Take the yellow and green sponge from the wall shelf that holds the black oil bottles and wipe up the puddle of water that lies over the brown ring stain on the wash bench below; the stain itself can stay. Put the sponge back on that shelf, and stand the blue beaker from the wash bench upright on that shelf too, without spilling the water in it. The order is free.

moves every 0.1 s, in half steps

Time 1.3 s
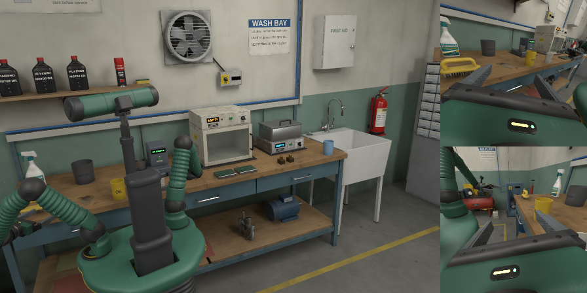C517 R394677653405514473471478593110e449607622 L277677583525507597596512474110e314615520

R502498499 L502496499
R502492499 L502492499
R502480499e500484500 L502480499e500484500
R502466499e501466502 L502466499e499466498
R503452498e500456500 L502452499e500454500
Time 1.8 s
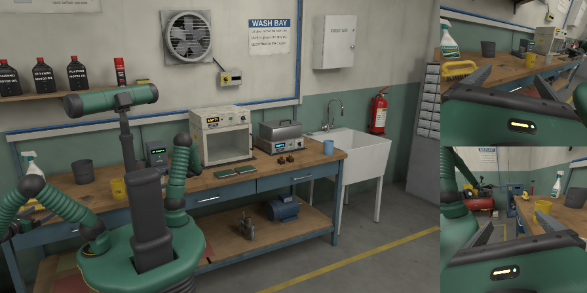C517 R394672653405514473471478593110e449604622 L277672583525507597596512474110e314611520

R503444498e496452493 L503442498e505452504
R502448499e497454495 L503446498e504454502
R502452499e500456500 L502452499e500456500
R502454499e501456502 L502456499e499458498
R503454501e500456500 L502454499e500456500
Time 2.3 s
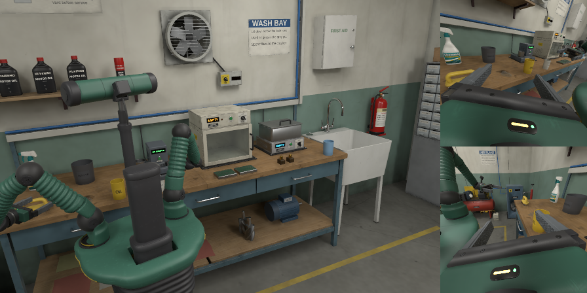C517 R394659653405514473471479593110e449591621 L277659583525507597596512474110e315599520

R502456499e501458502 L502454499e500458500
R502458499e502458503 L503458501e497458499
R502468499e506462510 L502468499e493462495
R502482499e505478509 L502482499e493478495
R502494499
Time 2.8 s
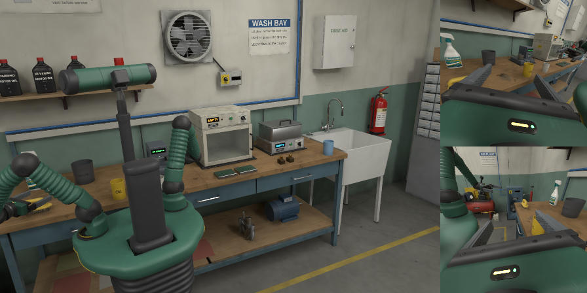C517 R394652653405514473471478593110e450582623 L277652583525507597596512474110e314589520

hold
hold
hold
R504498500
R519510505505502493500
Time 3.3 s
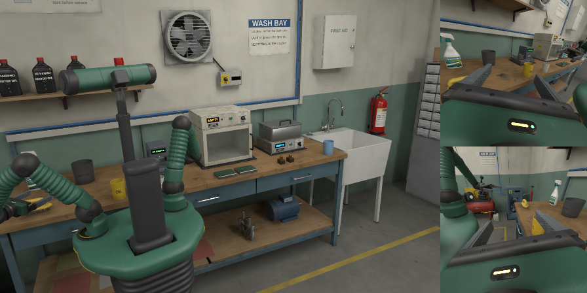C517 R394652653405515473470478593110e450582623 L277651583525507597596512474110e314590520

R550532515514506480500
R594560527526510464500
R649582534534514446500
R710594532539516427500
R772592512539516411500
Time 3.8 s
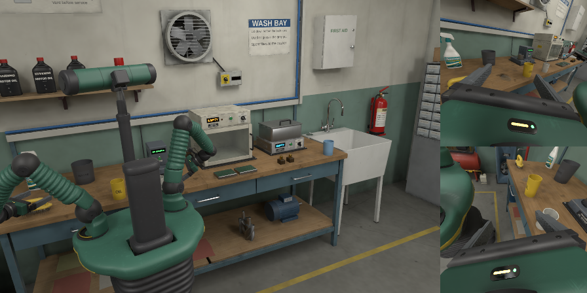C517 R431671660420560493468468589110e452580617 L277651583525507597596512474110e314590520

R832570475531516397500
R886538426519528385500
R887512379509546387500
R842490336499558399500e495490443
R780468309493558412500
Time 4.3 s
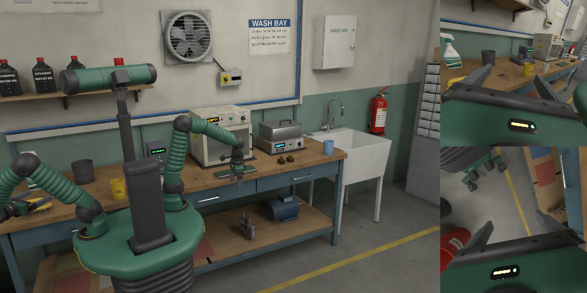C517 R522678631501599513481487597110e453578603 L278651583525507597596512474110e314590520

R720450297490550423500
R661442311488540435500
R608446343487530450500
R564460394488520468500
R530478448493510483500
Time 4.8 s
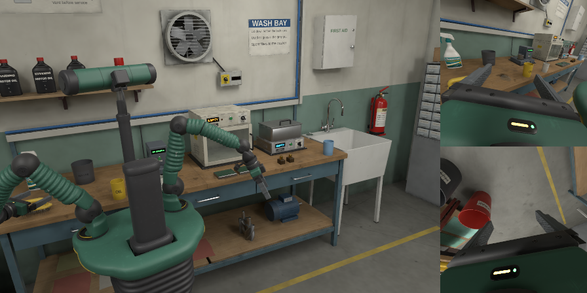C517 R553666592544590498505499600110e451577597 L277651582525507597596512474110e314590520

hold
R502498499
hold
hold
hold
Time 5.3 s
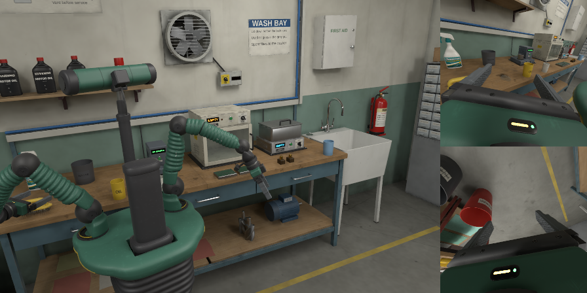C517 R553666591545589497506500600110e450577596 L277651582525507597596512474110e314590520

hold
R501498502
hold
hold
R501498502
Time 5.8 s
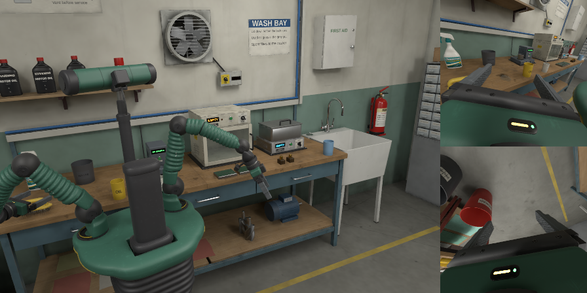C517 R553666591545589497506500600110e450577596 L277651582525507597596512474110e314590520

B499497502
B496490507
B492480513
B488469520
B484460526
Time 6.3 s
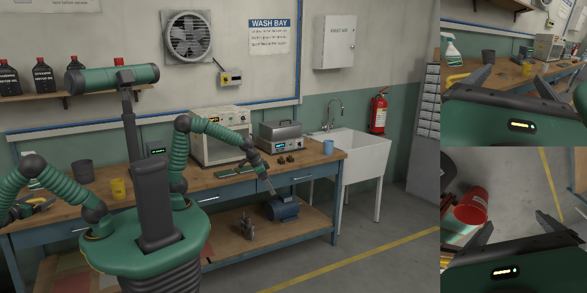C517 R561665600546589500501500600110e458577600 L286652578520507598597512479110e324589518

B482453531
B480447535
B479443538
B478440540
B477439541
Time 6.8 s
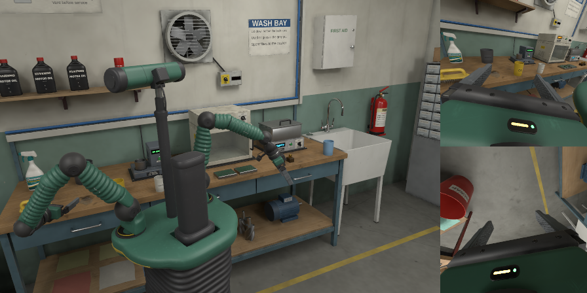C517 R587666630545589506487500599110e482577614 L318651569506507600599512493110e361589515

B477440540
B479443538
B480447535
B482453531
B485461526
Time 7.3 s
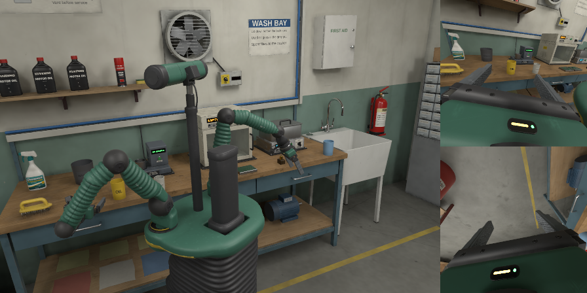C517 R606666662543589512474500597110e505577632 L348651565493507599599512507110e399590516

B488469521
B491479515
B495489508
B497495503
B494493506
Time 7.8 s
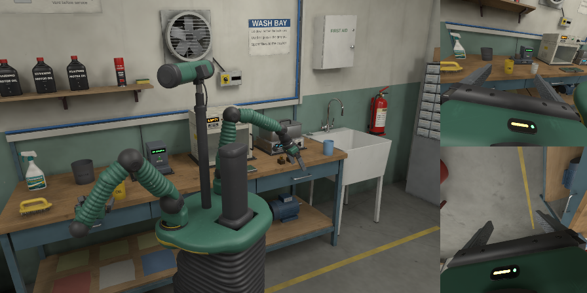C517 R610666671543589514470500595110e511577638 L356651564488507599599512511110e412590518

B486486512
B478477519
B472468525
B467462530
B462458534
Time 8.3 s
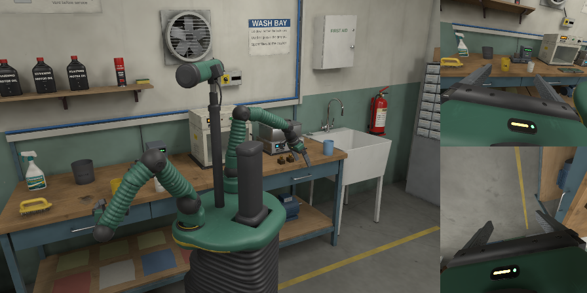C517 R623666687542589518461500592110e526577645 L379651556480507598597512519110e436589517

B459455537
B458453539
B457453540
B457453540
B459454538
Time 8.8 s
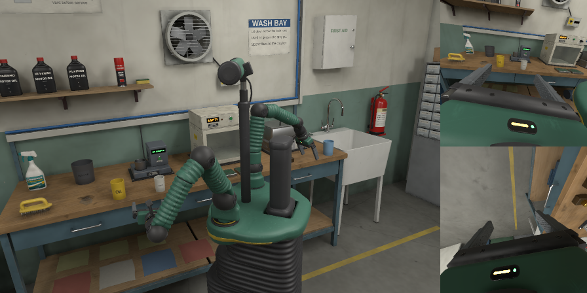C517 R640666714539589524448500585110e550577658 L419651549465507593593512534110e481589518

B462457535
B465462531
B470468526
B477475521
B484483515
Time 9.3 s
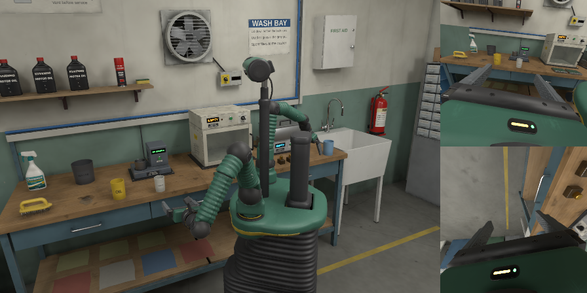C517 R651667736536589527439500580110e568577670 L448651548455507589589513543110e514589524

B491491508
B496496504
B492496506
B483492511
B473486518
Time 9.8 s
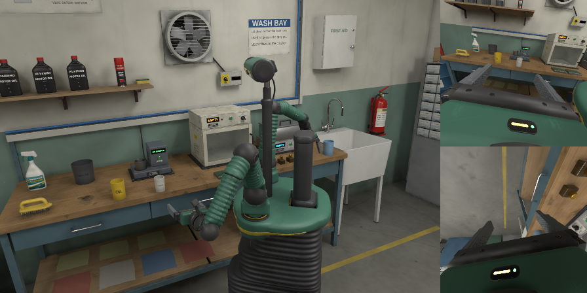C517 R651665739536589529437500577110e572577673 L455652545453507588588511546110e523590524

B464481524
B456477529
B451474533
B447471537
B444470539
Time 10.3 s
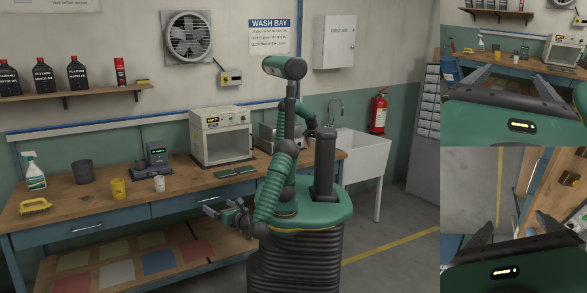C517 R665666757531589533428500569110e592577680 L494651540442507581581512557110e561589527

B442470539
B443470539
B446471538
B450473535
B455476531
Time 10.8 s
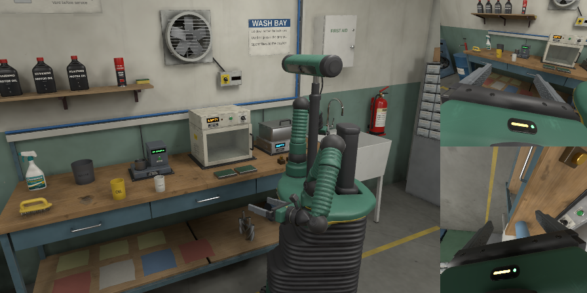C517 R676666778526589537418500558110e615577692 L538651539431507572572512568110e607589535

B461480526
B469484521
B479489515
B489494508
B494498503
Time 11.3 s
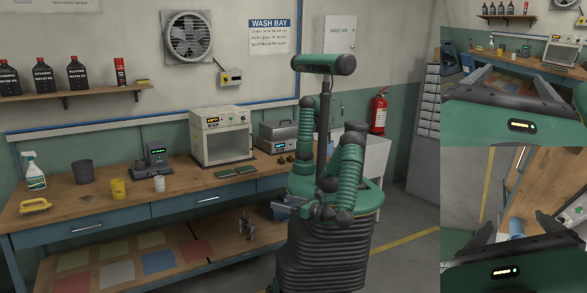C517 R680666788524589538415500553110e626577699 L557651541427507568568513572110e628589542

B491499505
B481498512
B470497519
B460495525
B451493530
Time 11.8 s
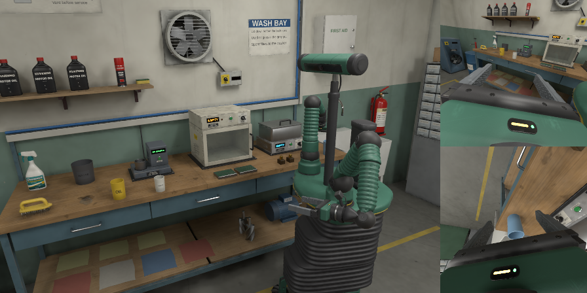C517 R684665792521589540412500547110e635577700 L578652537423507563563512577110e646590544

B444492535
B439491538
B436491540
B436491540
B437491540
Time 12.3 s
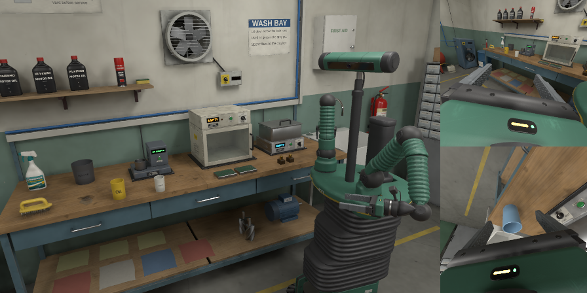C517 R695666805515589543406500533110e659577707 L627651537414507551551512585110e693589554

B439492538
B444492535
B450493531
B458494527
B468496521
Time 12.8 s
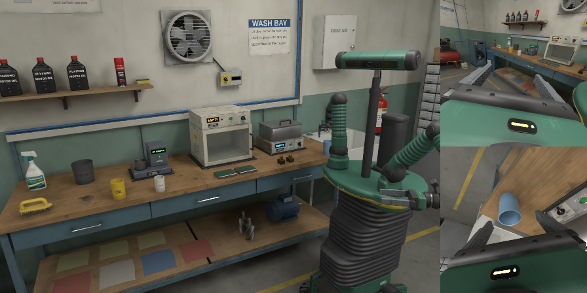C517 R702666817509589544402500522110e679577715 L667651543408507540540512591110e732589568

B478498514
B489499507
hold
hold
hold
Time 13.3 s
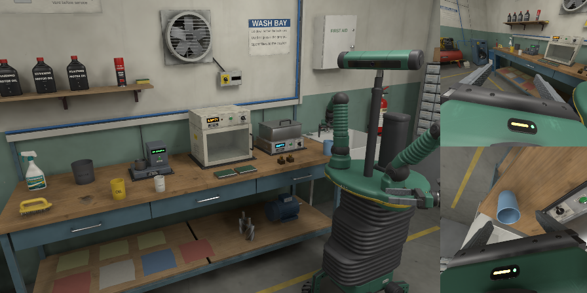C517 R702666818509589544402500520110e683577717 L672651544408507538539512591110e740589571

hold
hold
hold
hold
R500500500
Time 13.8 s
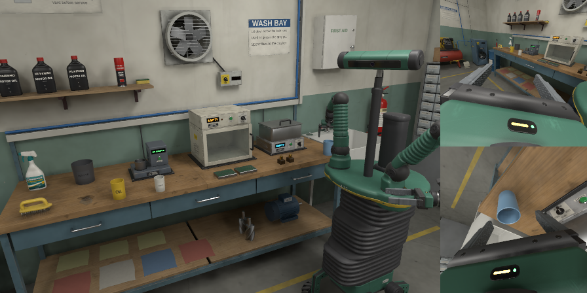C517 R702666819509589544402500520110e682577717 L672651544408507538539512591110e740590571

R511512503
R522528506
R527550515
R527566523
R521574532
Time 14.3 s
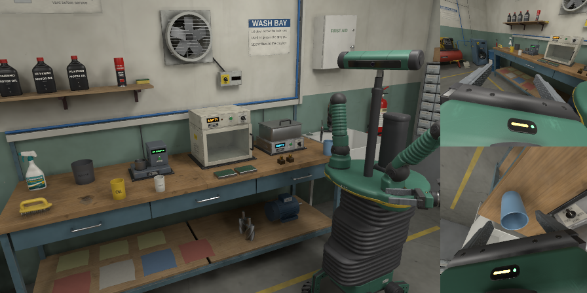C517 R708678822509589544402500520110e682579725 L672651544408507538539512591110e740590571

R511574535
R505562532
R503548526
R502536520
R502528515
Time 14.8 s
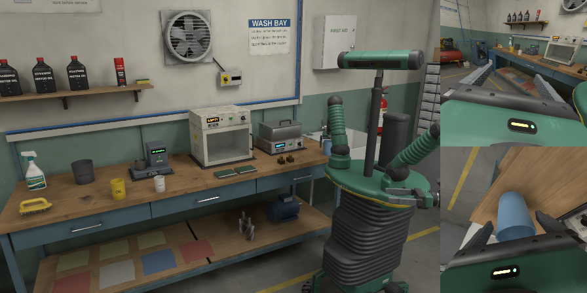C517 R709692829509589544402500520110e682584739 L672651544408507538539512591110e740590571

R501514509
hold
R500498500
R500498500500500500463
R500498500
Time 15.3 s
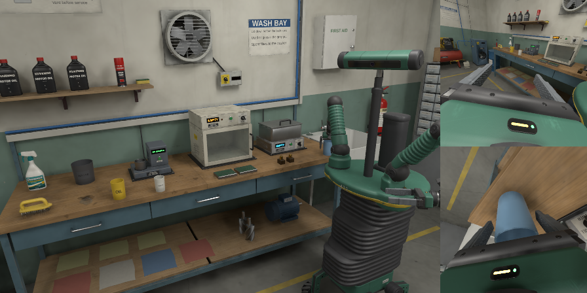C517 R709693830509589544402500520102e683585741 L672651544408507538539512591110e740590571

hold
hold
hold
hold
hold
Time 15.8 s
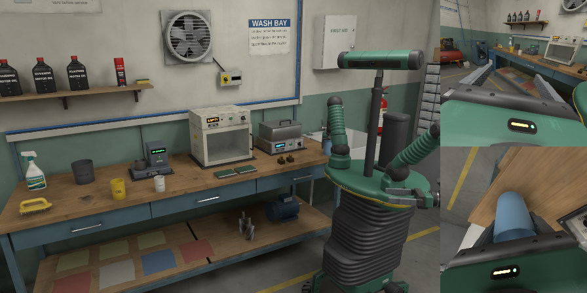C517 R709693830509589544402500520079e683585741 L672651544408507538539512591110e740590571

R500498500500500500492
hold
hold
hold
hold
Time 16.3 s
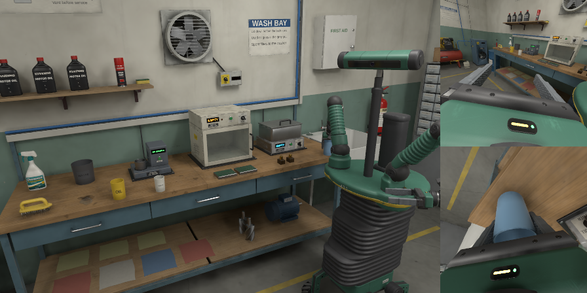C517 R709693830509589544402500520079e683585741 L672651544408507538539512591110e740590571

hold
hold
hold
R502498499
hold
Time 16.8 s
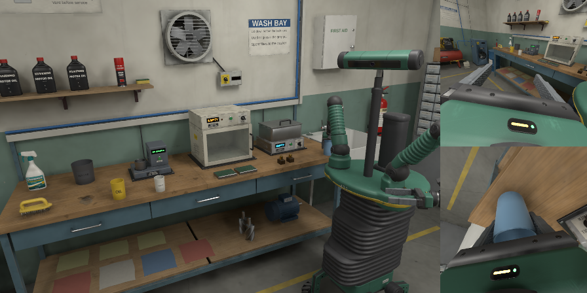C517 R710693830509589544402500520079e683585741 L672651544408507538539512591110e740590571

hold
hold
R500496500 L500496500
R500492500 L500492500
R500484500e503486498 L500486500e500488500
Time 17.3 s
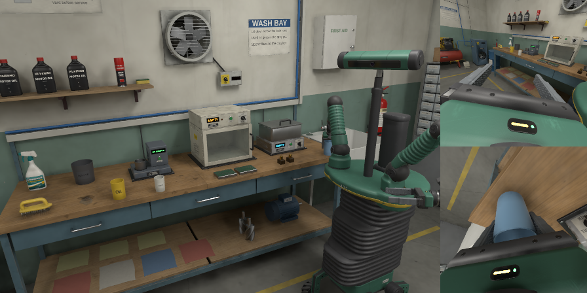C517 R710693830509589544402500520079e683585741 L672650544408507538539512591110e739589572

R497476499e504476500 L499480498e501478497
R499470498e503468501 L499474498e502472496
R499464498e500466500 L500468500e502468499
R500456500e499460498 L500460500e500460500
R500450500e499456498 L500452500e498456501
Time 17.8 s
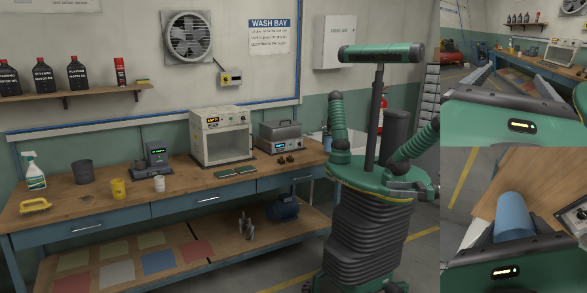C517 R710684830509589544402500520079e683577740 L672642544408507538539512591110e740581571

R500446500e498454497 L499448498e498454504
R499444498e499454494 L499446498e497454506
R499448498e500456496 L499450498e498456504
R499454498e499458498 L500456500e500458500
R500456500e498458501 L500458500e502460499
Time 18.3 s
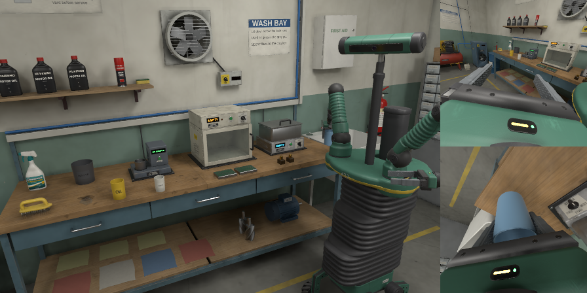C517 R710671830509589544402500520079e683565740 L672629544408507538539512591110e739569572

R500456500e500458500 L500458500e502458499
R500454500e500456500 L499456498e500458500
R499454498e499456498 L499456498e500458500
R499456498e500458500 L499458498e500458500
R499458498e500458500 L500460500e501460497
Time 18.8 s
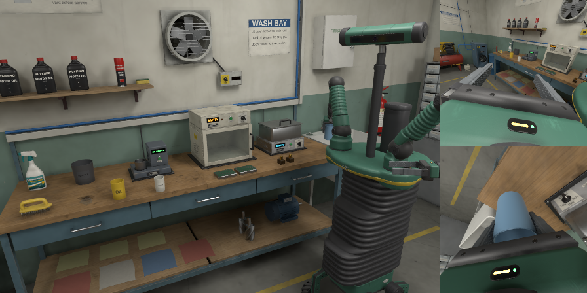C517 R710660830509589544402500520079e683554740 L672618544408507538539512591110e739558572

R500454500e500458500 L500456500e500458500
R500454500e500458500 L499456498e500458500
R500456500e500458500 L499458498e500458500
R499458498e500458500 L499458498e501458497
R499452498e501456497 L500454500e500456500
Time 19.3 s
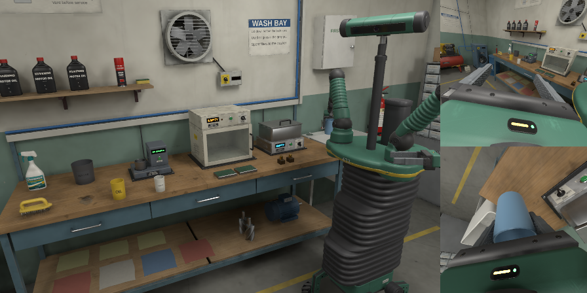C517 R710649830509589544402500520079e683543740 L672607544408507538539512591110e739547572

R499452498e501456497 L500454500e500456500
R500454500e500456500 L500458500e500458500
R500454500e499456498 L499456498e500458500
R500452500e499456498 L499454498e500458500
R499454498e499456498 L499456498e500458500
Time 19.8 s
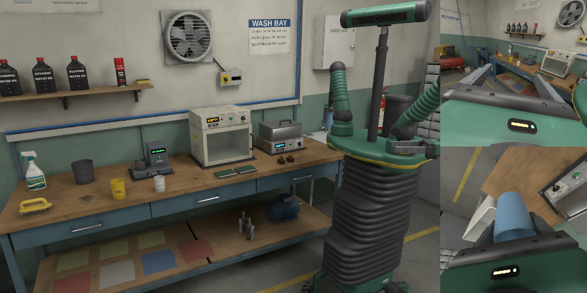C517 R710637830509589544402500520079e683532740 L672595544408507538539512591110e739536572

R499456498e500458500 L500458500e502458499
R499454498e499456498 L500456500e500458500
R500454500e499456498 L499456498e500458500
R500456500e500458500 L499458498e499458498
R499454498e500458500 L499456498e500458500
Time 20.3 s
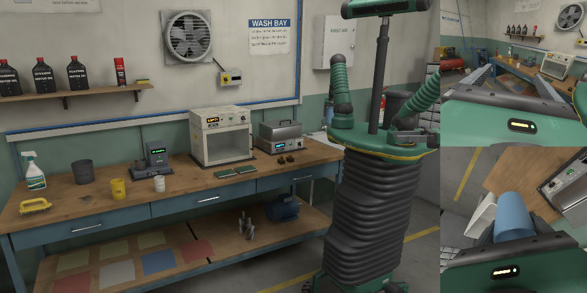C517 R710627830509589544402500520079e683521740 L672585544408507538539512591110e739525572

R499456498e500456500 L500456500e500458500
R499454498e500456500 L500456500e500458500
R502454499e500456500 L500456500e500458500
R500454500e500456500 L499456498e502458499
R499454498e500456500 L499456498e500456500
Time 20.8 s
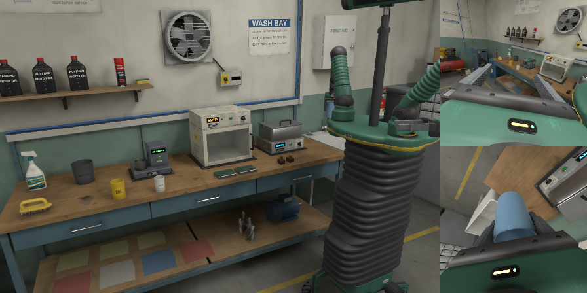C517 R710615830509589544402500520079e683509740 L672573544408507538539512591110e739514572

R499452498e499456498 L499454498e500456500
R499452498e501456497 L499454498e500456500
R500454500e500456500 L499456498e500458500
R500454500e500456500 L500458500e500458500
R499454498e499456498 L500456500e500458500
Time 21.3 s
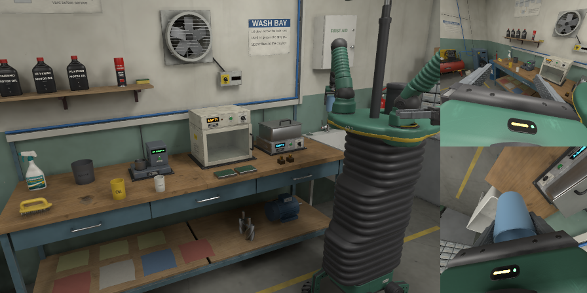C517 R710604830509589544402500520079e683498740 L672562544408507538539512591110e739502572

R499454498e499456498 L500456500e500458500
R499456498e500458500 L499458498e502458499
R500462500e502458503 L499464498e502460496
R500468500e503462505 L499470498e503464494
R499474498e501472502 L500476500e501474495
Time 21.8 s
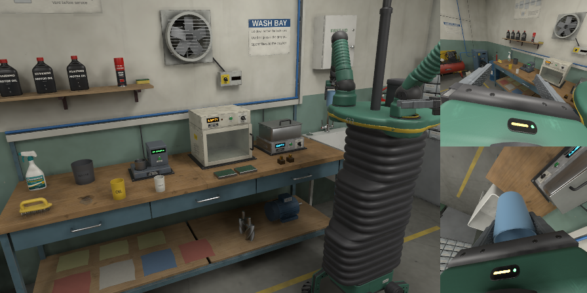C517 R710595830509589544402500520079e683487741 L672553544408507538539512591110e740492571

R499482498e500484500 L500482500e500484500
R499488498e499494498
Re499498498
hold
hold
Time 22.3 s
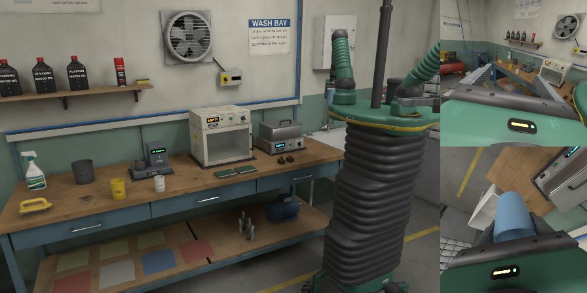C517 R709593830509589544402500520079e683485741 L672551544408507538539512591110e740490571

R484488493500494500500
R467478487500490500500
R445464476500484500500
R425454467500480500500
R411448461500476500500
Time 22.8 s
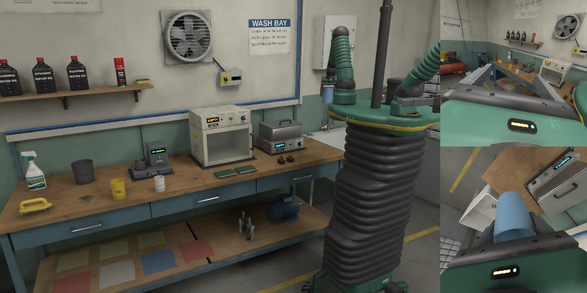C517 R697586825504589545400500507079e681481733 L672551545408507538539512591110e740490571

R405446460500474500500
R405446460500474500500
R406446462500474500500
R407446463498472501500
R406446462498472501500
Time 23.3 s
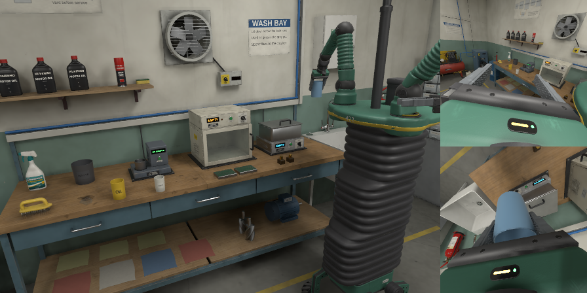C517 R672573815493589545401501483079e680477716 L672551544408507538539512591110e740490571

R405446463499472503500
R406446462500472500500
R406444462500472500500
R404446461500472500500
R405446463498472501500
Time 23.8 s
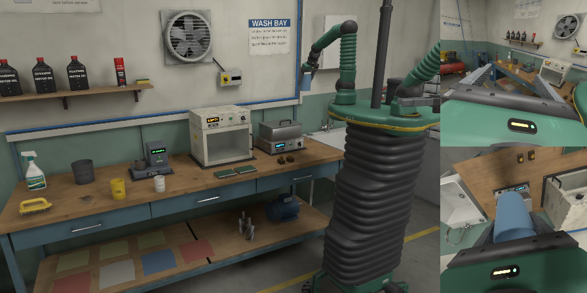C517 R647559805482589542409501459079e683476706 L672551544408507538539512591110e740490571

R406446462498472501500
R405446463499472503500
R405446463501472502500
R406446462500472500500
R406446462500472500500
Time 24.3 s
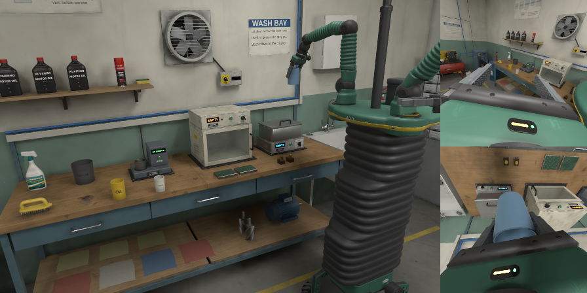C517 R622546795473589536422501438079e682475705 L672551544408507538539512591110e740490571

R407446463501472502500
R409446462499474503500
R415450464498476501500
R422454469500478500500
R440464477501482502500
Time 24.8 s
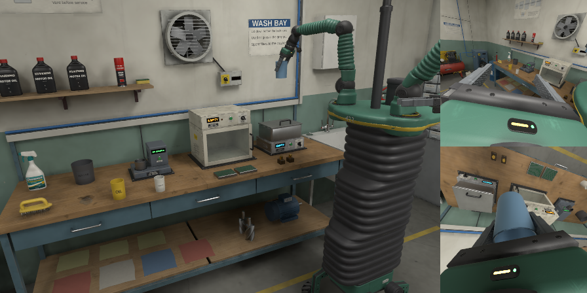C517 R600533785465589529437501422079e677476709 L672551544408507538539512591110e740490571

R461474483501488502500
R482486492
R497494499500498500500
hold
hold
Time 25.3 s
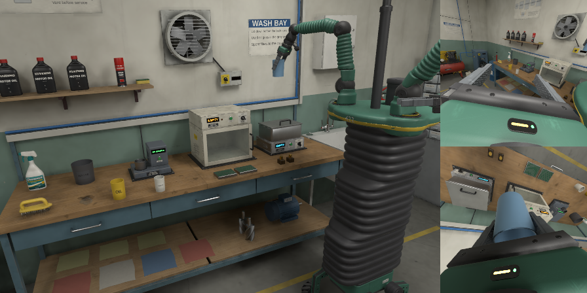C517 R596531784464589528440501420079e675476710 L672551544408507538539512591110e740490571

R503496501
hold
hold
R503496501
hold
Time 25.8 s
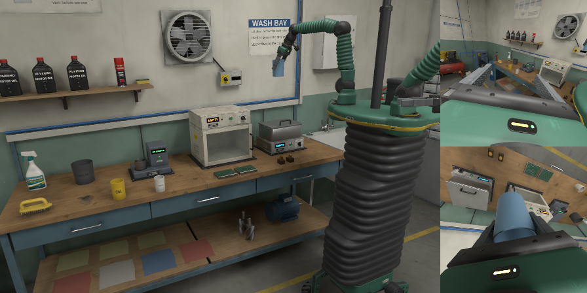C517 R596531784464589528440501420079e675476710 L672551544408507538539512591110e740490571

hold
B501500500
B504499500
B508498500
R498498501 B512496500
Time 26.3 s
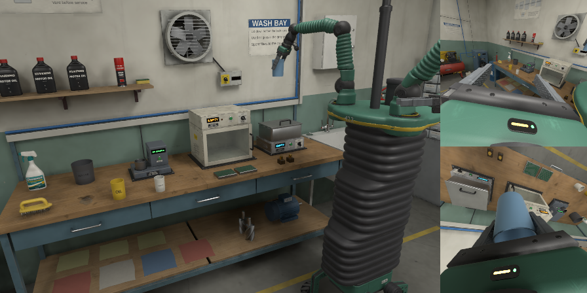C517 R594531783464589528440501420079e674476710 L671551544408507538539512591110e738490571

B516495500
L494498501 B520494500
B524493500
B528492500
B532491500
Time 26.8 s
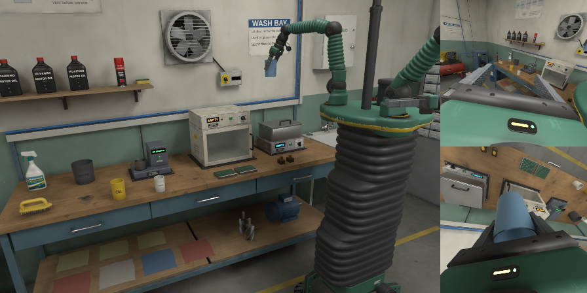C517 R581531782464589528440501420079e661476708 L657551542408507538539512591110e726490570

B536489500
B539488500
B543488501
B546487501
B549485500
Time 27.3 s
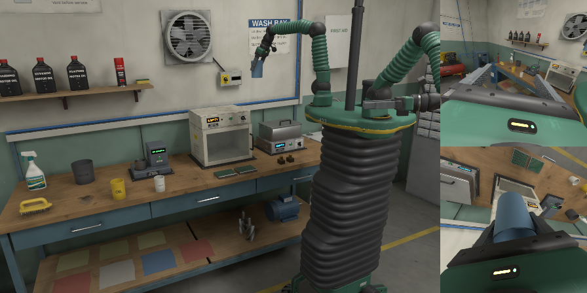C517 R556531779464589528441501420079e638476705 L633551539408507538538512592110e703490567

B551484500
B554484500
B557484500
B560483500
B562482500
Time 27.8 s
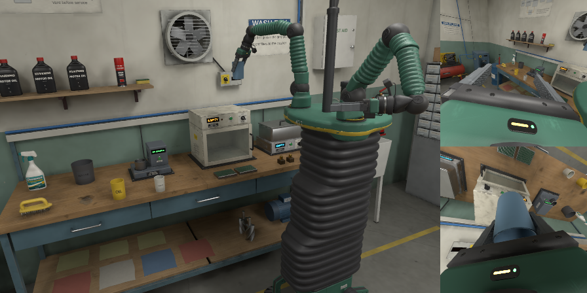C517 R524531775464589528441501420079e606476701 L600551535408507538538512591110e671490563

B564481500
B565481500
B567480501
B568480501
B569480500
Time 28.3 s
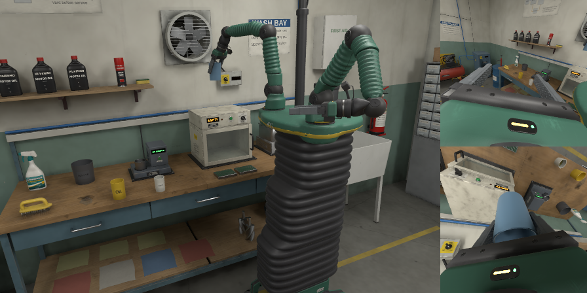C517 R485531770464589528441501420079e568476697 L562551530408507538538512592110e633490558

B570479500
B571479500
B571479500
B571479500
B571479501
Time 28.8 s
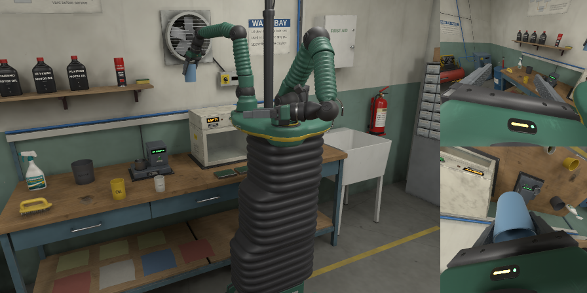C517 R444531765464589528441501419079e528476692 L521551525408507538538512592110e592490553

B571480501
B570480500
B569480500
B568480500
B567480500
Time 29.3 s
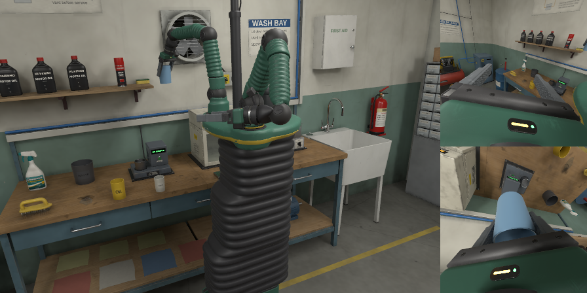C517 R404531759464589527441501419079e487476686 L481551520408507538538512592110e552490548

B565480500
B563481500
B561482500
B559483501
B557484501
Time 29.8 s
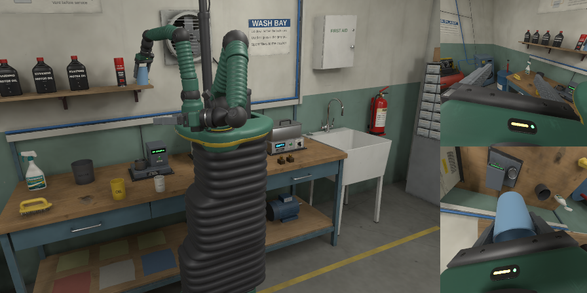C517 R368532755464589527441501419079e451476682 L445551516408507537538512592110e516490544

B554484500
B551485500
B548486500
B545487500
B542487500
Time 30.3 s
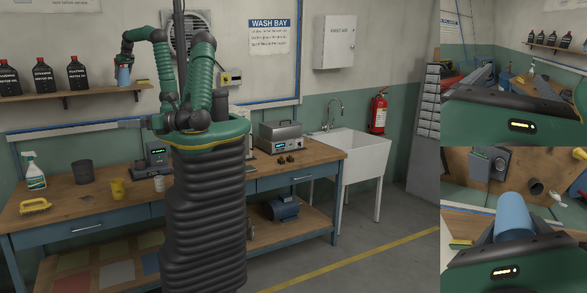C517 R340532751464589527441501419079e423476678 L417551512408507538538512592110e488490540

B539488500
B535490500
B531491500
B527492500
B524493500
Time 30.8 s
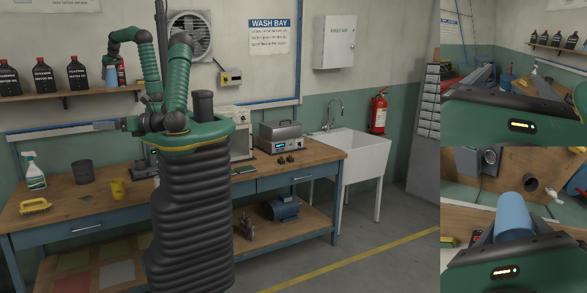C517 R321532749464589527441501419079e403476676 L399551510408507538538512592110e468490538

B520495500
B515496500
B511496500
B507497500
B503499500
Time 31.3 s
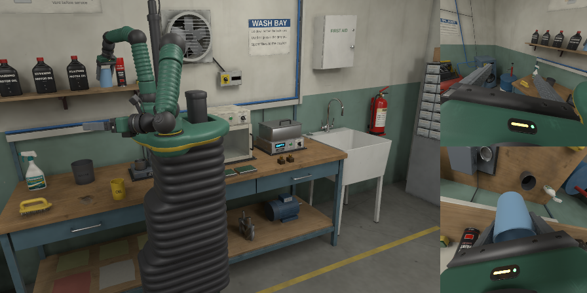C517 R314532748464589527441501419079e395476675 L392551509408507538538512592110e460490537

hold
hold
hold
hold
hold
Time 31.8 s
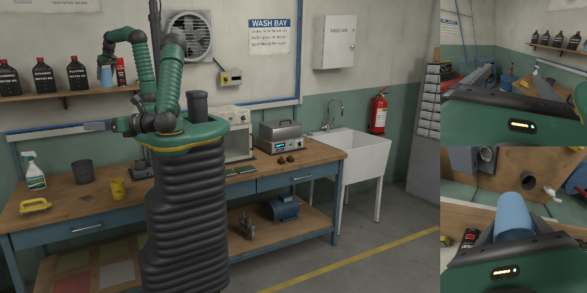C517 R315531748464589527441501419079e395476675 L393551509408507537538512592110e460490537

hold
hold
hold
hold
hold
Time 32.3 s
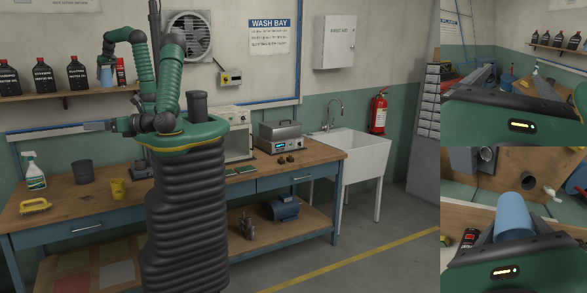C517 R315531748464589527441501419079e395476675 L393551509408507537538512592110e460490537

R493498516
R479498533
R463500556500502500500
R451500575
R442502588501502502500
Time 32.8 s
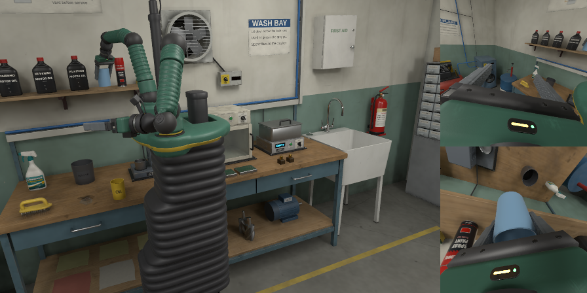C517 R307532760465589527440501420079e386479684 L393551508408507538538512592110e460490537

R438502593499502503500
R442506588
R450510577501502502500
R467516551
R486520524
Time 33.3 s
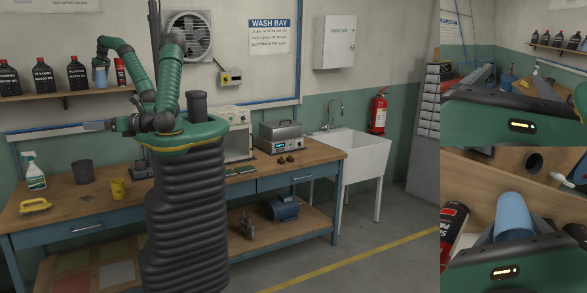C517 R294536780465590527439500421079e369492703 L392551510408507538538512592110e460490537

R500510504
R506498494
R508492493
hold
hold
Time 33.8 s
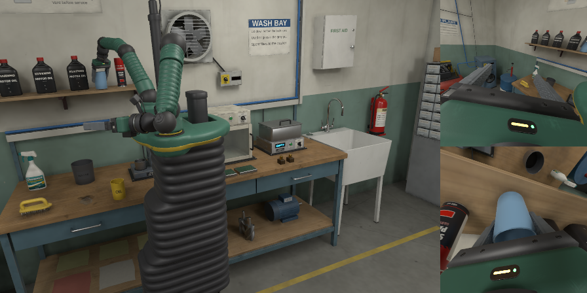C517 R294537779464589528439500421079e369493704 L393551509408507537538512592110e460490536

hold
hold
R503500498
R503504498
R503504498
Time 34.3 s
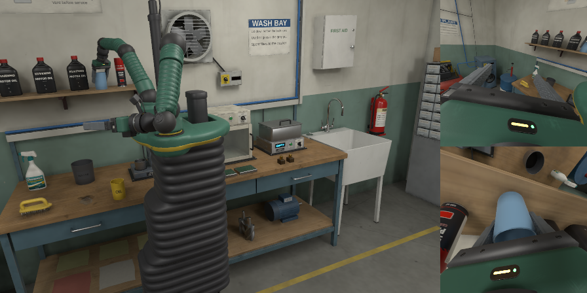C517 R294538780464589528439500421079e369492703 L393551509408507537538512592110e460490537

R503504498
R503496498
hold
hold
hold
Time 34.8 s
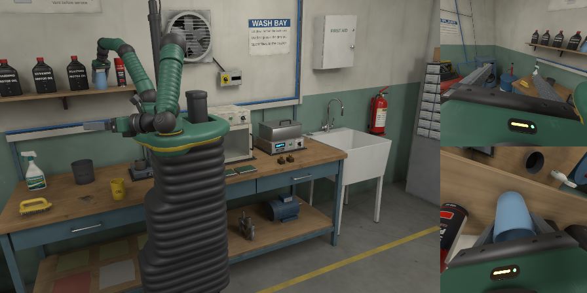C517 R294538779464589528439500421079e369492703 L393551509408507537538512592110e460490537

hold
R504494500
R504496500500500500531
hold
hold
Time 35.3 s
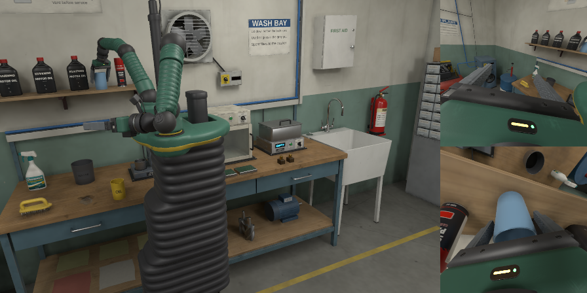C517 R294538779464589528439500421107e369492703 L393551509408507537538512592110e460490537

hold
R504496500
R512486493
R523474484
R541454472
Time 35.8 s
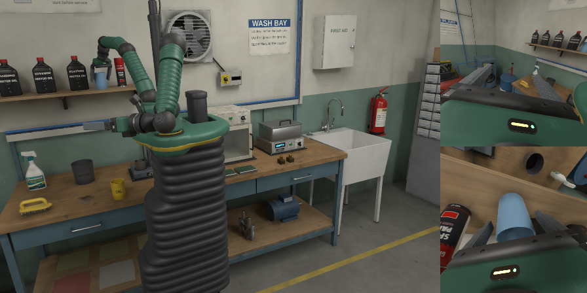C517 R296535777464589528439500421110e371490702 L392551509408507537538512592110e460490537

R559440462501502502500
R581442468501504502500
R597454481501508502500
R607472501504514502500
R609488518505516504500
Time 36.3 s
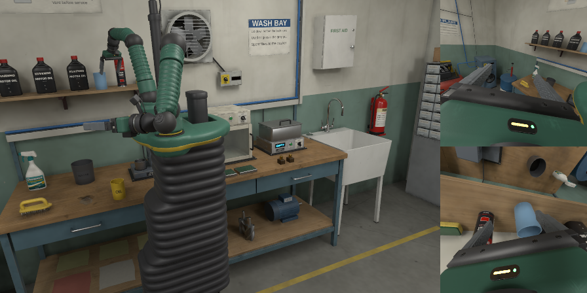C517 R319524773464587533433501426110e385480689 L393551509408507537538512592110e460490537

R612498526505518504500
R610500531505518504500
R605502541506520503500
R598504554506520503500
R583508572506522503500
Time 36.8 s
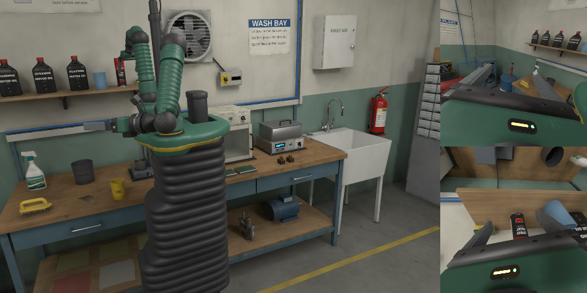C517 R346525783467584544421501438110e396477681 L393551509408507537538512592110e460490537

R563514590506522506500
R542518605507520505500
R524520613506520503500
R511520616506518503500
R508520615507518505500
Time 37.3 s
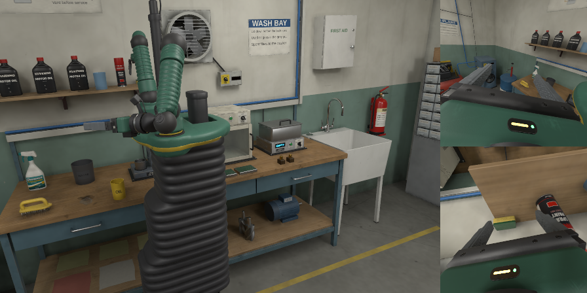C517 R356530810472580553412501453110e391482696 L393551509408507538538512592110e460490536

R506518607507518505500
R508516599507516505500
R505512578506512503500
R505506553505508504500
R501500525504504502500
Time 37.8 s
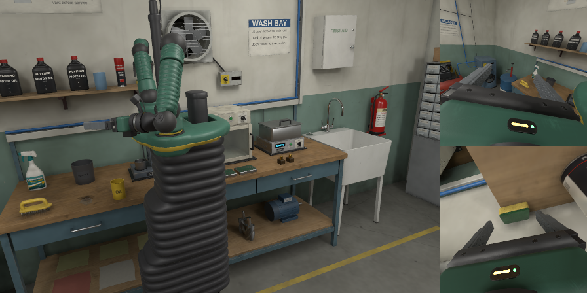C517 R357534831476577559407499463110e386492713 L393551509408507538538512592110e460490536

hold
hold
hold
hold
hold
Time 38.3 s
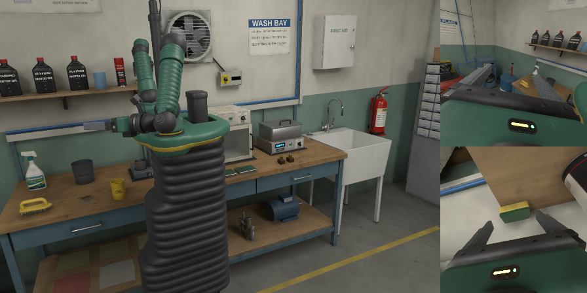C517 R357534831476577560407500463110e386493714 L393551509408507537538512592110e460490537

R493504511
R484514525
R480532537
R480544541
R484544537
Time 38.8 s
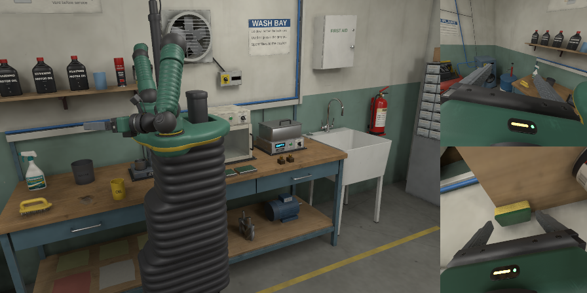C517 R353541838476577559407500463110e384500721 L393551509408507538538512592110e460490537

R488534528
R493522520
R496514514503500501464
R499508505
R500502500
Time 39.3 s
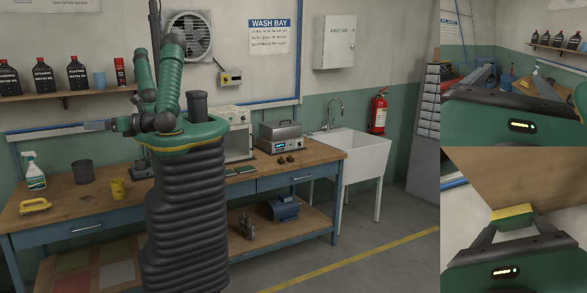C517 R351547843476576560407500463082e382505726 L393551509408507537538512592110e460490537

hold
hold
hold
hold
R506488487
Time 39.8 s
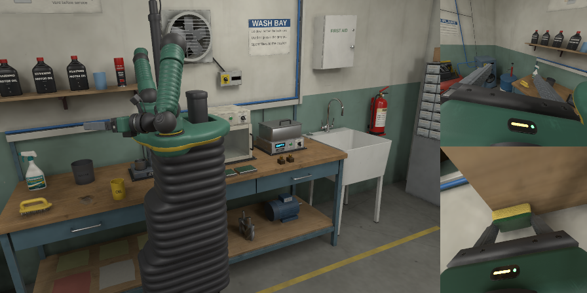C517 R351547843476576560407500463076e382505726 L393551509408507537538512592110e460490537

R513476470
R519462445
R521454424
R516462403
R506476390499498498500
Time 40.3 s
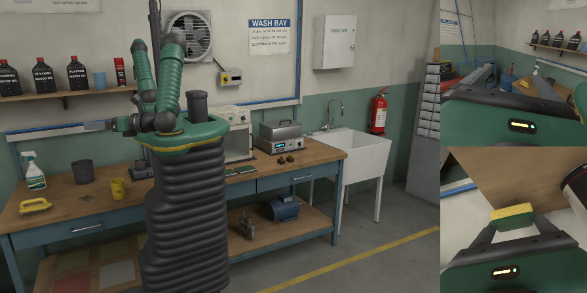C517 R355539825476576561407500463092e385490710 L393551509408507537538512592110e460490537

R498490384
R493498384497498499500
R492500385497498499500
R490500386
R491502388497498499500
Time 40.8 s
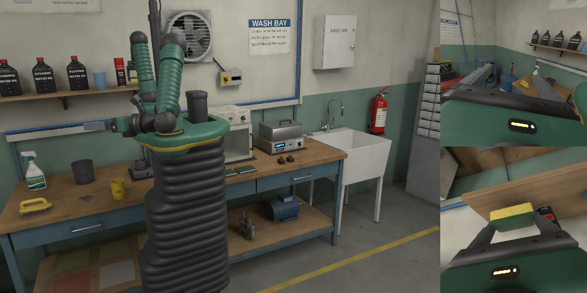C517 R352539795475576560408500462091e394478683 L393551509408507537538512592110e460489537

R491502388
R488504387497498499500
R485508389e550498427
R475524397499498498500
R464544410499498498500
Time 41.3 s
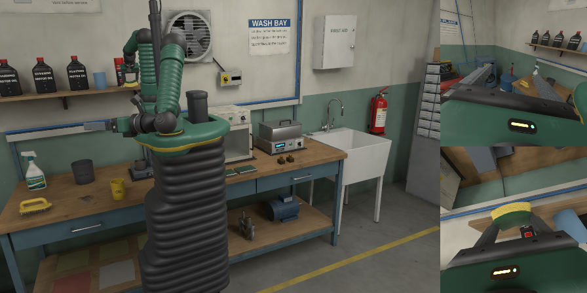C517 R348543767474576560408500460076e407476664 L393551508408507537538512592110e460490537

R450564429
R443578450497498499500
R438588464
R437592474498498501500
R438592476498496501500
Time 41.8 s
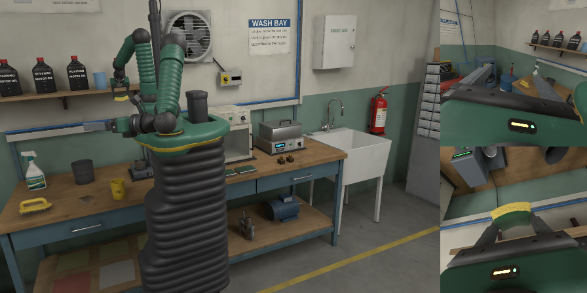C517 R333564754474576559409501459076e401475666 L393551508408507537538512592110e460490537

R438590476
R438588473
R437588471501498502500
R440588468501498502500
R441588465
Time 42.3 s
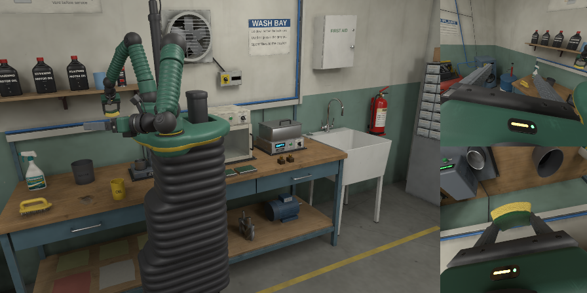C517 R316588746473577558410501457076e386479682 L393551509408507538538512592110e460490537

R443588461499498503500e423536558
R447586456e422544554
R453584453501498502500
R454584448
R458584443500498500500
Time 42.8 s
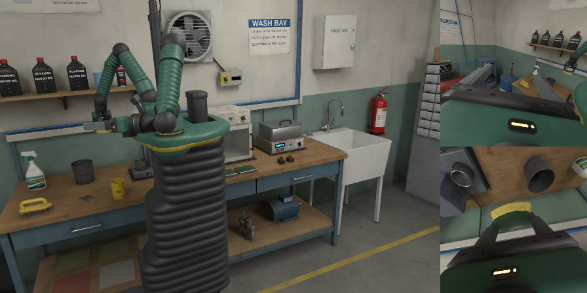C517 R303612734472576558410500456076e364491695 L393551509408507537538512592110e460490537

R460582438500496500500
R462578434
R467578431
R472576426498498501500
R474574423e437574483
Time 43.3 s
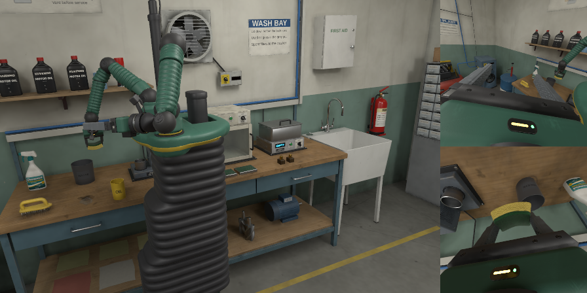C517 R293633716471577557411500454076e344509695 L392551509408507537538512592110e460490537

R476572422e442576476
R479570420501498502500e445576465
R482568416501496502500e450574457
R482568413
R484568412
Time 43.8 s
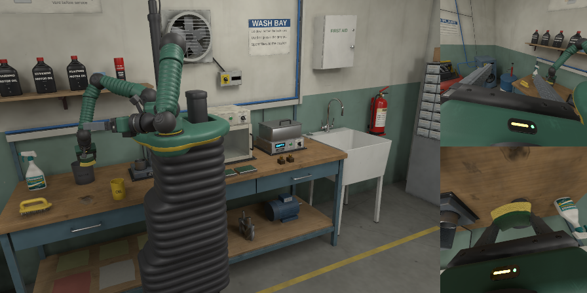C517 R287653694470576557412500453076e330529686 L393551509408507537538512592110e460489537

R484566412498498501500
R485562418
R485556426498496501500
R490544443
R494528462
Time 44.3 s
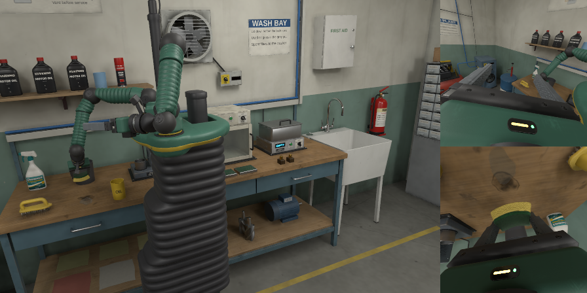C517 R283668675469576557413500451076e324547671 L393551508408507537538512592110e460489537

R497512483
hold
hold
R502498503
hold
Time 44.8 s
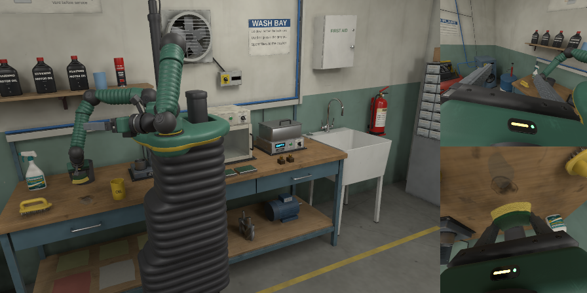C517 R282669673468576556413500451076e324549669 L393551509408507537538512592110e460489537

hold
R500498504
hold
hold
hold
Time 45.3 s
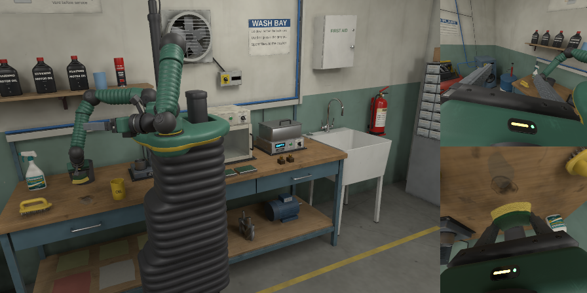C517 R282669673468576556413500451076e324549670 L393551508408507537538512592110e460489537

R510512494e499518498
R521528484
R534548471
R543564462502500499500
R552576454
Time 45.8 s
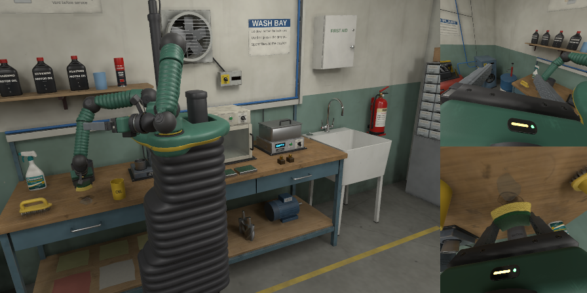C517 R290681666469576557413501451076e324558665 L393551509408507537538512592110e460489537

R554580453e514580460
R547578461e519578464
R538572469e521570465
R522560483498498501500e520558475
R508548498
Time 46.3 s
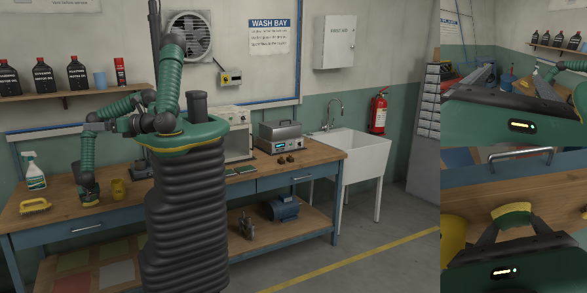C517 R299700658468576557413501451076e329577655 L393551508408507537538512592110e460490537

R493528520
R482512538
R473504550
R471502554
R470500556
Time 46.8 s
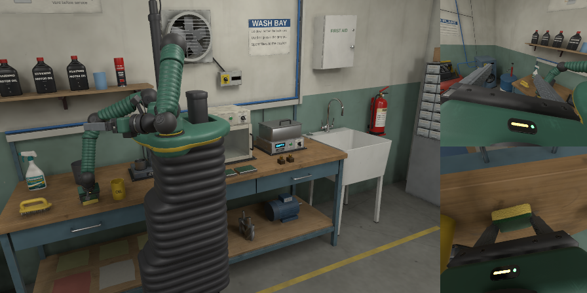C517 R294702667468576557413500451076e329580658 L393551508408507537538512592110e460489537

R470500556
R471500554e497500532
R468500548e499504531
R461500529
R456500507
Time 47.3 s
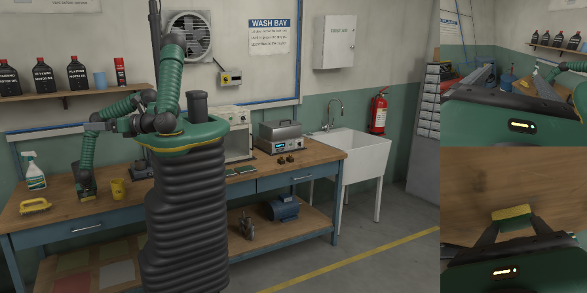C517 R285702677468576557413500451076e328580665 L393551509408507537538512592110e460490537

R462500482
R475500464
R495500455
R514500453
R525498451
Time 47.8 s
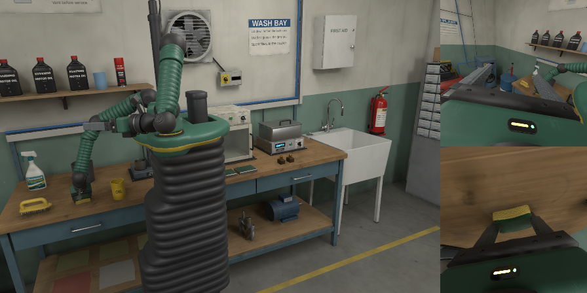C517 R282702667468576557413500451076e330583659 L393551508408507537538512592110e460490537

R529500451
R529500451
R530498453e508506477
R528490456e503498482
R521478465e497484488
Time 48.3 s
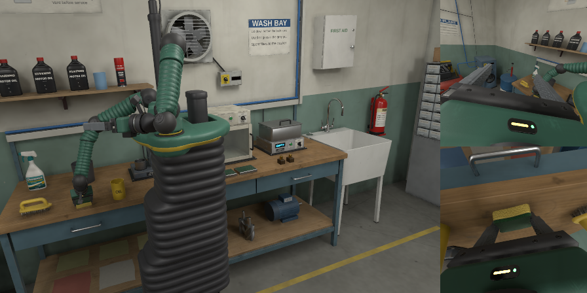C517 R289701655468576557413500451076e331583652 L393551508408507537538512592110e460489537

R508448486e481454504
R497420511
R486408540
R479408560
R474414568e482420557
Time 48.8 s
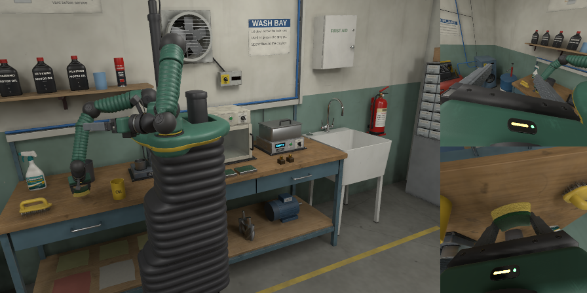C517 R287681661468576556413500450076e325564659 L393551508408507538538512592110e460489537

R475422565e490428554
R482440549e494448538
R488458532
R495478515
R500492507
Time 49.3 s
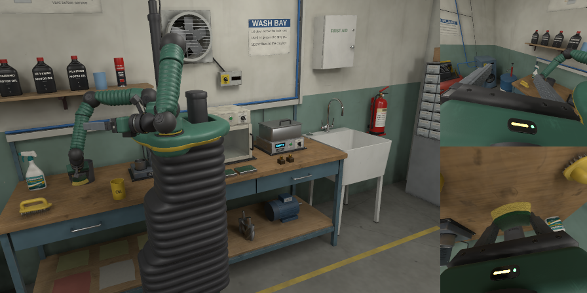C517 R283670670468576556413500451076e324551668 L393551509408507537538512592110e460489537

hold
hold
hold
R503486517
R506472534
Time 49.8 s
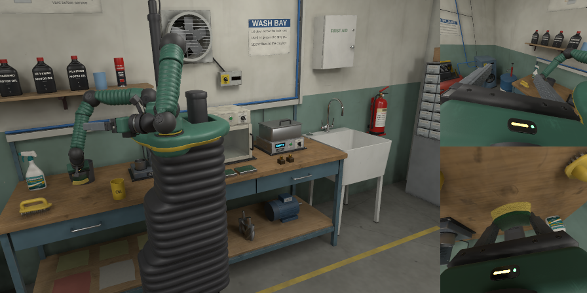C517 R283669672468576557413500451076e324551669 L393551508408507538538512592110e460489537

R509454555
R510440573500502500500
R512430585e518428559
R514428589e524428562
R513426592502502499500e531428558
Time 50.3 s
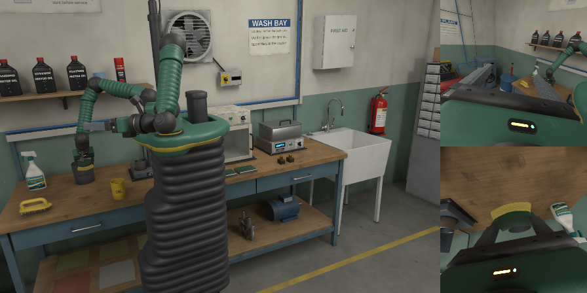C517 R286653691468576556413500451076e328534682 L393551509408507538538512592110e460490537

R512426590502504499500
R514426589
R517424585500502500500
R522422582500502500500
R525420580
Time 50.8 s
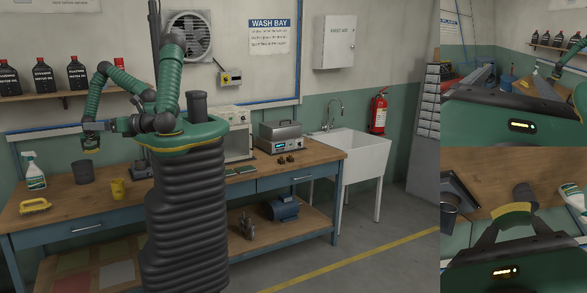C517 R290633714469576557412500453076e340514693 L393551509408507538538512592110e460490537

R528418576500504500500
R530416573
R533414569e572432509
R536412567502502499500e575436503
R540410562
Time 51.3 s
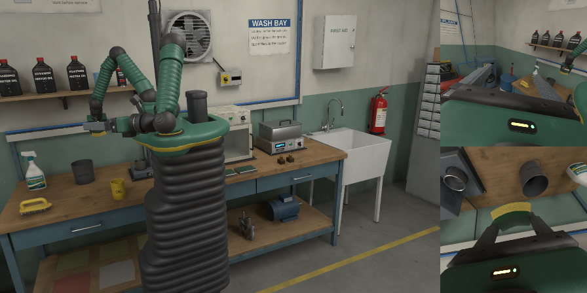C517 R299611732471576558411500454076e359495696 L393551509408507538538512592110e460490537

R543410558500502500500
R546408552500504500500
R548406548
R553406544
R555406540500502500500
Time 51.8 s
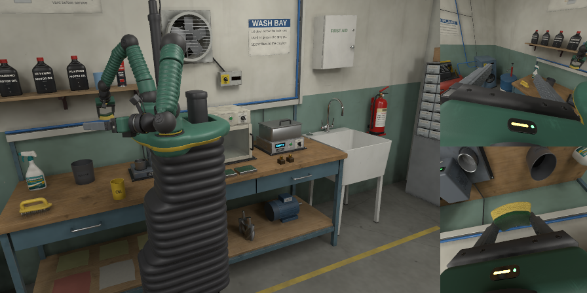C517 R311587744471576558410500456076e380481686 L393551509408507537538512592110e460490537

R558406536
R558406533
R560408532501502497500
R561408530501504497500
R560408528
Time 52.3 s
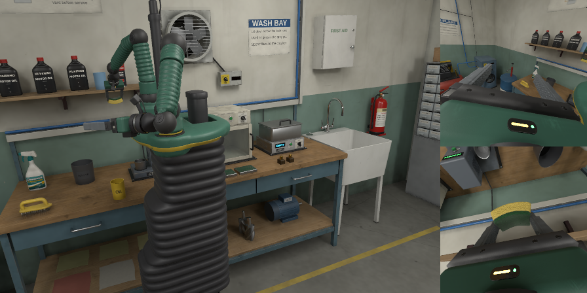C517 R327563752473576559409500458076e398476669 L393551509408507537538512592110e460490537

R558408529
R558410533
R559412542499502498500
R554424561
R549442581500502500500
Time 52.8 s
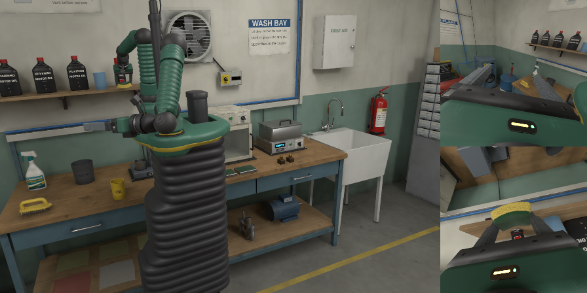C517 R342541763473576559409500459076e406476661 L393551508408507538538512592110e460490537

R538464598500502500500
R529484610500504500500
R521498617
R519502618
R518504616502502499500
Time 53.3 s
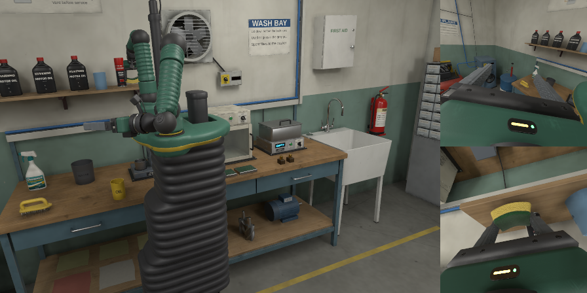C517 R349538791474576559408500460076e397476677 L393551509408507538538512592110e460490536

R518504616
R517504615503502501500e470526589
R519506609
R514518593
R507530572503502501500
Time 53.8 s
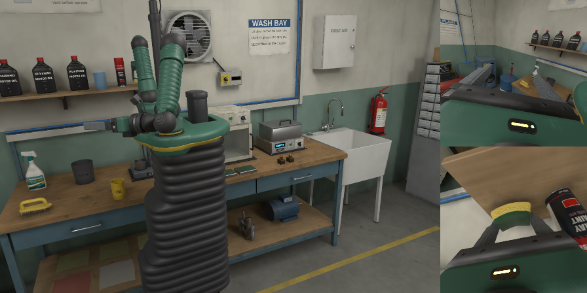C517 R353541818475576560408500461076e390483700 L393551509408507538538512592110e460490536

R501536546
R498532520
R498516504
R499504498500500500500
hold
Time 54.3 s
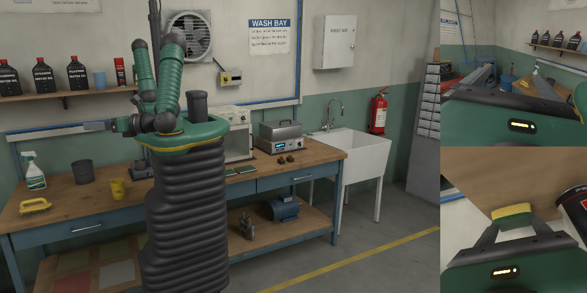C517 R353546822476576560407500462076e388487706 L393551509408507537538512592110e460489536

hold
hold
R498500501500500500534
R500500500
hold
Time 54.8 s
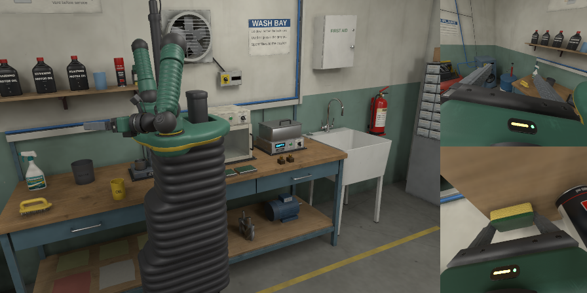C517 R353547822476576560407500462100e388487706 L393551509408507537538512592110e460490536

hold
hold
hold
R503490494
R507478484
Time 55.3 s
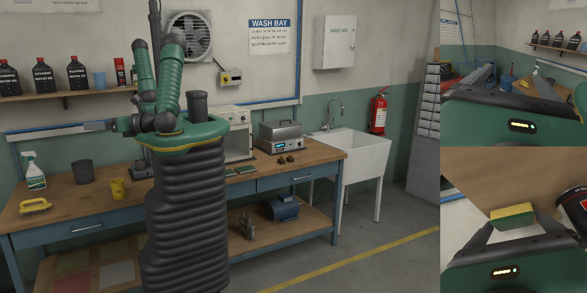C517 R353545822475576560407500462110e388486705 L393551509408507537538512592110e460489536

R513462467
R521446449
R531440429
R539446415
R540454410
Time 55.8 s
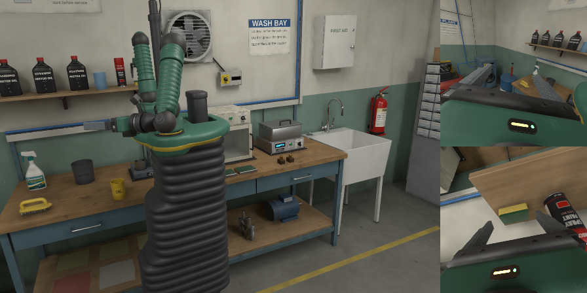C517 R360533806475575561407500462110e394479691 L393551509408507537538512592110e460489537

R537462412
R532472426
R524482449
R514490471
hold
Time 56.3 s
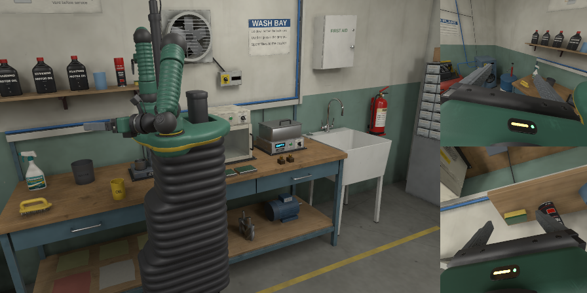C517 R366527791475575561407500462110e401476674 L393551508408507537538512592110e460489537

hold
R499500505
hold
hold
hold
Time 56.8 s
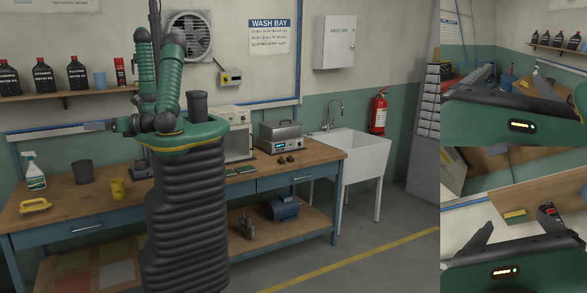C517 R366528791475576560407500462110e401476674 L393551509408507537538512592110e460489537

hold
hold
hold
hold
hold
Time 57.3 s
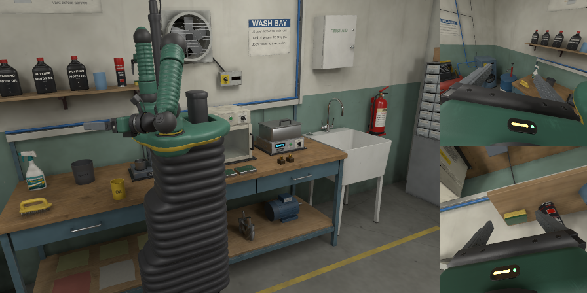C517 R366528791475576560407500462110e401476674 L393551509408507537538512592110e460489536

hold
hold
hold
hold
hold
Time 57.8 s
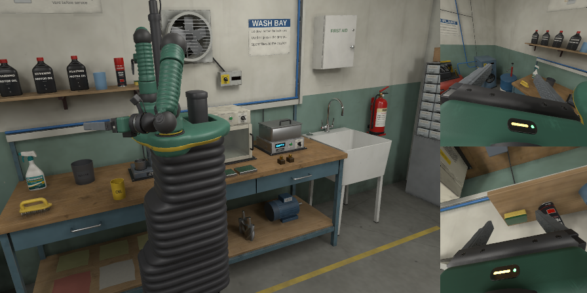C517 R366528791475576560407500462110e401476674 L393551509408507537538512592110e460489536

done
